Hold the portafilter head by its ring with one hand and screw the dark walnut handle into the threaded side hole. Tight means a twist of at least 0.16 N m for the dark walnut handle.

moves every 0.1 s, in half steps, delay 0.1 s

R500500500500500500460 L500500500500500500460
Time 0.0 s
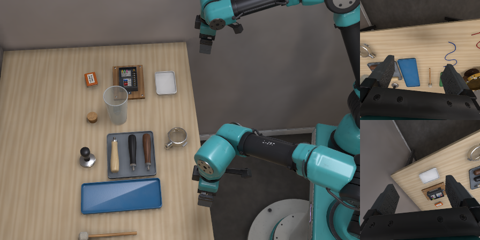C558 R536814529500600500482500402094 L533819393500600500481500402094

R493506487500506500460 L496502499503498495460
R482512469498514498460 L489506498506496489460
R467522445495524497467 L483510497511494482466
R454532423493534497500 L479512498516494477500
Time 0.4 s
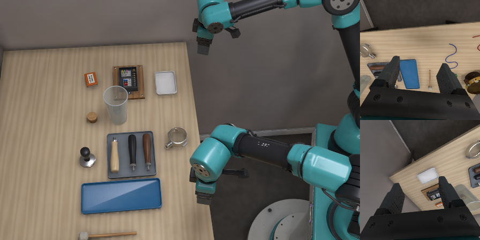C558 R534815524501600499475499403065 L531820393506600504483505401071

R448538410493538495500 L475514495521492473500
R447538408493540495500 L473514495525492473500
R447538406495540493500 L469514496529492472500
R447538408495540493500 L469514498530494474500
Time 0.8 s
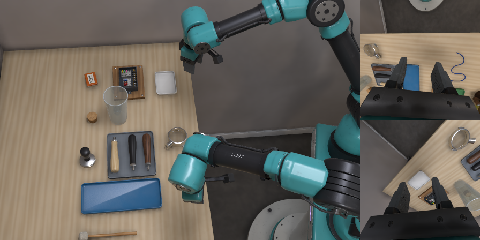C558 R523823505503600494448496414046 L526823392524595521492523403050

R445540407495540493500 L467516496532494477500
R447536408495540493500 L469512498535494481500
R447538408494540491500 L469512498537494483500
R447538408494538491500 L469512498538496484500
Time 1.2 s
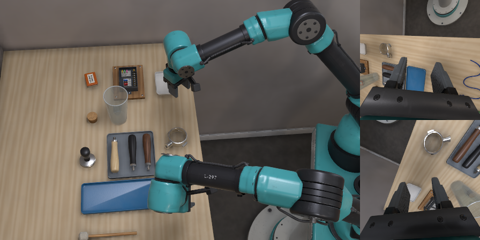C558 R511831485507599488425498434046 L519825391538581544501547412050

R447538408496538491500 L469512498538496488500
R447536408496538491500 L469510498541496490500
R447538408496538489500 L469510496542494494500
R448538410498538488500 L469510496540494498500
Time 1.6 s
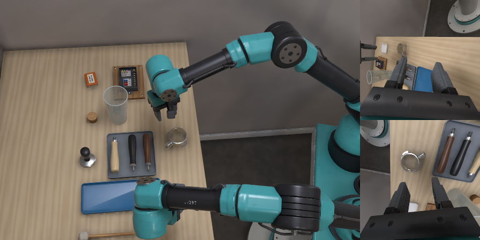C558 R500840465511598483409503458046 L512828391542561567509571430050

R447540408500538488500 L469508496541494500500
R447542408499538486500 L469508496541494502500
R457550427498530488500 L469508496539494503500
R475558454499518494500 L473508497536494505500
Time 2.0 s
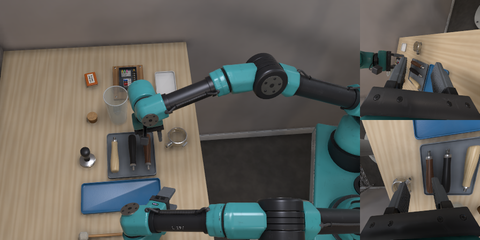C558 R489849445515597479402513485046 L505829390538538584511588455050

R488552482 L479506498529494504500
R495542493 L483504495523496504500
R498526500 L487502498515498503500
hold
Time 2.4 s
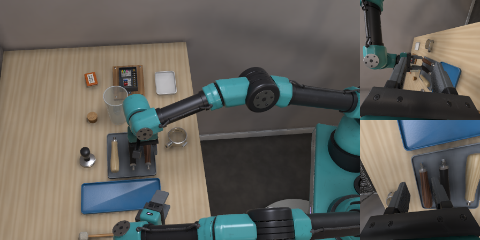C558 R486859441516596478401514490046 L500831389535521591509596474050

hold
R500500502500500500487
R501510504
R497520507
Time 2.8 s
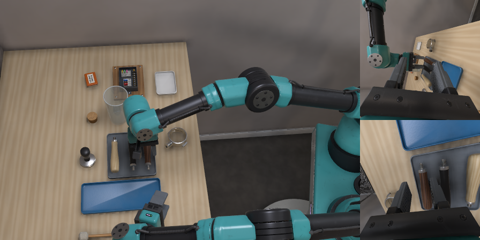C558 R486860442516596478401514490035 L500831389534521592509596475050

R496532509
R496540509
R497538507
R501532504
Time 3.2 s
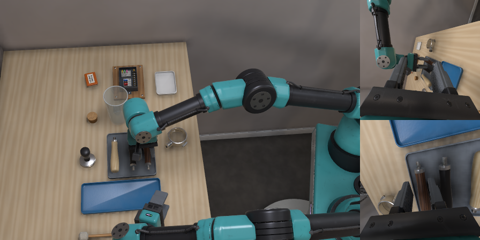C558 R486867444516596478401514490033 L500831389534521592509596475050

R502528502
R504524499
R502516500
R500510502
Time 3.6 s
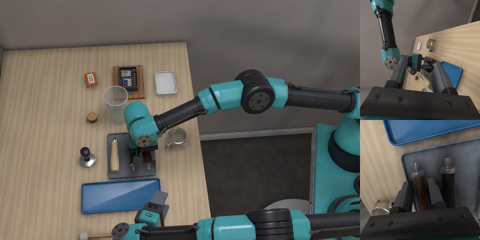C558 R486873444516596478401514490033 L500831389534521592509596475050

hold
R502502500
R502500500500502500467
R500500500
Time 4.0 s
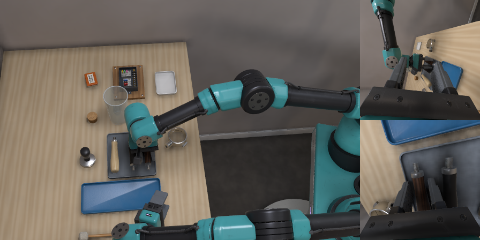C558 R486874444516596478401514490033 L500831389534521592509596475050

hold
hold
hold
hold
R500476500
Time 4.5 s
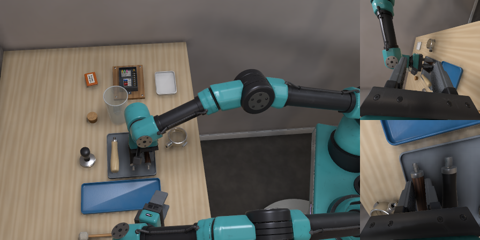C558 R486874444516596478401514491022 L500831389534521592509596475050

R502452498498498500500
R503430495498490502500 L500500500
R507426493499480504500
R511440486500464508500
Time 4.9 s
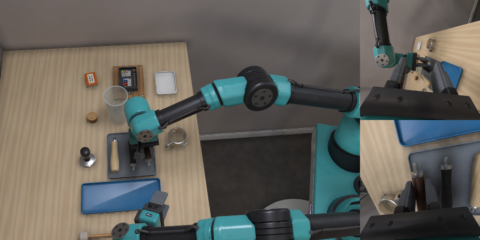C558 R487863443515596478402512486022 L500831389534521592509596475050

R515466481500450510500
R518482478498442513500
R518482478498442513500
R518482478498442511500
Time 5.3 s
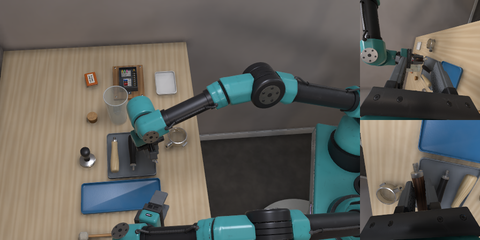C558 R490855439515597482414504450022 L500831389534521592509596475050

R518484478498442511500
R518482478498440511500
R518484478500440510500
R518484478500442510500
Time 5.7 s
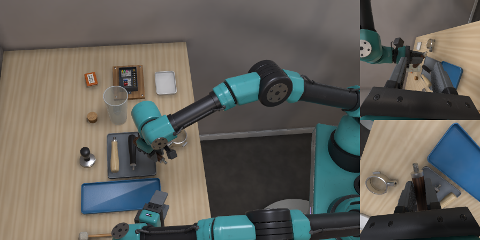C558 R494852434514598487444497417022 L500831389534521592509596475050

R518482478500442508500
R518484478500442508500
R518484478500440508500
R518482478500440508500
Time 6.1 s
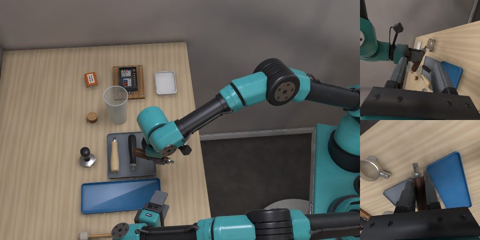C558 R498848429511599493486494401022 L500831389534521592509596475050

R516484478501440506500
R518482476501440506500
R518482478501440506500
R518482478501442506500
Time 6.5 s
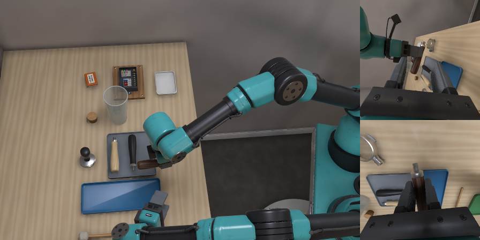C558 R502844425509600497531495405022 L500831389534521592509596475050

R518484476501440504500
R518484478501440504500
R518482478503440504500
R518482478503440504500
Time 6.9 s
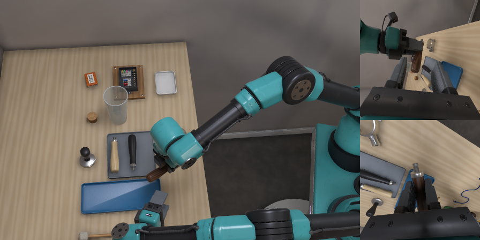C558 R506841420505600501570497429022 L500831389534521592509596475050

R516486478503444504500
R513486483502454502500
R510490488502466502500
R505494493500482500500
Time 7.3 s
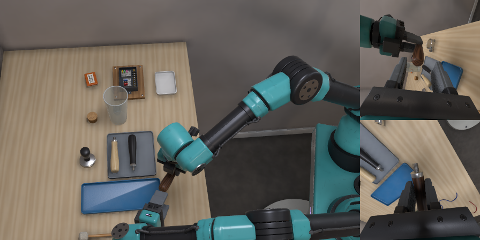C558 R509838416502600505593500463022 L500831389534521592509596475050

R501498496500494500500
hold
hold
L502502510500498500492
L506502519
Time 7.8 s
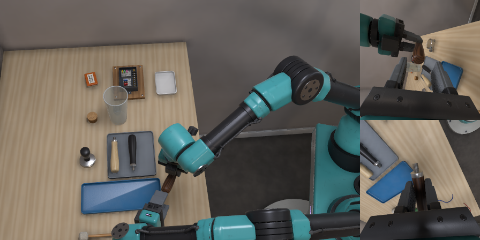C558 R510837415502600505594500465022 L500831389534521592509596475050

L510504531502500500500
L511506537
L514508542
L514508542500498500500
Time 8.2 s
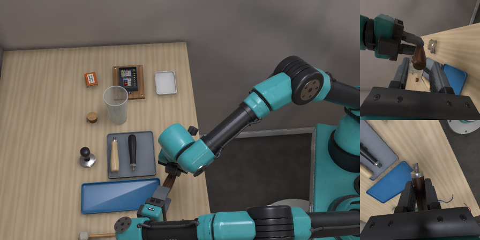C558 R510837415502600505594500465022 L502832395534520592509597476042

L514508538
L512506530
L509504525
L505502513
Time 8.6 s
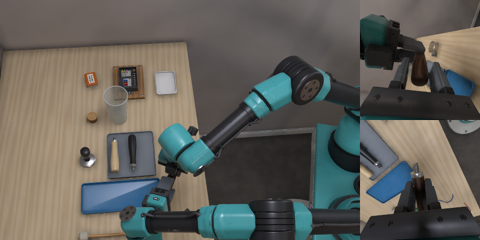C558 R510837415502600505594500465022 L505833404533520592509597476042

hold
hold
L500500500500500500460
L500500500500500500460
L500500500500500500460
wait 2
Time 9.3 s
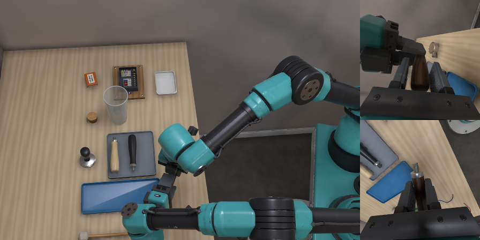C558 R510837415502600505594500465022 L506834406533520592509597476042

hold
L500500500500500500465
hold
hold
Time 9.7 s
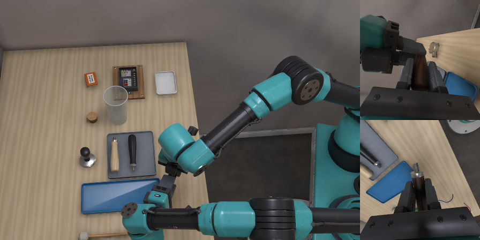C558 R510837415502600505594500465022 L506833406533520592509597476027

hold
hold
hold
R500498500500500500514
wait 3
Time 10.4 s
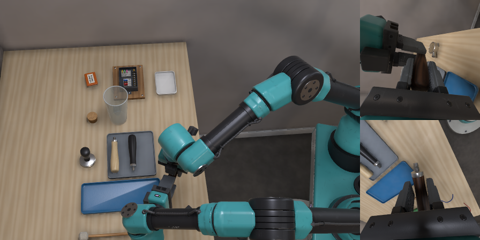C558 R510837415502600505594500465032 L506834405533520592510597476027

R500488500500500500524
R500466500
R503458514498490498500
R506472542495472495500
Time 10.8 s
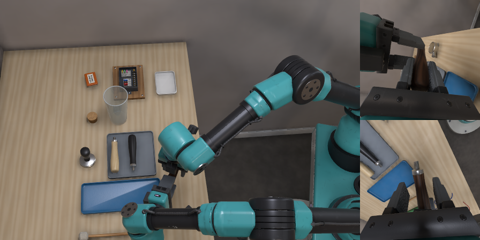C558 R510834415502600505594500465054 L506834406533520592509597476027

R510500569492458491500
R513526587487448488500
R515542595486444489500 L500500500494496481500
R515548599484442491500 L500500500481488445500
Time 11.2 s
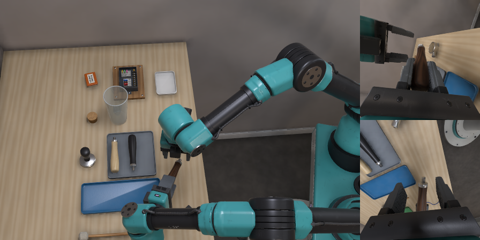C558 R512834431508600499600492499060 L506834405533520592511596475027

R515548595485444495500 L500500500470484420500
R513548597483444495500 L500500500469482412500
R513546597481444498500 L500500500469480412500
R513548597480444500500 L500500500468480410500
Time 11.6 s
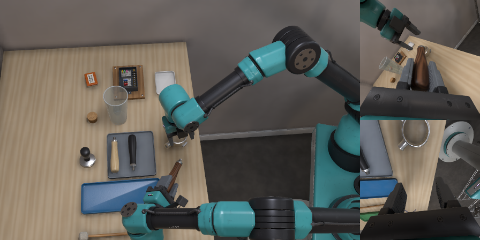C558 R515843449514599492593490536060 L506834405534520592558573463027

R513550589480450500500 L500500500468480410500
R511554577484458501500 L500500500469480412500
R509552555488470502500 L500500500468480410500
R505540526494486501500 L500500500468482410500
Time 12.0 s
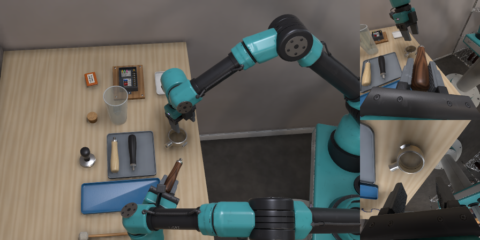C558 R517855469518597483573498569060 L506834405533520592593511464027

R499526506 L500500500474486430500
R500512498 L500498500488492468500
hold
L500500500500500500500
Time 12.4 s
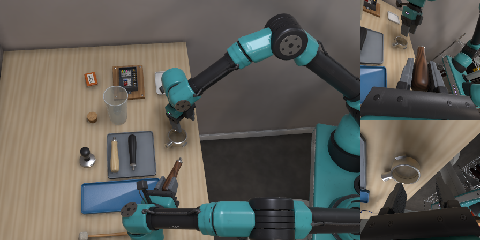C558 R518861472519596482568500573060 L506834406533520592589460476027

hold
R500504498500500500474 L500500500495496485500
R500514498 L500500500483490456500
R501526496 L500500500477486435500
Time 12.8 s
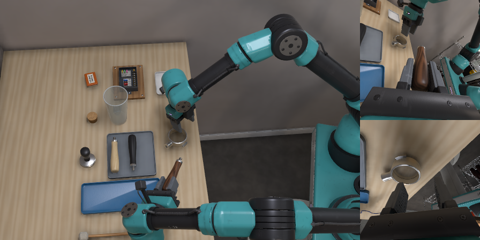C558 R518861472519597482568500573050 L506834406533520592585451480027

R501536494 L500500500476486429500
R501538494 L500500498474484430500
R501536496 L500500500474484428500
R502530498 L500498500474484430500
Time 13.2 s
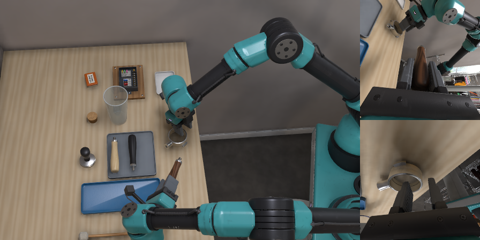C558 R518869470519597482568500573034 L506834405533520592549413501027

R500526500 L498500500474484430500
R500520500 L500500500474484430500
R500514500 L500500500476484429500
R500508500500500500466 L500500500481488445500
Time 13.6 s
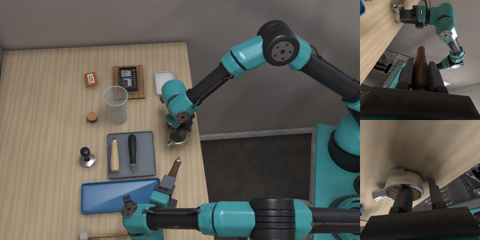C558 R518874470519596482568500573034 L506834406533520592497403522027

L500500500491494473500
hold
hold
hold
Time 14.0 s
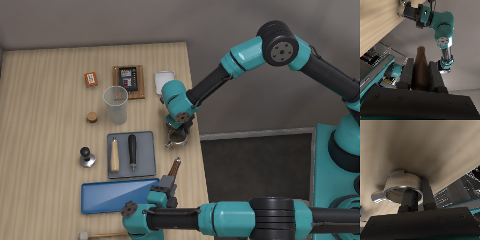C558 R518875470519596482568500573013 L506834406533520592478406528027

hold
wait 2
R500476500
R500448498
R504416491500492500500
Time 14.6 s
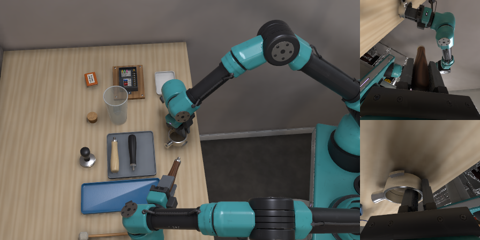C558 R518872470519597482568500573013 L506834406533520592478406528027

R513398483500480500500
R526396466500462500500
R534412453502448500500
R525432440502454500500
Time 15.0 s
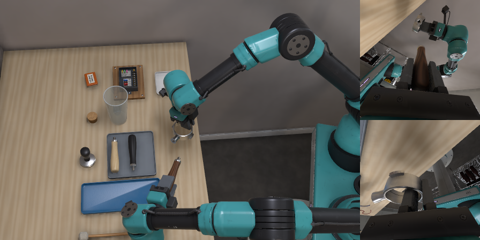C558 R522851465522597487552500586013 L506834406533520592478406528027

R508450439500470500500
R495472452500486498500
R491486463
R494496481
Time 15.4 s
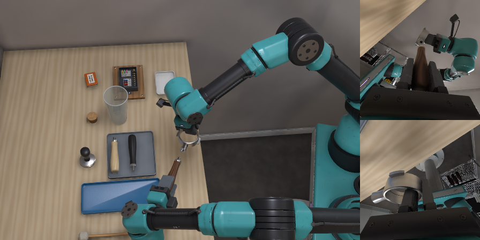C558 R523842453525596493534498594013 L506834406533520592478406528027

R498498492498500502500
hold
hold
R498496500500500500500 L501500506
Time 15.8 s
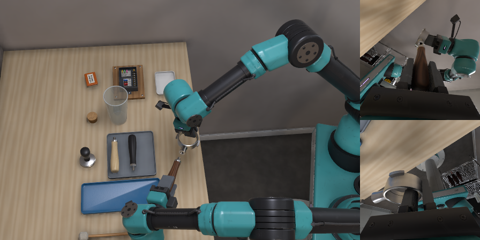C558 R523842452524597492534499594013 L506834406533520592478406528027

R496496503502498500500 L504502511
R496496503 L505502515
R498496500502498500500 L505502513
L507502513
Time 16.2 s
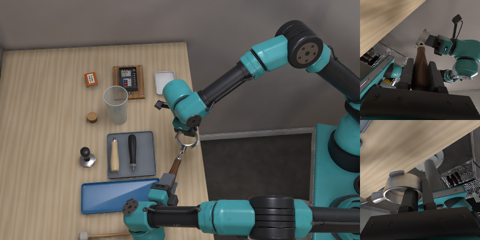C558 R523841452525597494533498594013 L506834408533520592478406528027

L507504513
L504502511
L501502506
L501500504
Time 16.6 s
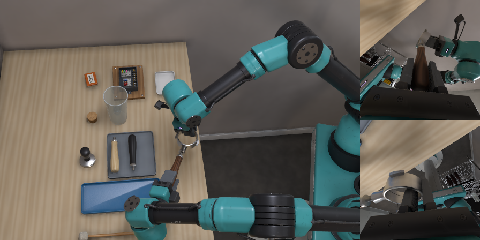C558 R523841452525597495533497594013 L508835410533520592478406528027

L501500504
L501500504
L501502504
L503502506
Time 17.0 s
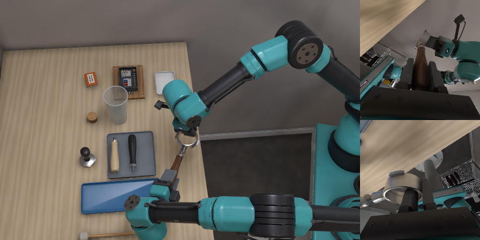C558 R523841452525597495533497594013 L508835411533520592478406528027

L503500506
hold
L501500504
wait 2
L503500504514510540500
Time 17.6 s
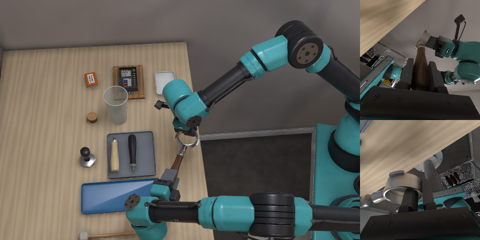C558 R523841453525597495532497595013 L508835412533520592478406528027

R500500498 L503500504528518580500
L503500504535522595500
R500500498498502500500 L501500504535522595500
L500500502535524597500
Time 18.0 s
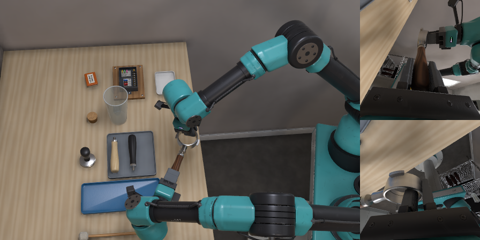C558 R523842453525597495532497595013 L508835412533520592535407508027

R499500496 L502498502537524597500
L502498502537524597500
R500502498496500501500 L502498502537524597500
L505500503537524595500
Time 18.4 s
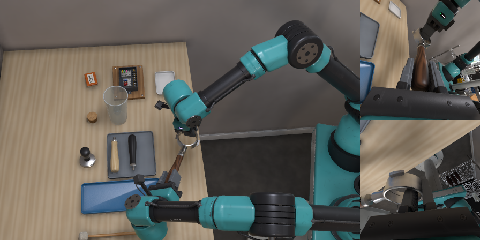C558 R523842452525597494533497594013 L508835412532521592583447483027

L505500503538526599500
R498500498 L502500502535526597500
R498500498498500502500 L502500502535526595500
R500500498 L504500501535528597500
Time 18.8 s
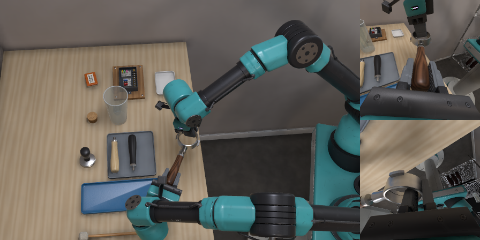C558 R523842452525597493533498594013 L508835412531520593591521465027

R500500498498500500500 L504500501533526595500
R498498498498500500500 L502500502533524597500
R498498498 L502502502533524595500
L502502500531524596500
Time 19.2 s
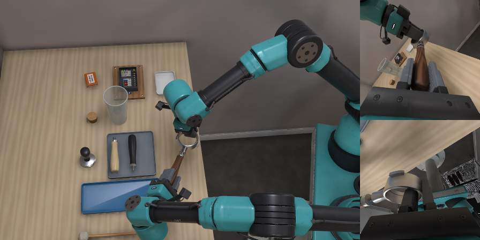C558 R523843452525597492534499594013 L508835412532519593544584468027

L502502500532524600500
L502500502532522600500
L500502502531522598500
L500502502531522598500
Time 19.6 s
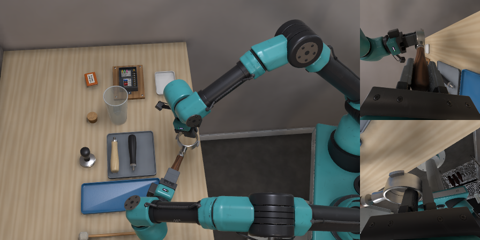C558 R523843452524597492534500594013 L508835412533519593472596491027

L500502502533520597500
L500500502533520595500
L498500502533520597500
L498500502533520597500
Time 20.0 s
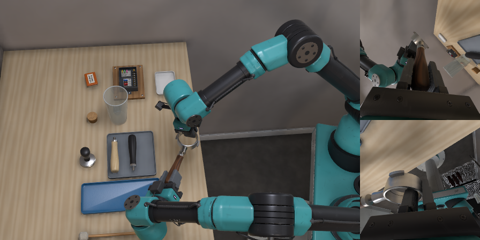C558 R523843452524597492534499594013 L508835412534519592417551520027

L500500502536518599500
L500500502535518595500
L500498502535520597500
L498498502535520597500
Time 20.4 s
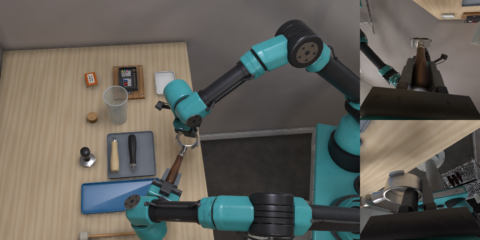C558 R523843452524597492533499594013 L508835412534520592410477538027

L498498500526514570500
L497498496512506532500
L499498494
hold
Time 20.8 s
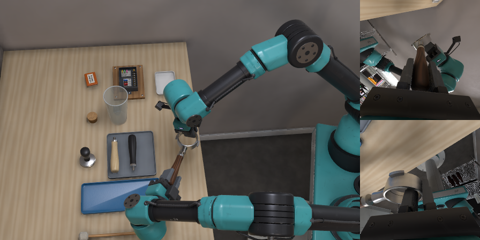C558 R523843452524597492534500594013 L508835412534520592439431538027

L499498496502498500500
hold
hold
L498498500502498500510
L498500500498496492500
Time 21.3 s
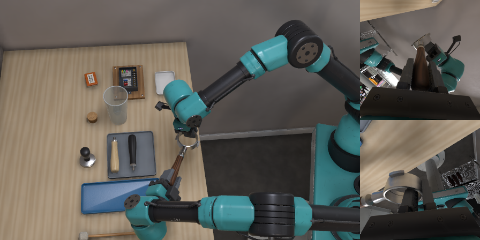C558 R523843452524597492533500594013 L508835411534520592439431538027

L500500500486490458500
L500500500473482424500
L500500502467478407500
L500500500467478403500
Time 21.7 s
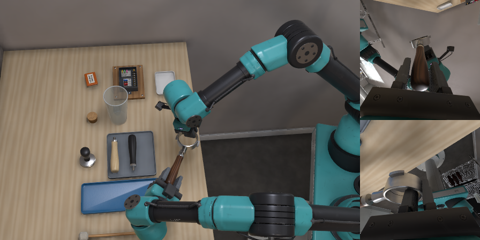C558 R523843452525597492534499594012 L508835412533520592414465538037

L500500500465480405500
L500500500464480401500
L500500500465478403500
L500500500465478405500
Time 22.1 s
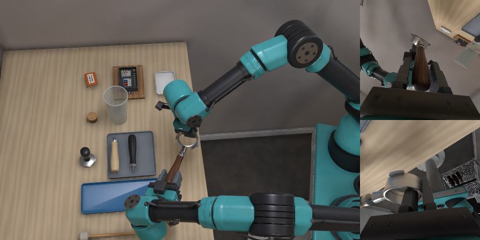C558 R523843452525597492534499594012 L508835412533520592412541523037

L500500500465480403500
L500500500465480403500
L500500500465478403500
L500500500464478401500
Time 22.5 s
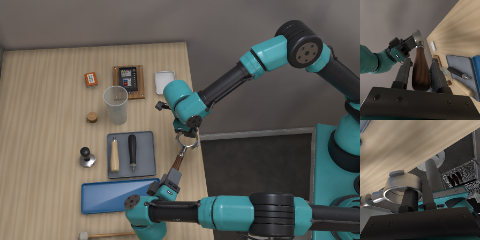C558 R523843452525597492534499594012 L508835412534520592460592495037

L500500500464478401500
L500500500465478405500
L500500500465478403500
L500500500467478403500
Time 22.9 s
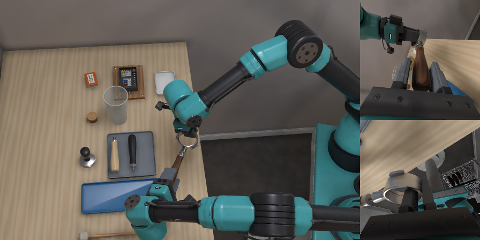C558 R523843452525597492534499594012 L508835412533520592534589468037

L500500500467478403500
L500500500465480403500
L500500500465480403500
L500500500465478405500
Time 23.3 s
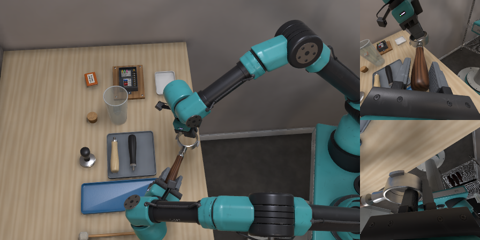C558 R523843452525597492534499594012 L508835412534520592586532461037

L500500500465478405500
L500500500465480405500
L500500500465480405500
L500500500465478403500
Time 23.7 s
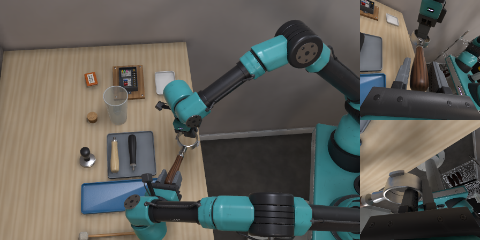C558 R523843452525597492534499594012 L508835412534520592588458477037

L500500500464478401500
L500500500465478403500
L500500500465478405500
L500498500465478403500
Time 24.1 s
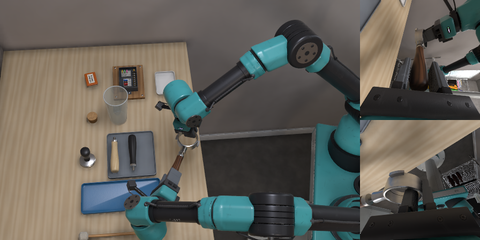C558 R523843452525597492534499594012 L508835412533520592528405510037

L500500500465478403500
L500500500474484430500
L500500500490494467500
hold
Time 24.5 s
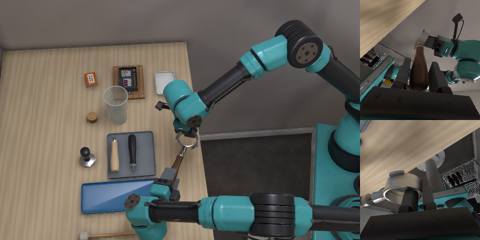C558 R523843452525597492534499594012 L508835412533520592477407528037

L500500500500500500487
hold
hold
L500500502
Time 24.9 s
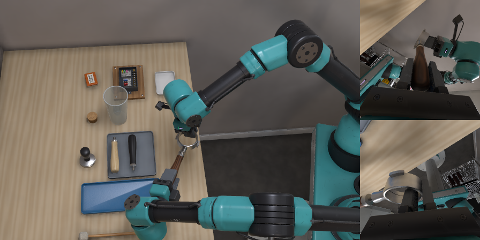C558 R523843452524597492534499594012 L508835412533520592476407528028

hold
L500500500500500500494
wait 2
L500500502514508540500
L500500502528518582500
L500500500535522595500
L500500500535522597500
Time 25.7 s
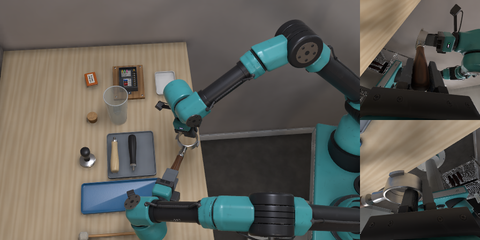C558 R523843452524597492534500594012 L508835412533520592507402519028

L500500500535520597500
L502498502535520597500
L502500500535522597500
L500500500535522597500
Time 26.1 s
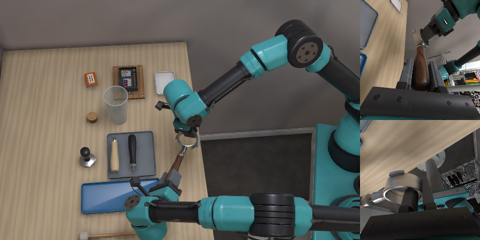C558 R523843452524597492534500594012 L508835412533520592572431489028

L500500500535522595500
L500498502535522597500
L500498500536522599500
L500500500535522597500
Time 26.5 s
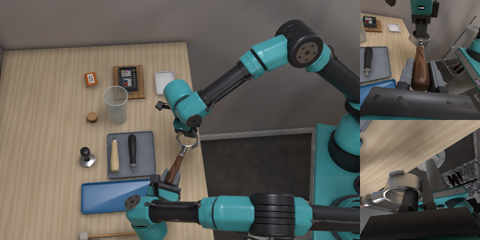C558 R523843452524597492534500594012 L508835412533520592594501466028

L500500500535522597500
L500500500535522595500
L502500500535522597500
L500500500533522595500
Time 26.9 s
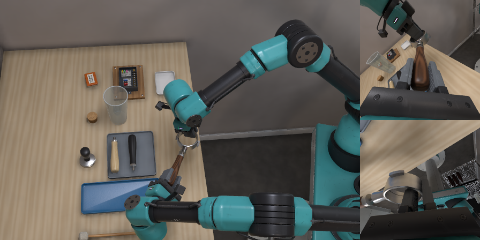C558 R523843452524597492533500594012 L508835412533519592560571464028

L500500500533522597500
L500500500535522597500
L500500500535520597500
L500500500535520595500
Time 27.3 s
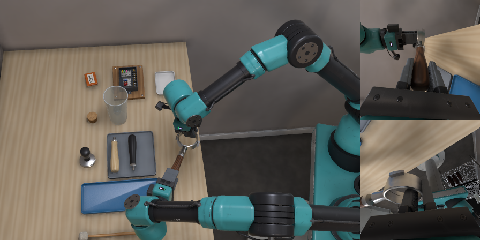C558 R523843452524597492533499594012 L508835412534520592490598483028

L500500500536522599500
L500500500535522597500
L502498500535520595500
L502498500535522597500
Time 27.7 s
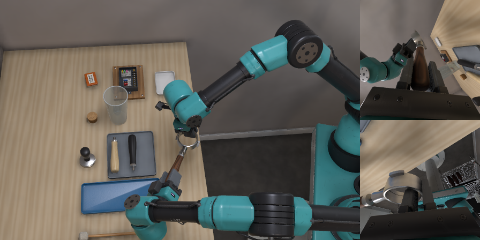C558 R523843452525597492534499594012 L508835412533520592427567512028

L500500500535522595500
L500500500536522599500
L500500498536522599500
L500500498535522597500
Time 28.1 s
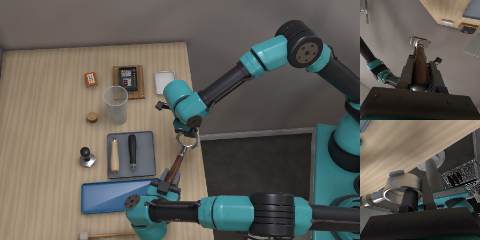C558 R523843452525597492534499594012 L508835412533520592406496535028

L500500500535522597510
L500500500526516572500
L500500500512508532500
hold
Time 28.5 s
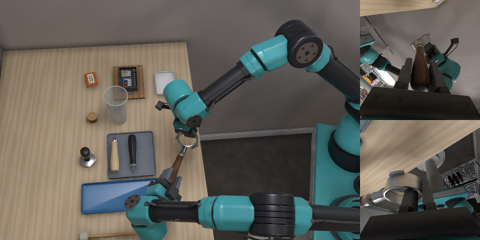C558 R523843452525597492534499594012 L508835412533520592437432537037

hold
L500500500489494474500
L500500500475486436500
L500500500468480410500
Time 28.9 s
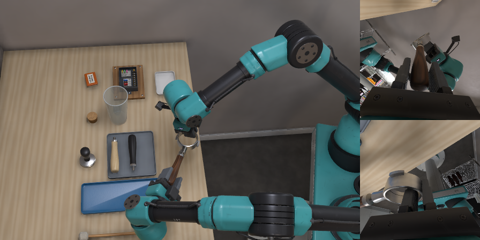C558 R523843452525597492534499594012 L508835412534520592433436538038

L500500500465478403500
L500500500465478405500
L500500500465478403500
L500500500464478401500
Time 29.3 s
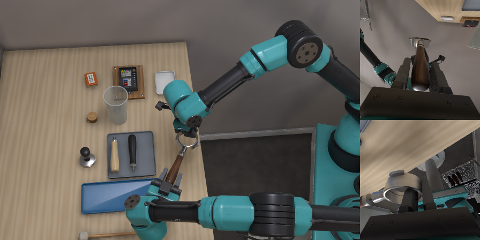C558 R523843452525597492534499594012 L508835412533520592406503533038

L500500500465480403500
L500500500465480405500
L500500500467480405500
L502498500465478403500
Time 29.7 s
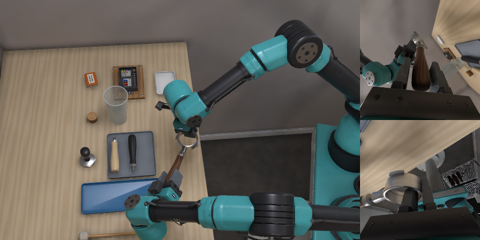C558 R523843452525597492534499594012 L508835412533520592432573509038

L500500500464478401500
L500500500464478401500
L500502500465478403500
L500498500465478405500
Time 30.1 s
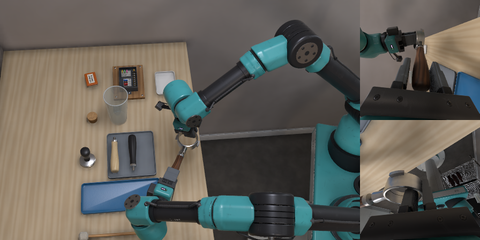C558 R523843452525597492534499594012 L508835412533520592499598479038

L500500500464478401500
L500500500467480403500
L500500500467480405500
L500500500465478403500
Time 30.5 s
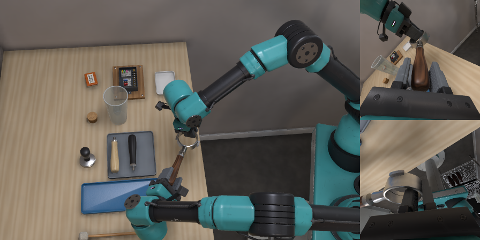C558 R523843452525597492534499594012 L508835412533520592567564462038

L500500500464478401500
L500500500465478403500
L500500500465478403500
L500500500465480403500
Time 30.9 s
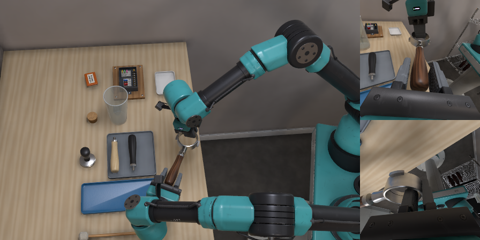C558 R523843452525597492534499594012 L508835412533520592594493468038

L500500500464480401500
L500500500465478403500
L500500500465478405500
L500500500465478405500
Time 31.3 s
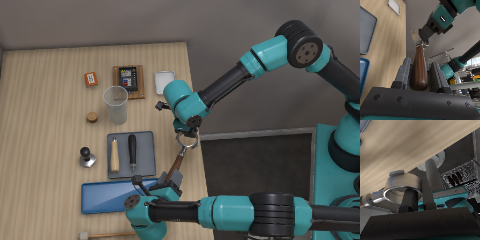C558 R523843452525597492534499594012 L508835412533520592565425492038

L500500500465478403500
L500500500465480405500
L500500500469482414500
L500498500483490452500
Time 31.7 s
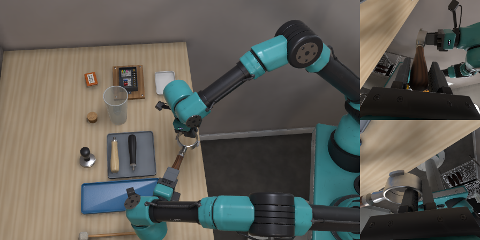C558 R523843452525597492534499594012 L508835412533520592498402522038

L500500500495496485500
hold
L500500500500500500486
hold
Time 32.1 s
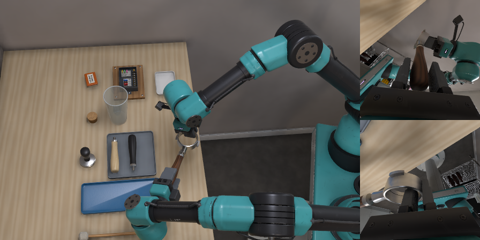C558 R523843452525597492534499594012 L508835412533520592476407528038

L500500502
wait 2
L500500502500500502493
L500500502500500502504
L500500502500500500500
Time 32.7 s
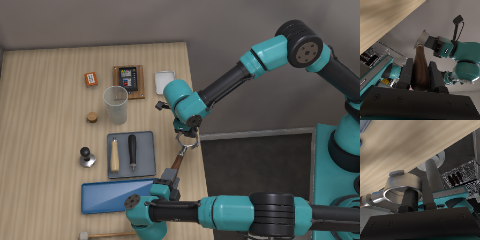C558 R523843452524597492534499594012 L508835412533520592476407528029

hold
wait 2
L500500500514508540500
L500500500530518582500
L502500502535522597500
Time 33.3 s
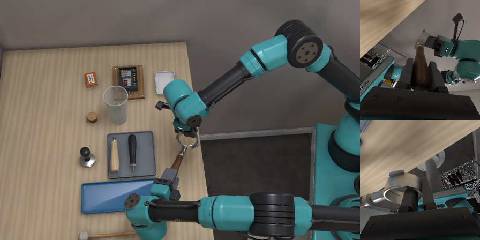C558 R523843452524597492534499594012 L508835412533520592488404525029

L502500502535522597500
L500498502535522597500
L500500502535522597500
L500500502535522597500
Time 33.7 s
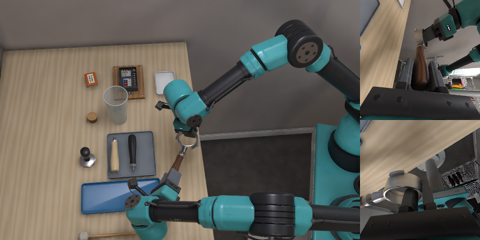C558 R523843452524597492534500594012 L508835412533520592558419497029

L500500500536522599500
L500498500535522597500
L502498502535522597500
L502500502535522595500
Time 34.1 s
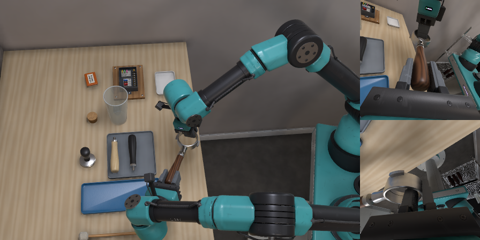C558 R523843452524597491534500594012 L508835412533520592594483470029

L500500502535524595500
L500500500535522595500
L500500500535522597500
L500500500535522597500
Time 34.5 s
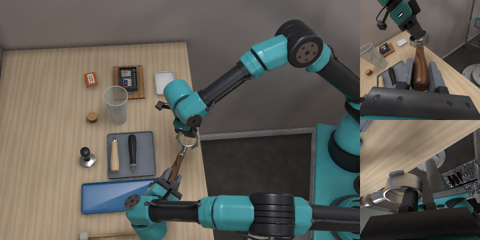C558 R523843452524597492534500594012 L508835412533520592573556462029

L500500502535522597500
L502500500535522597500
L502500500535522597500
L500500500535520597500
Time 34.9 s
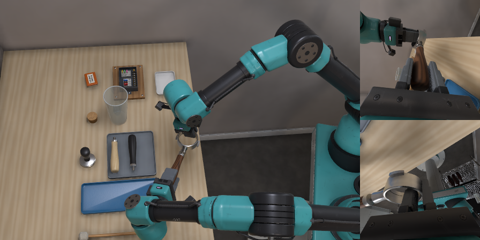C558 R523843452525597492533499594012 L508835412533520592509597476029

L500498500535520597500
L500498500535522595500
L500500500535522597500
L500500500535522595500
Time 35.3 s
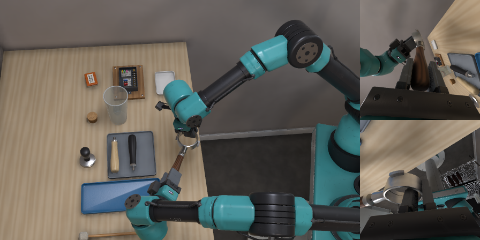C558 R523843452525597492533499594012 L508835412533520592432573508029

L502500500535522597500
L502500500535522597500
L500500500535522595500
L500500500535522597500
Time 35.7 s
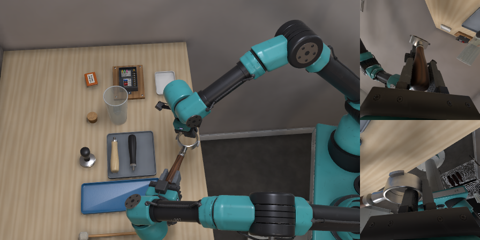C558 R523843452525597492533499594012 L508835412533520592406515530029

L500500500535522595500
L500500500535522597510
L500500500526518572508
L502500500510508533500
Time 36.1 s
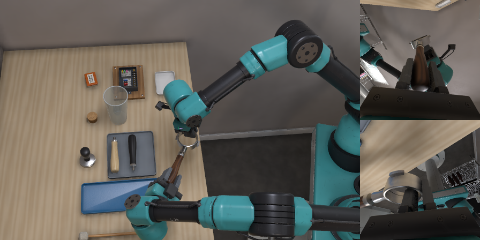C558 R523843452524597492534499594012 L508835412533520592428441538029

hold
hold
hold
hold
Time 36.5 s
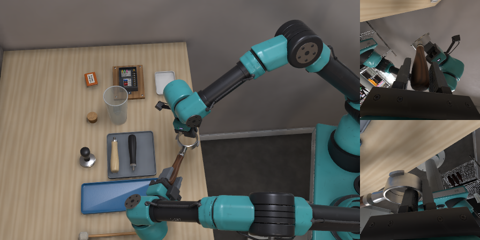C558 R523843452525597492534499594012 L508835412533520592439430537037

L500500500491494475500
L500500500477486435500
L500500500468480410500
L500500500465480403500
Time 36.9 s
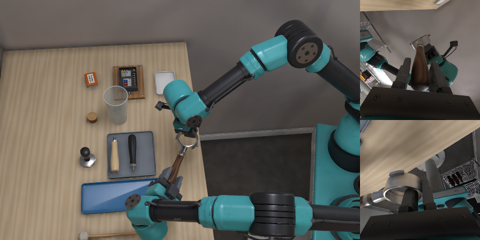C558 R523843452525597492534499594012 L508835412533520592423449539037

L500498500464480401500
L500500500465478405500
L500500500465478403500
L500500500465478403500
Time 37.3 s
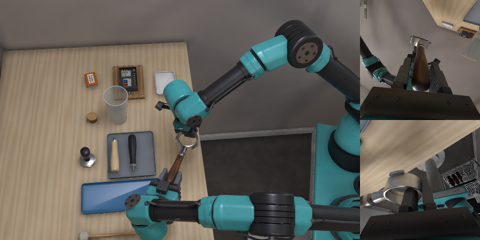C558 R523843452525597492534499594012 L508835412533520592407523528037

L500500500465480403500
L500500500465480403500
L500500500464478401500
L500500500465478403500
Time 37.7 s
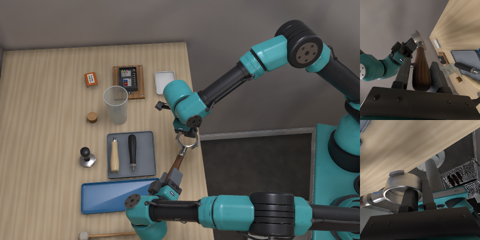C558 R523843452525597492534499594012 L508835412534520592446584502037

L500500500465478403500
L500500500465478403500
L500500500465478403500
L500500500465478403500
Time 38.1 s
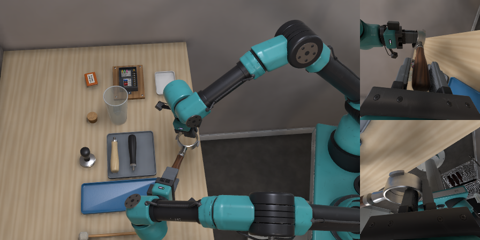C558 R523843452525597492534499594012 L508835412533520592526592471037

L500500500464478401500
L500500500467478403500
L500500500467478403500
L500500500465480405500
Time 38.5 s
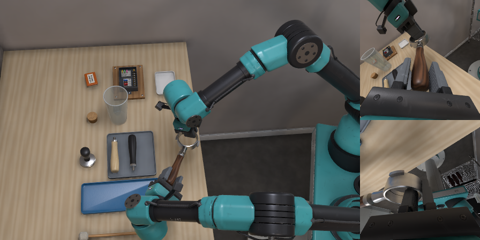C558 R523843452525597492534499594012 L508835412533520592579548461037

L500500500465480405500
L500500500465478403500
L500500500465478405500
L500500500465478403500
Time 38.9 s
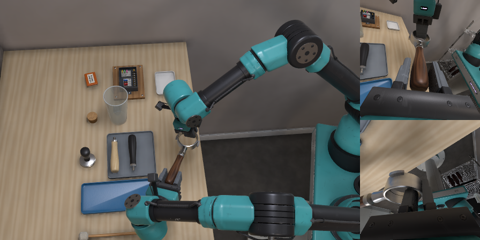C558 R523843452525597492534499594012 L508835412533520592592474472037

L500500500465480403500
L500500500465478403500
L500500500465478403500
L500498500465478403500
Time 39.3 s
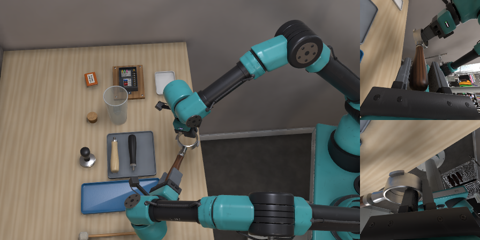C558 R523843452525597492534499594012 L508835412533520592552414500037

L500500500465478405500
L500500500469482414500
L500500500482490451500
L500500500495496483500
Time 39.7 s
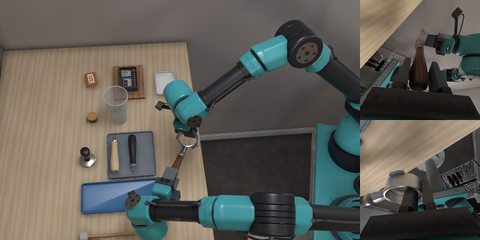C558 R523843452525597492534499594012 L508835412533520592484405526037

hold
L500500500500500500487
L500500502
hold
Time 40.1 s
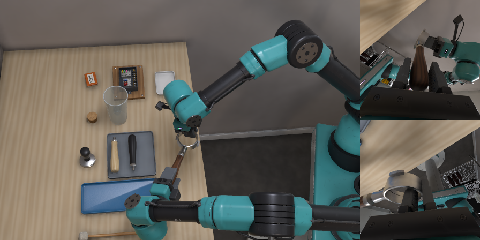C558 R523843452525597492534499594012 L508835412533520592476407529037

hold
hold
L500500500500500502494
hold
hold
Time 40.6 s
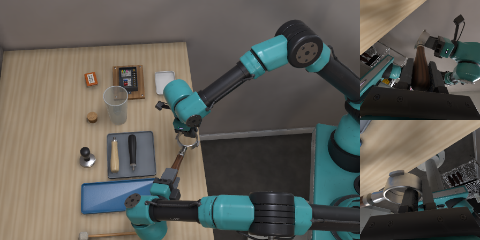C558 R523843452524597492534499594012 L508835412534520592477407529028

L500498502516508540500
L500498502530518580500
L500498502537520595500
L500500500537522597500
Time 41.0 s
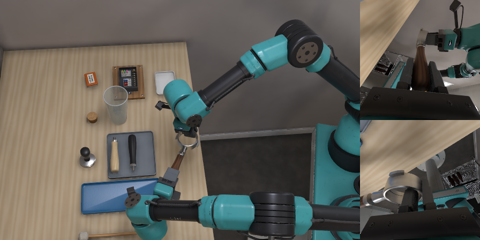C558 R523843452524597492534500594012 L508835412534521592516403516027

L500500500537522595500
L500500502537522595500
L500498502537522597500
L500498500537522595500
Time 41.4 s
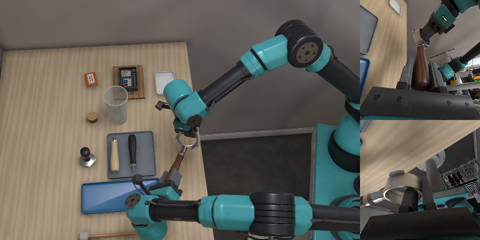C558 R523843452524597492534500594012 L508835412533521592577438486027

L502498500537524597500
L502500500537524597500
L502500500537524597500
L500500500535524597500
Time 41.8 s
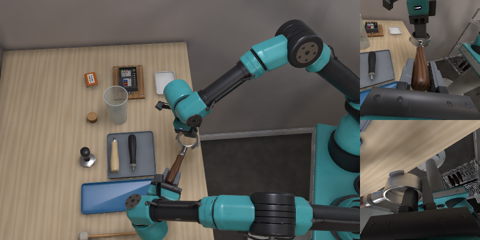C558 R523843452525597492534500594012 L508835412533520592591521464027

L500498500535524597500
L502500500535522597500
L502500500533522595500
L500500500533522595500
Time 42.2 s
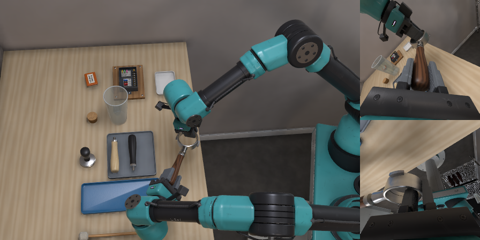C558 R523843452524597492533500594012 L508835412532519593553578465027

L500500500533522597500
L500500500534522599500
L502500500533522597500
L500500500533522595500
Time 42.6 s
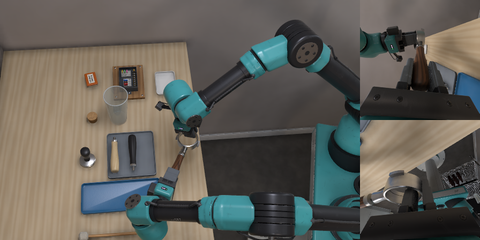C558 R523843452524597492533500594012 L508835413533519592482597486027

L500500498533522597500
L500500500533522597500
L500500500535520597500
L500500500535520597500
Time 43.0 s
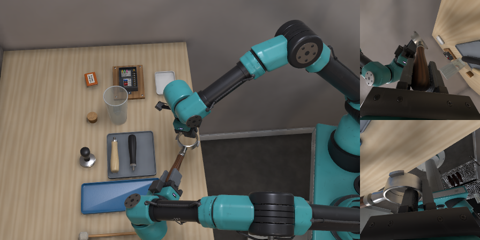C558 R523843452524597492533499594012 L508835413534519592421559516027

L500500498533520597500
L500500498533520597500
L500500498536520599500
L498500500536520599500
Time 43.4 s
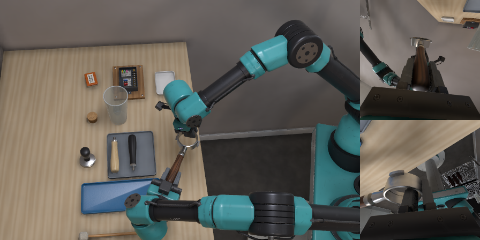C558 R523843452524597492534499594012 L508835413534520592408486537027

L498500500535520597510
L500500500526514572500
L500500500512506532500
hold
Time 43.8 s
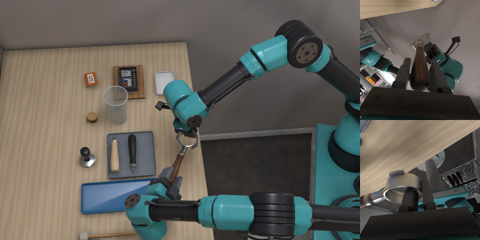C558 R523843452525597492534499594012 L508835413534520592438431537037

hold
L500500500491494473500
L500500500475484436500
L500500500466480411500
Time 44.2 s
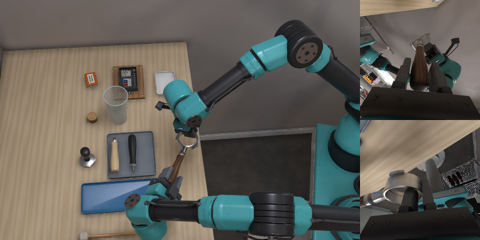C558 R523843452525597492534499594012 L508835413533520592423449539037

L500500500465480403500
L500500500465478403500
L500500500465478403500
L500500500467480405500
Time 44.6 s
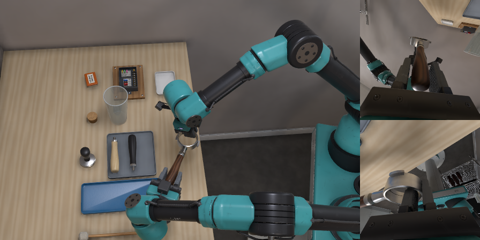C558 R523843452525597492534499594012 L508835413533520592406514531037

L500500500465480403500
L500500500465478403500
L500500500465478403500
L500500500465480405500
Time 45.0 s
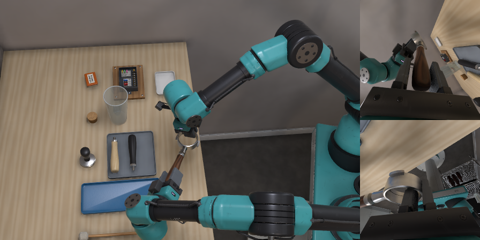C558 R523843452525597492534499594012 L508835413533520592439579505037

L500500500465480403500
L500500500465478403500
L500500500465478405500
L500500500465478403500
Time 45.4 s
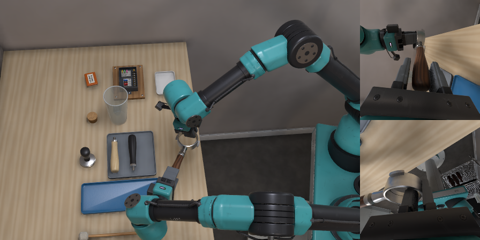C558 R523843452525597492534499594012 L508835413533520592508597476037

L500500500465478403500
L502500500465478403500
L500500500467478403500
L500500500467478403500
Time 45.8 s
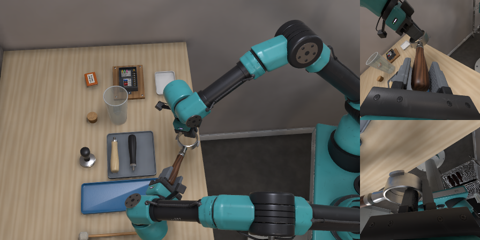C558 R523843452525597492534499594012 L508835413533520592572557462037

L500500500464480401500
L500500500465480403500
L500500500465478403500
L500500500465478403500
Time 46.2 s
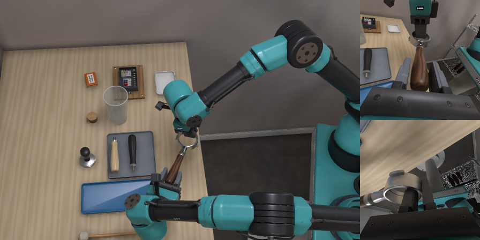C558 R523843452525597492534499594012 L508835413534520592594484469037

L500500500464478401500
L500500500465480405500
L500498500465480403500
L500500500465478403500
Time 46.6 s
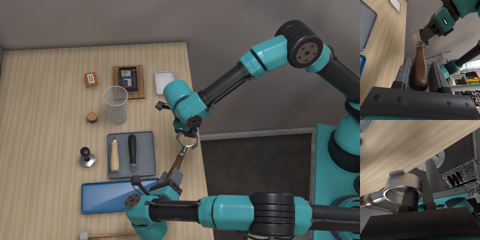C558 R523843452525597492534499594012 L508835413534520592559419496037

L500500500465478405500
L500500500465478403500
L500500500469482416500
L500500500482490451500
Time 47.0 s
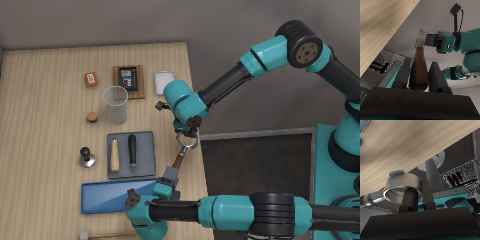C558 R523843452525597492534499594012 L508835413533520592490403524037

hold
hold
L500500500500500502487
L500500502
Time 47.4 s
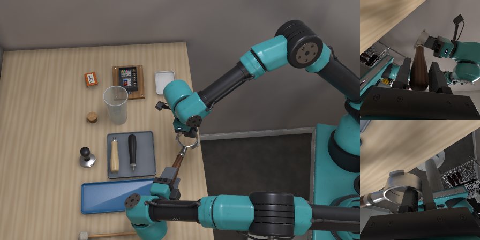C558 R523843452525597492534499594012 L508835413533520592476407528037

L500500502500500500500
hold
hold
L500500500500500500494
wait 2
L500500500514508540500
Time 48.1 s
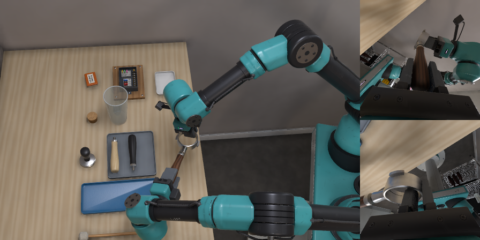C558 R523843452525597492534499594012 L508835413533520592477407528028

L500500502530518582500
L500498502535522597500
L502498500535522597500
L502498500535522597500
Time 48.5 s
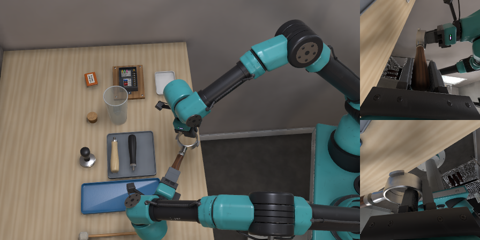C558 R523843452524597491534500594012 L508835413533520592534406508028

L500500500535522595500
L500500502537522597500
L500500502537522597500
L502500500535522597500
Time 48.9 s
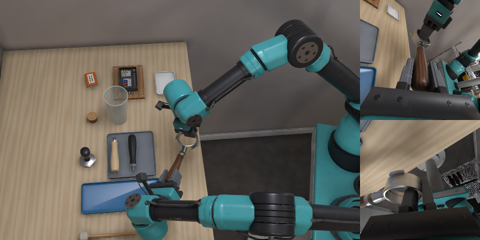C558 R523843452524597492534500594012 L508835413533520592590463476028

L500500500535524597500
L500500500535524597500
L500500500536524599500
L502498500535522597500
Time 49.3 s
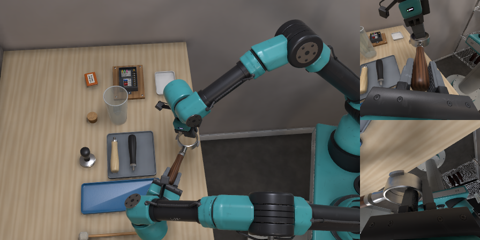C558 R523843452524597491534500594012 L508835413533520592587531462028

L502500500533522595500
L502500500535522597500
L500500500533522595500
L500500500533522597500
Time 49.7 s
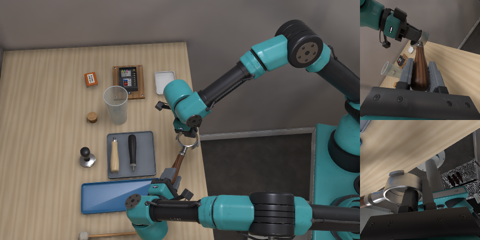C558 R523843452524597492533500594012 L508835413533519592537588469028

L500500500533522597500
L500500500535522597500
L500500500535522597500
L500500500535520597500
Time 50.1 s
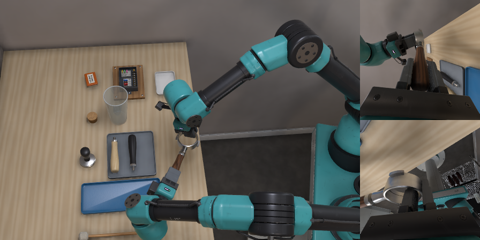C558 R523843452524597492534499594012 L508835413534519592464593493028

L500500500536520599500
L500500500535522597500
L500500500533520595500
L500500500536522599500
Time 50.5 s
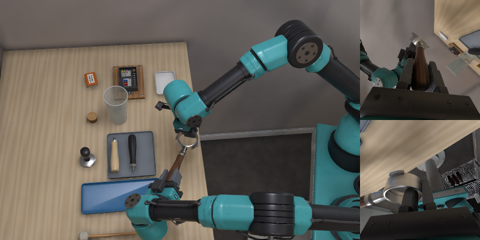C558 R523843452525597492534499594012 L508835413534520592413543523028

L500498500536522599500
R500498500 L500500500535522597500
L500500500535520597500
L500500498535520597510
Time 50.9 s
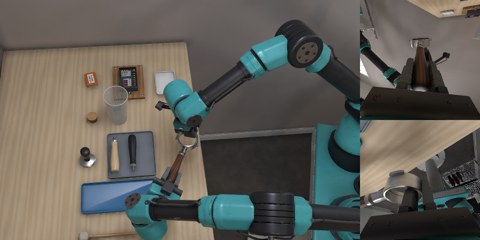C558 R523843452524597492534499594012 L508835413534520592414467539028

L500498500526516570500
L500500500512508532500
hold
L500500500
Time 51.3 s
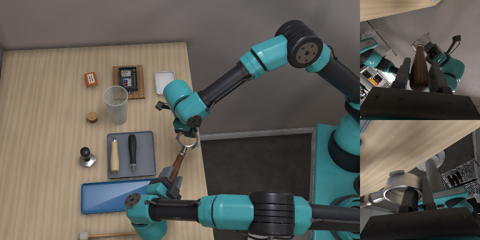C558 R523843452525597492534499594012 L508835413534520592439430537038

L500500500491494473500
L500500500477484435500
L500500500467480413500
L500498500465478403500
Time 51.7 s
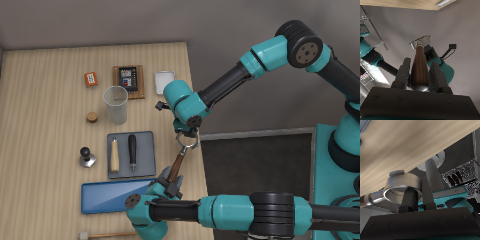C558 R523843452525597492534499594012 L508835413533520592414465538038

L500500500464478401500
L500500500465480403500
L500500502465480403500
L500500500465478403500
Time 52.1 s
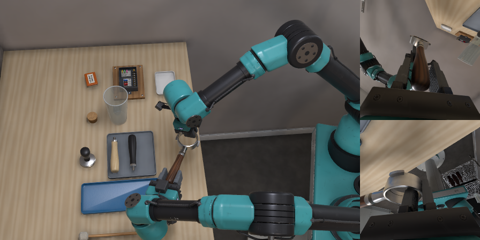C558 R523843452525597492534499594012 L508835413533520592409532526038

L500500500464478401500
L500500500465478403500
L500500500465480403500
L500500500467480405500
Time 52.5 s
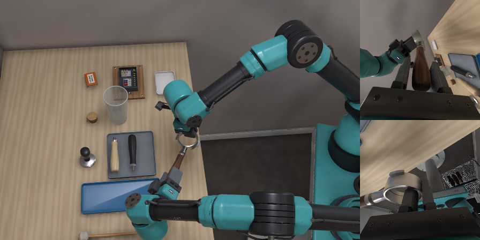C558 R523843452525597492534499594012 L508835413533520592454589497038

L500500500465478403500
L500500500465478405500
L500500500465478403500
L500500500465480405500
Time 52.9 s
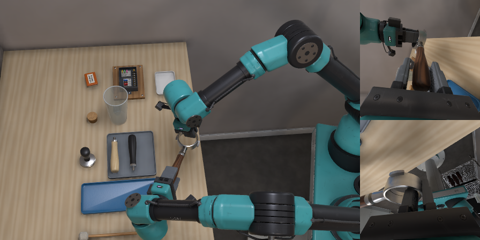C558 R523843452525597492534499594012 L508835413533520592527592471038

L500500500465480405500
L500500500467478405500
L500500500467478405500
L500500500464478401500
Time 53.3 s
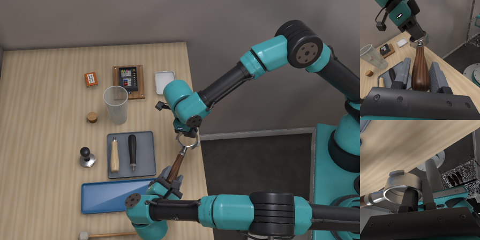C558 R523843452525597492534499594012 L508835413533520592583541462038

L500500500465480403500
L502500500465480403500
L500500500465478405500
L500500500465478405500
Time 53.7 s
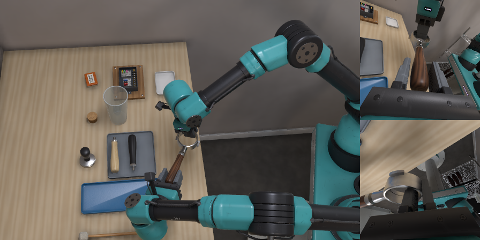C558 R523843452525597492534499594012 L508835413534520592590464475038

L500500500465478403500
L500500500465478403500
L500498500465480405500
L500500500465480405500
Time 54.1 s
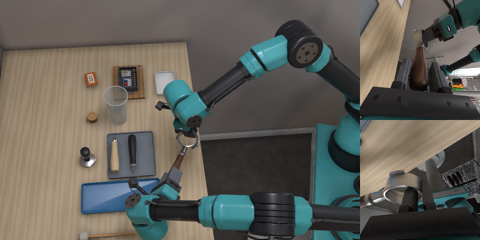C558 R523843452525597492534499594012 L508835413533520592543410504038

L500500500465478405500
L500500500469480414500
L500500500482490451500
hold
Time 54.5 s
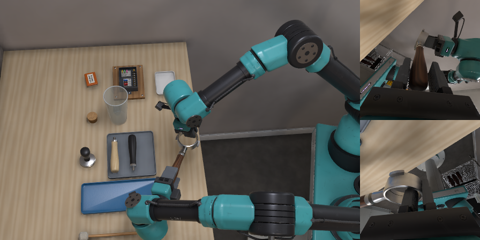C558 R523843452525597492534499594012 L508835413533520592479406528038

hold
L500500500500500500486
hold
L500500502
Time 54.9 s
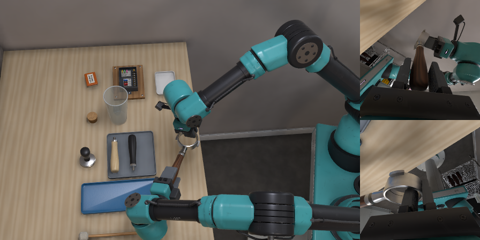C558 R523843452525597492534499594012 L508835413534520592476407529032

hold
hold
L500500500500500502494
hold
L500500502500500500500
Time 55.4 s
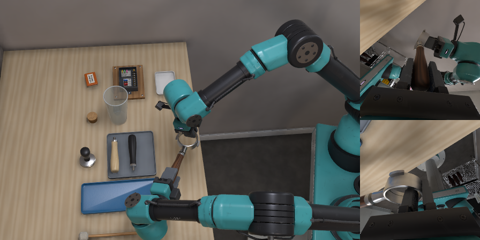C558 R523843452524597492534500594012 L508835413533520592477407528028

hold
L500500502504502511500
L500500500517510548500
L502500500530518582500
L502500502533520595500
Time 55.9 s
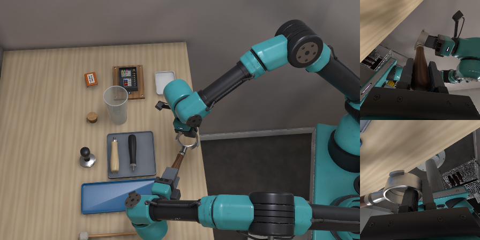C558 R523843452524597492534500594012 L508835413533519592492403523028

L500500502533520595500
L500500502535522595500
L500500500536522599500
L500500500536522599500
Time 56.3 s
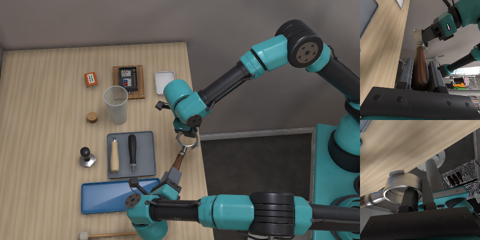C558 R523843452524597492534500594012 L508835413533519592560421495028

L500500500535520595500
L500500502535520597500
L500498500535520595500
L500500502536522599500
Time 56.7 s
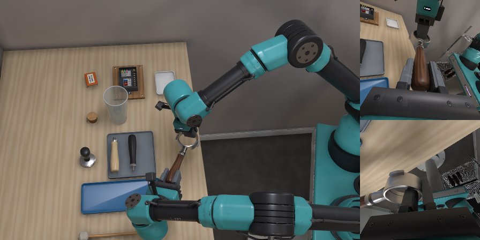C558 R523843452524597492534500594012 L508835413533520592594485469028

L500500500535522597500
L500500500536522599500
L500500500535520597500
L500500500535520597500
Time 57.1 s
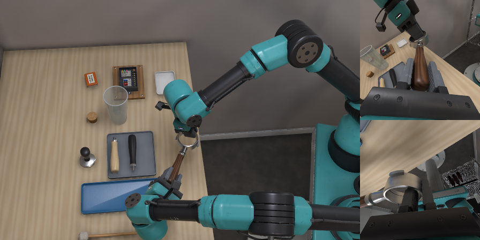C558 R523843452524597492534500594012 L508835413534520592571559462028

L500498500536522599500
L500498500536522599500
L500500500535522597500
L500500500535522595500
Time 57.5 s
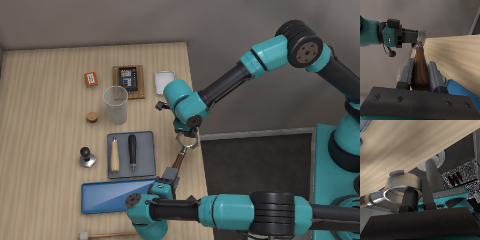C558 R523843452524597492534500594012 L508835413533520592505597477028

L500500500537522597500
L500498500538522599500
L500498500537522597500
L500498500535522597500
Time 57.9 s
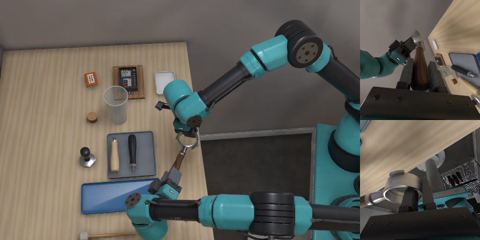C558 R523843452525597492534499594012 L508835413533520592437578506028

L500500500535522597500
L502500500536522599500
L502500500535522597500
L500500500535524597500
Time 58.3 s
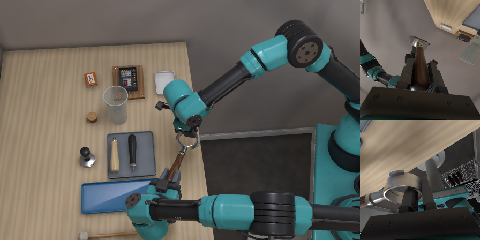C558 R523843452525597492534499594012 L508835413532520592406511531028

L500500500535524595500
L502500500535522595510
L502500500523516565509
L500500500509508527500
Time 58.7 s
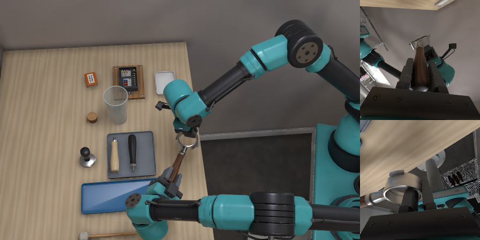C558 R523843452525597492534499594012 L508835413533519593430439537032

hold
L500500500499500496500
L500500500487492466500
L500500500474484428500
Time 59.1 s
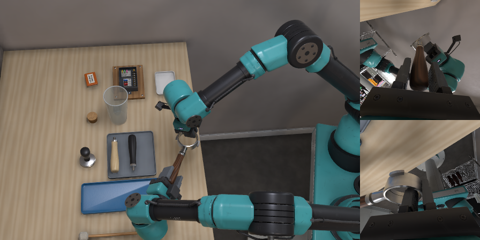C558 R523843452525597492534499594012 L508835413534519592438430537037

L500500500466480409500
L500500500465480405500
L500500500465478403500
L500500500465478403500
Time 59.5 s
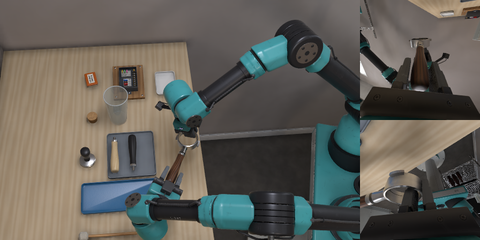C558 R523843452525597492534499594012 L508835413533520592407488536037

L500500500465478403500
L500500500464480401500
L500500500465480403500
L500500500465478403500
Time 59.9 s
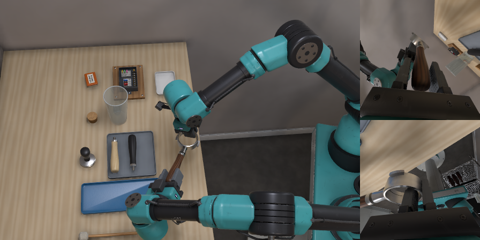C558 R523843452525597492534499594012 L508835413533520592422561515037

L500500500465478403500
L500500500465478403500
L500500500465478403500
L500498500465478403500
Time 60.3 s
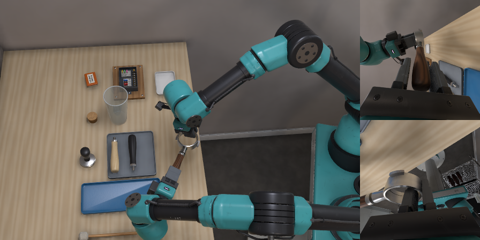C558 R523843452525597492534499594012 L508835413533520592484597485037

L500500500467480405500
L500500500467480405500
L500500500465478403500
L500500500465478405500
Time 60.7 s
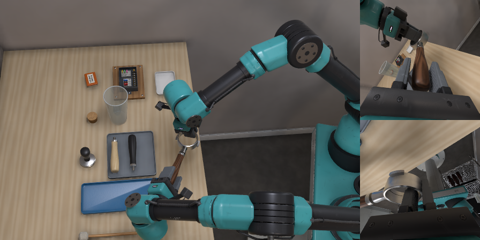C558 R523843452525597492534499594012 L508835413534520592555575464037

L500500500465478403500
L500500500465478403500
L500500500465478403500
L500500500464478401500
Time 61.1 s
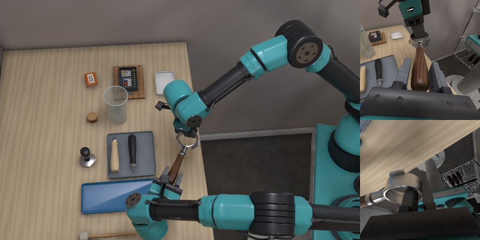C558 R523843452525597492534499594012 L508835413533520592593509465037

L500500500467480403500
L500500500465480403500
L500500500465478403500
L502498500465478405500
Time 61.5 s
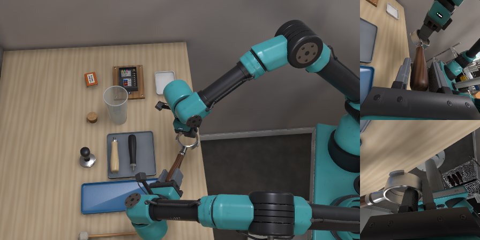C558 R523843452525597492534499594012 L508835413534520592575436486037

L500500500465478403500
L500500500465478403500
L500500500465480405500
L500500500473484424500
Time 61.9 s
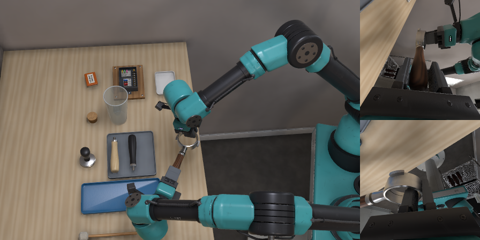C558 R523843452525597492534499594012 L508835413533520592512402517037

L500500502486490460500
L500500500
hold
L500500500500502500487
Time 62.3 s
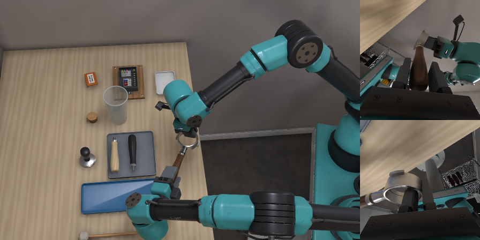C558 R523843452525597492534499594012 L508835413533520592476407528037

hold
L500500502500500500500
hold
hold
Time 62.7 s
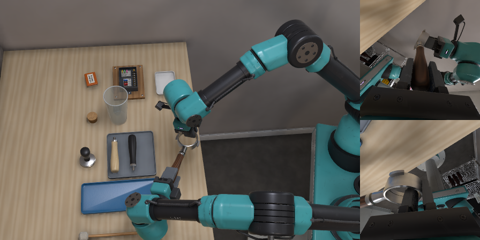C558 R523843452524597492534500594012 L508835413533520592476407528028

L500500500500500500494
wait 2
L500500502514508540500
L500500502530518582500
L500500500535522597500
L500500500535522597500
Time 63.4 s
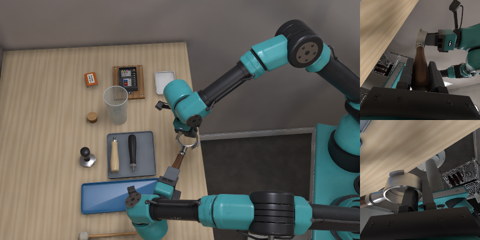C558 R523843452524597492534500594012 L508835413533520592516402515028

L500500500535522597500
L500500502535522597500
L500500502536522599500
L500498500535520595500
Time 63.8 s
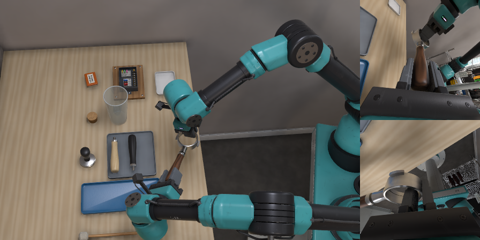C558 R523843452524597492534500594012 L508835413533520592578439485028

L500498500529518578500
L500500500521514555500
L502500500513508536500
L502500500512508532500
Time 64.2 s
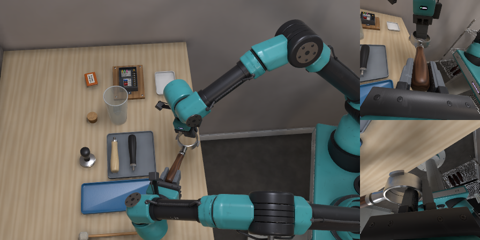C558 R523843452524597492534500594012 L508835413533520592594489468028

L500500500512508532500
L500500500512508532500
L500498500514510542500
L500500500523514567500
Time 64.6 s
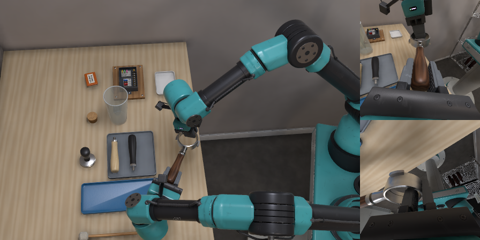C558 R523843452524597492534500594012 L508835413533519592592516464028

L500500500531520588500
L500500500535522597500
L500500500535522597500
L500500500535522597500
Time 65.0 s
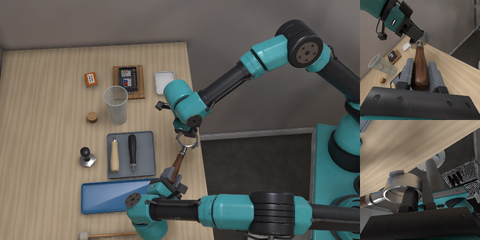C558 R523843452524597492534500594012 L508835413533520592556575464028

L500500500535522597500
L500500500536522599500
L500498500535520595500
L500498500535520595500
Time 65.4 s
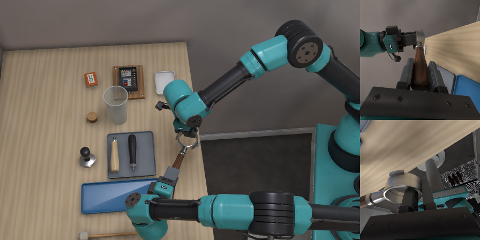C558 R523843452524597492534499594012 L508836413533520592485598484028

L500500500536522599500
L500500500535522597500
L500500500535522597500
L502498500535522597500
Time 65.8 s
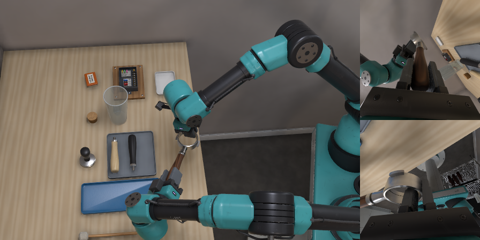C558 R523843452524597492534499594012 L508835414533520592423562515028

L502500500535520595500
L500500500535522597500
L500500498535522597500
L500500500536522599500
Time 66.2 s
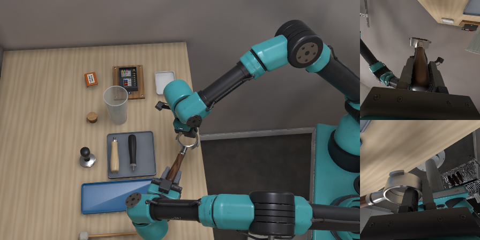C558 R523843452524597492534499594012 L508835414533520592407490535028

L500500500535522597500
L500500500528518578510
L500500500514510540509
L500500500504504511500
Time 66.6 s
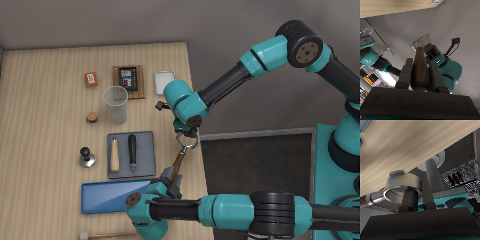C558 R523843452525597492534499594012 L509835414533520592437431537035

hold
hold
hold
L500500500492496481500
L500500500479486443500
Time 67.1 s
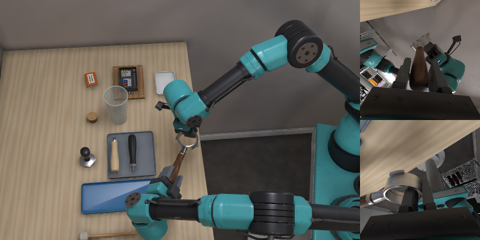C558 R523843452525597492534499594012 L508835414534520592438431538037

L500500500469480414500
L500500500467480405500
L500500500465480405500
L500500500465478405500
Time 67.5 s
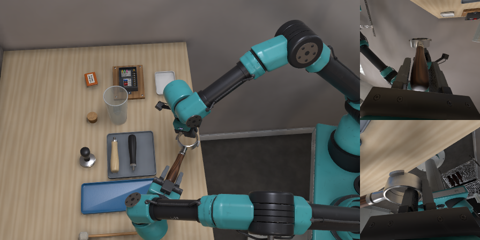C558 R523843452525597492534499594012 L508836414534519592407491536037

L500498500465478403500
L500500500465478403500
L500500500465480403500
L500500500464480401500
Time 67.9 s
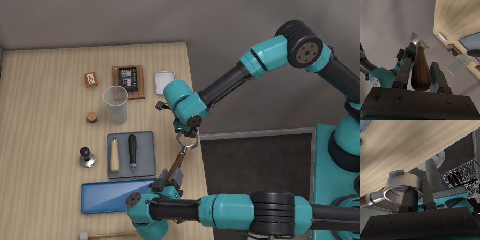C558 R523843452525597492534499594012 L509835414533520592423562514037

L500500500465478403500
L502500500465478405500
L500500500465478403500
L500500500465478403500
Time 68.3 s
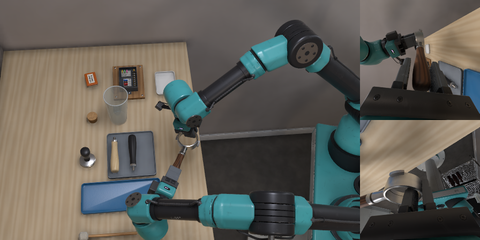C558 R523843452525597492534499594012 L509835413533520592485598484037

L500500500464478401500
L500500500466478401500
L500500500464478401500
L500500500465480403500
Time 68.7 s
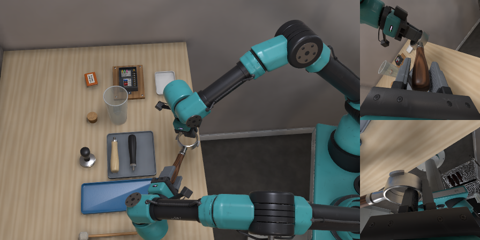C558 R523843452525597492534499594012 L509835414533520592557574464037

L500500502467480405500
L500500500465478403500
L500500500465478403500
L500500500465480405500
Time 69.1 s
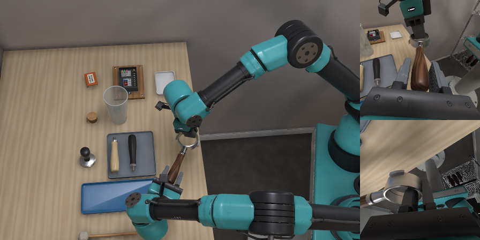C558 R523843452525597492534499594012 L509835414533520592593506465037

L500500500465480405500
L500498500465478405500
L500500500465478405500
L500500500465478403500
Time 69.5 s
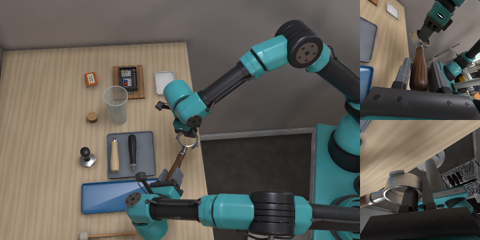C558 R523843452525597492534499594012 L509835414533520592575435487037

L500500500465478403500
L500500500465480405500
L500500500465478403500
L500500500468480410500
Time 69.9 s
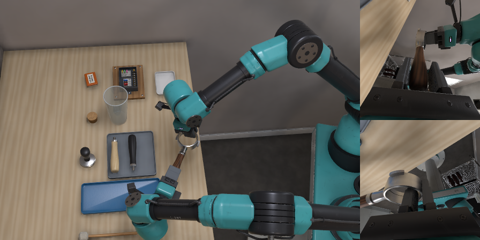C558 R523843452525597492534499594012 L508835414534520592511402517037

L500500500481488445500
L500500500492496479500
hold
L500500500500500502487
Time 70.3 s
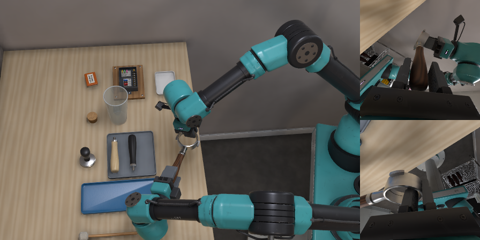C558 R523843452525597492534499594012 L509835414533520592476407529037

hold
L500500502500500500500
L500500502
hold
L500500502500500500493
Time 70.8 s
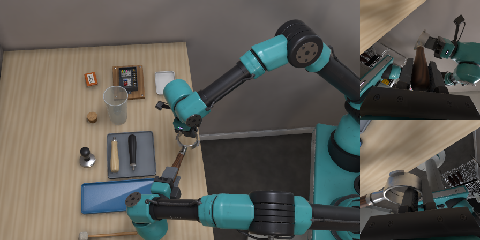C558 R523843452524597492534500594012 L509836414533520592477407529028

L500500502500500500504
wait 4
L500500500516508540500
L500500500530518582500
L500498502535522597500
L500498502535522595500
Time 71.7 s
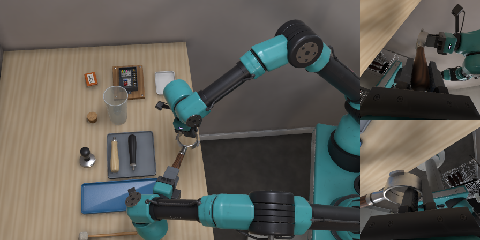C558 R523843452524597492534499594012 L509836414533520592507402519028

L500500502537522597500
L502500500537522597500
L502498500537522597500
L500498500536524599500
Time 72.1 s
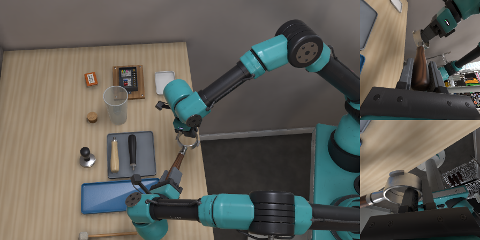C558 R523843452525597492534500594012 L508836414533520592571431490028

L500500502535524595500
L502500502535524593500
L502500500535524597500
L502500500535524597500
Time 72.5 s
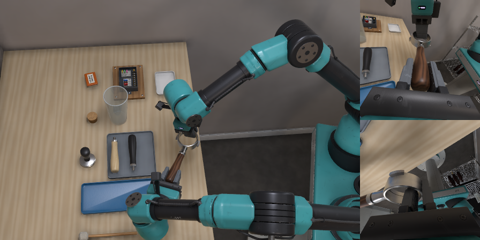C558 R523843452525597491534500594012 L508836414532520592594501467028

L502500500536524599500
L500500500533524597500
L500500500533524597500
L500500500533522597500
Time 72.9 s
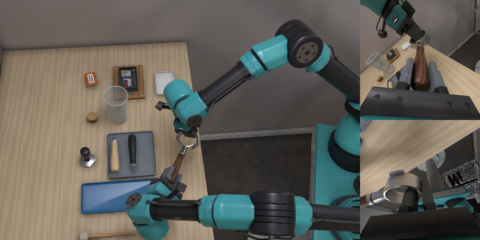C558 R523843452524597491534500594012 L508835414533519592553577465028

L502500500533522597500
L502500500533522597500
L500500500533522597500
L500500500534522599500
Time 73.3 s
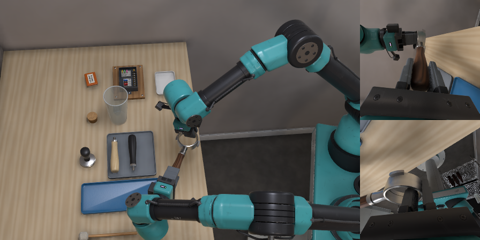C558 R523843452524597492533500594012 L509835414533519592491598483028

L500500500533520595500
L500500500533520595500
L500500500536522599500
L500500500535522597500
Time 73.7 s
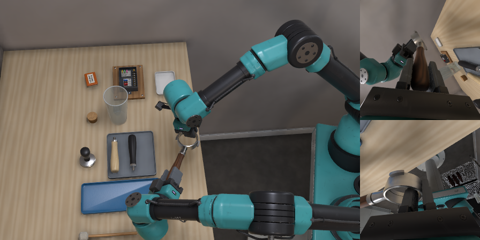C558 R523843452524597492534499594012 L509835414533519592427567512028

L500500500535520595500
L500500500535520597500
L500500500535520597500
L500500500536520599500
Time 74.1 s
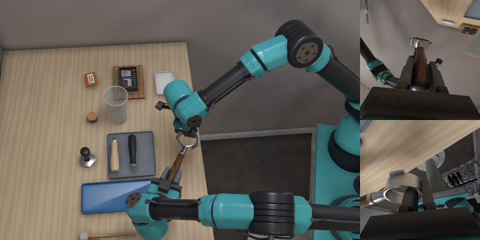C558 R523843452524597492534499594012 L509835414534520592406496535028

L500500500536520599510
L498498500526516572509
L498498500512506532500
hold
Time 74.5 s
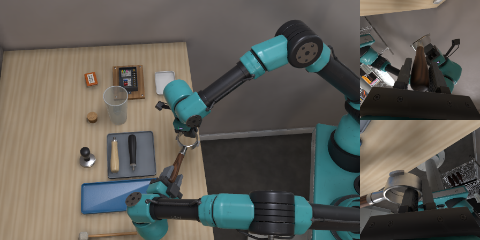C558 R523843452525597492534499594012 L509835414534520592436433538038

hold
L500502500491494473500
L502502500477486435500
L500500500468482410500
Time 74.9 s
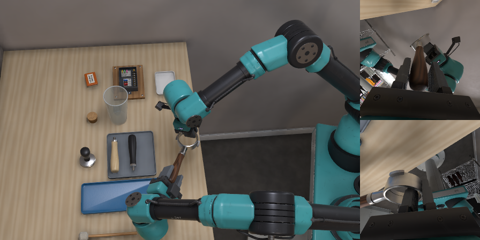C558 R523843452525597492534499594012 L509835414533520592433436538037

L500498500465480403500
L500500502465478403500
L500500500465478405500
L500500500465480403500
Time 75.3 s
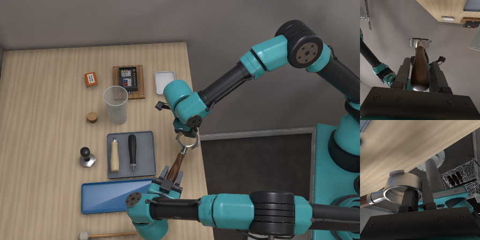C558 R523843452525597492534499594012 L509835414533520592406504533037

L500500500465480403500
L500500500465478403500
L500500500465478403500
L500500500464478401500
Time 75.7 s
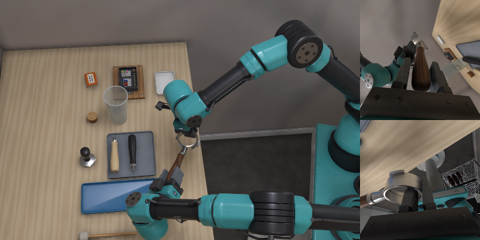C558 R523843452525597492534499594012 L509835414533520592431572509037

L500500500465480403500
L500500500465480405500
L500500500465478403500
L500500500465478403500
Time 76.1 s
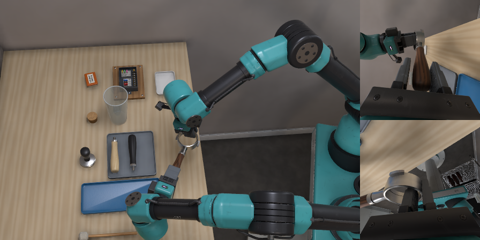C558 R523843452525597492534499594012 L509835414534520592499598479037

L500500500465478403500
L500500500465478403500
L500500500465478403500
L500500500465478403500
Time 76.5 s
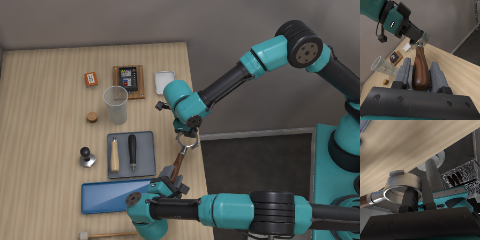C558 R523843452525597492534499594012 L509835414533520592573557461037

L500500500467478403500
L500500500467478403500
L500500500465478403500
L500500500465480403500
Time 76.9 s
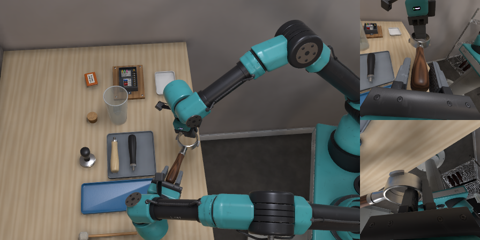C558 R523843452525597492534499594012 L509836414533519592594492468037

L500500500465480403500
L500500500465478405500
L500498500465478403500
L500500500465478403500
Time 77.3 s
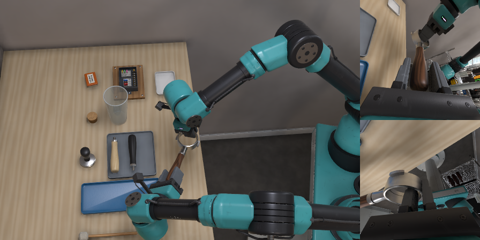C558 R523843452525597492534499594012 L509835414533520592566425492037

L500500500465480403500
L500500500465478403500
L500500500469482414500
L502500500483490452500
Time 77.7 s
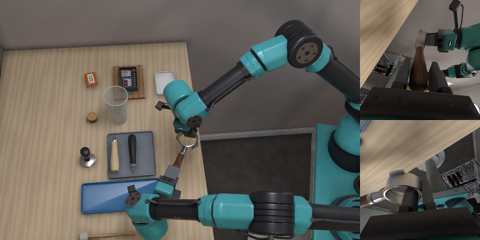C558 R523843452525597492534499594012 L509836414533520592498402522037

hold
hold
L498500500500500500487
hold
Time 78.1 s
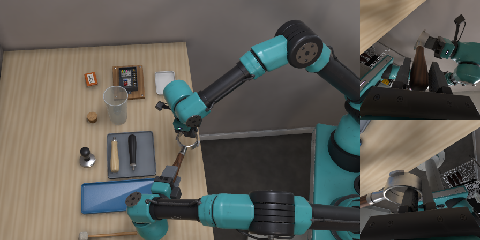C558 R523843452525597492534499594012 L509836414533520592477407529037

L500500502
hold
hold
L500500500500500500495
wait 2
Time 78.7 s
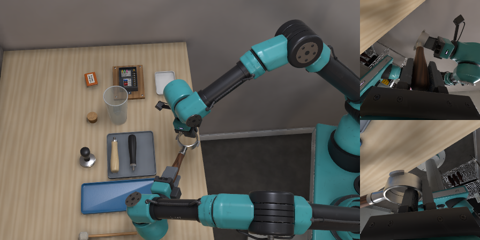C558 R523843452525597492534500594012 L509835414533519592476407528027

L500500502514510540500
L500500502528518582500
L502500500533520595500
L502500500533522597500
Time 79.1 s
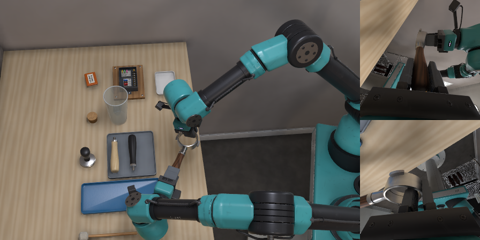C558 R523843452524597491534500594012 L509835414533519592515402515027

L500500500534522599500
L500500502536522599500
L500500500536522599500
L500500500535520597500
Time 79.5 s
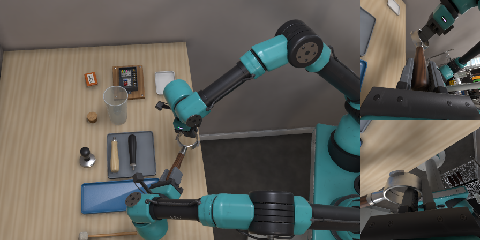C558 R523843452524597492534500594012 L509835414534519592577439484027

L500500500533520595500
L500500500533520597500
L498500500536520599500
L498500500535520597500
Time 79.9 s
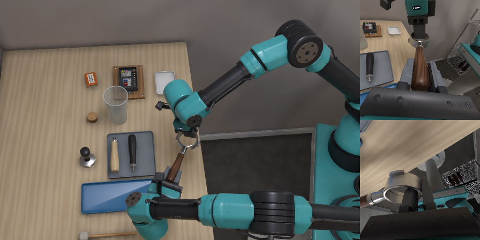C558 R523843452524597492534500594012 L509835414534520592593510464027

L500500500535520597500
L500500500535520597500
L500500500535520597500
L498500500535520597500
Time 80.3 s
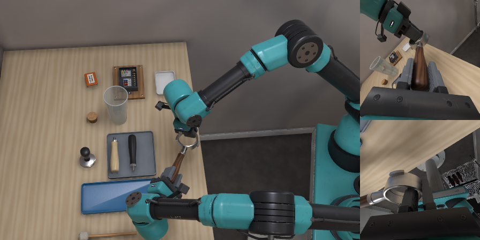C558 R523843452524597492534499594012 L509836414534520592553577464027

L500498500535522597500
L500498500537522597500
L500498500538522599500
L500500500537520597500
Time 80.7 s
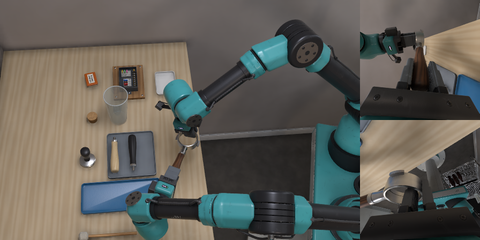C558 R523843452524597492534500594012 L509836414534520592482597485027

L500498500537520597500
L500498500538522599500
L500498500535522597500
L500500500535522595500
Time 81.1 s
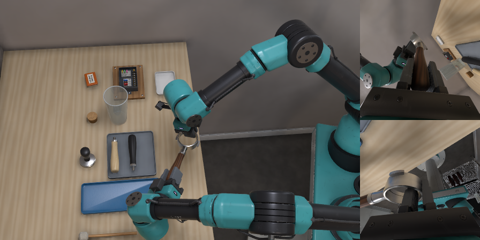C558 R523843452524597492534500594012 L509836414533520592421559515027

L500500500535522595500
L500500500493496485500
hold
L500500500487492464500
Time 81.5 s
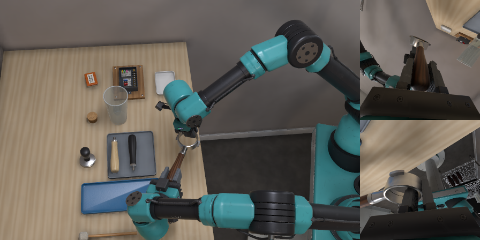C558 R523843452525597492534499594012 L509835414533520592409534525028

hold
hold
L500500498500500500490
hold
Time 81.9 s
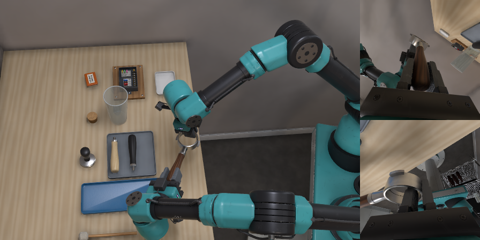C558 R523843452525597492533499594012 L509835414533520592412541522027

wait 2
L502500500500502502500
L502500500508506521500
L500498500514510540500
L500498500518512549500
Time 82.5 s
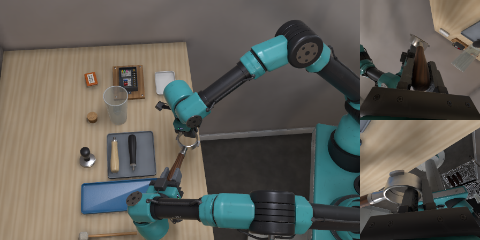C558 R523843452524597492533499594012 L509836414532520592409535524027

L500500500521514553500
L500500500518512551500
L500500500515510544500
L500500500513508536500
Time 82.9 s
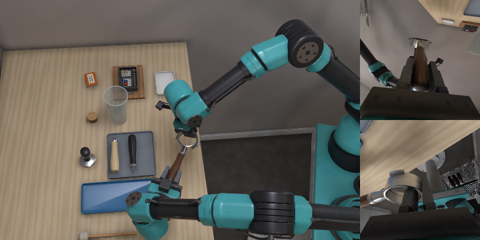C558 R523843452524597492534499594012 L509836414533520592406497534028

L500500498512506528500
L500500498505502517500
hold
hold
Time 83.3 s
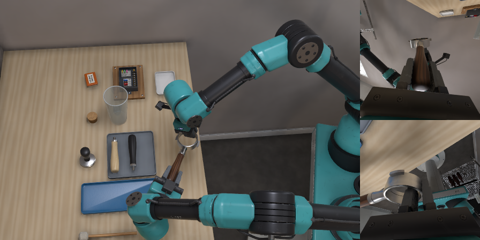C558 R523843452524597492534499594012 L509835414532520592410476537028

L500500500500502502523
hold
hold
hold
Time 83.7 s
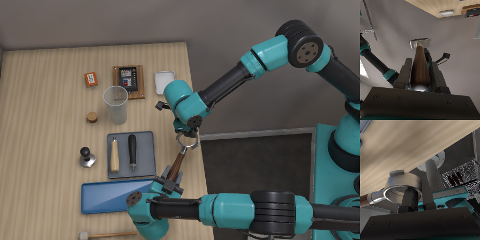C558 R523843452525597492534499594012 L509836414533520592411475537042

hold
hold
L500498498
L495496487
L491494473
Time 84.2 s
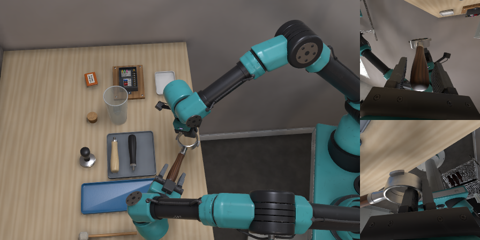C558 R523843452525597492534499594012 L509835414533521592411475538051

L485492456
L481486445
L479478443
R498500502 L482468451
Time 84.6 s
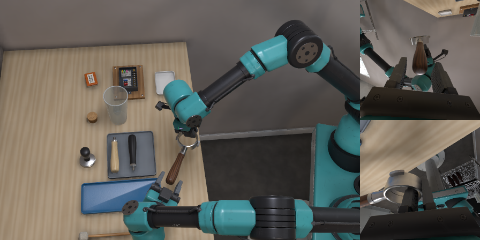C558 R523843452525597492534499594012 L506833405533521592411475537051

R498514519502502502500 L486456458
R497530539508504500500 L490448471
R498548562514506499500 L492454479
R495564576516506501500 L495466483
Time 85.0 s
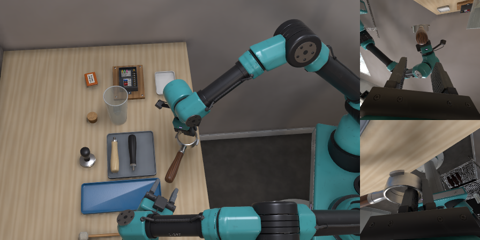C558 R523846456524597495535496594012 L502824396533521592411475538051

R495570578516506501500 L497484493
R495570568514504499500
R497564545508502500500
R498550521
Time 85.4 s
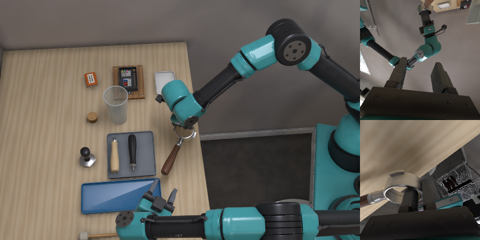C558 R522861472525597506539484591012 L501820394533521592411475538051

R499534504
R500524500500500500500
R500514500
R500510500
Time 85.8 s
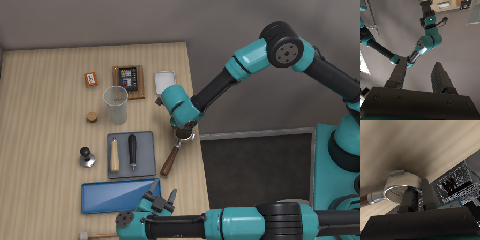C558 R522870475525597508539483590012 L501820394533520592411475538051

R500508500
hold
R500502498
hold
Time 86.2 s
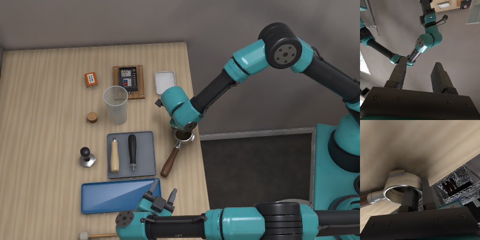C558 R522872475525597508539483590012 L501820394533520592411475538051

hold
R500500500
R500498500498500500500
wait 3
R500500500500500500520
hold
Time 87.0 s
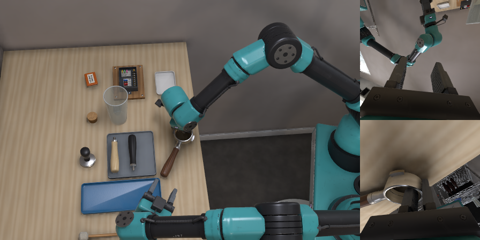C558 R522872475525597507539483590012 L501820394533520592411475538051

hold
hold
R500500500
R500488498502500500500
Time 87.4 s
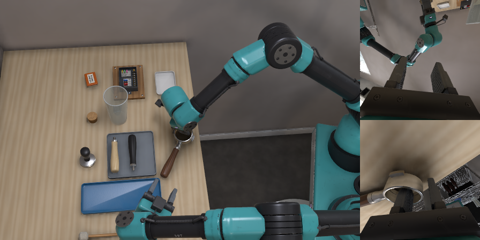C558 R522872475525597507539483590032 L501820394533520592411475538051

R497470494
R497448493
R498432492
R499422494
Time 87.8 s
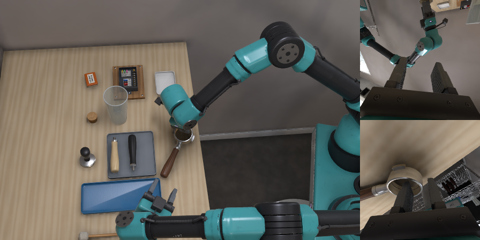C558 R521866474525596508539482590032 L501820394533520592411475538051

R500420498
R500434500
R500452500
R500472500
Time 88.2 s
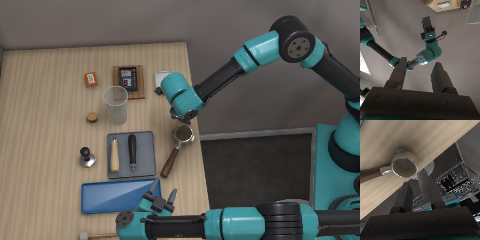C558 R521850473525597508539483590032 L501820394533520592411475538051

hold
hold
hold
hold
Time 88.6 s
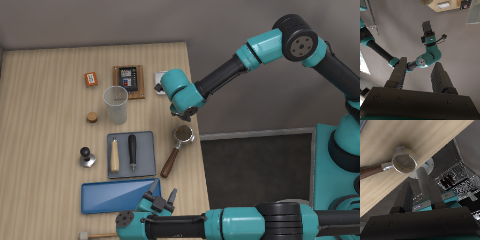C558 R521846473525597508539482590032 L501820394533520592411475538051

hold
hold
hold
hold
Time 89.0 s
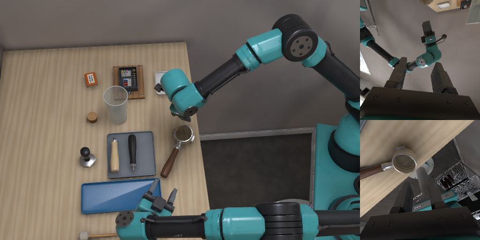C558 R521846473525597508539482590032 L501820394533520592411475538051

hold
hold
hold
hold
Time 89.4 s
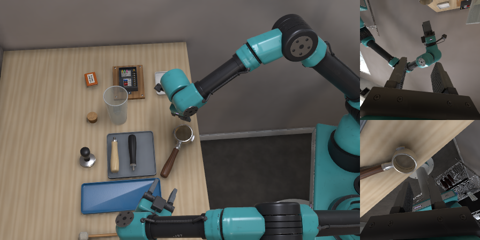C558 R521846473525597508539482590032 L501820394533520592411475538051

done
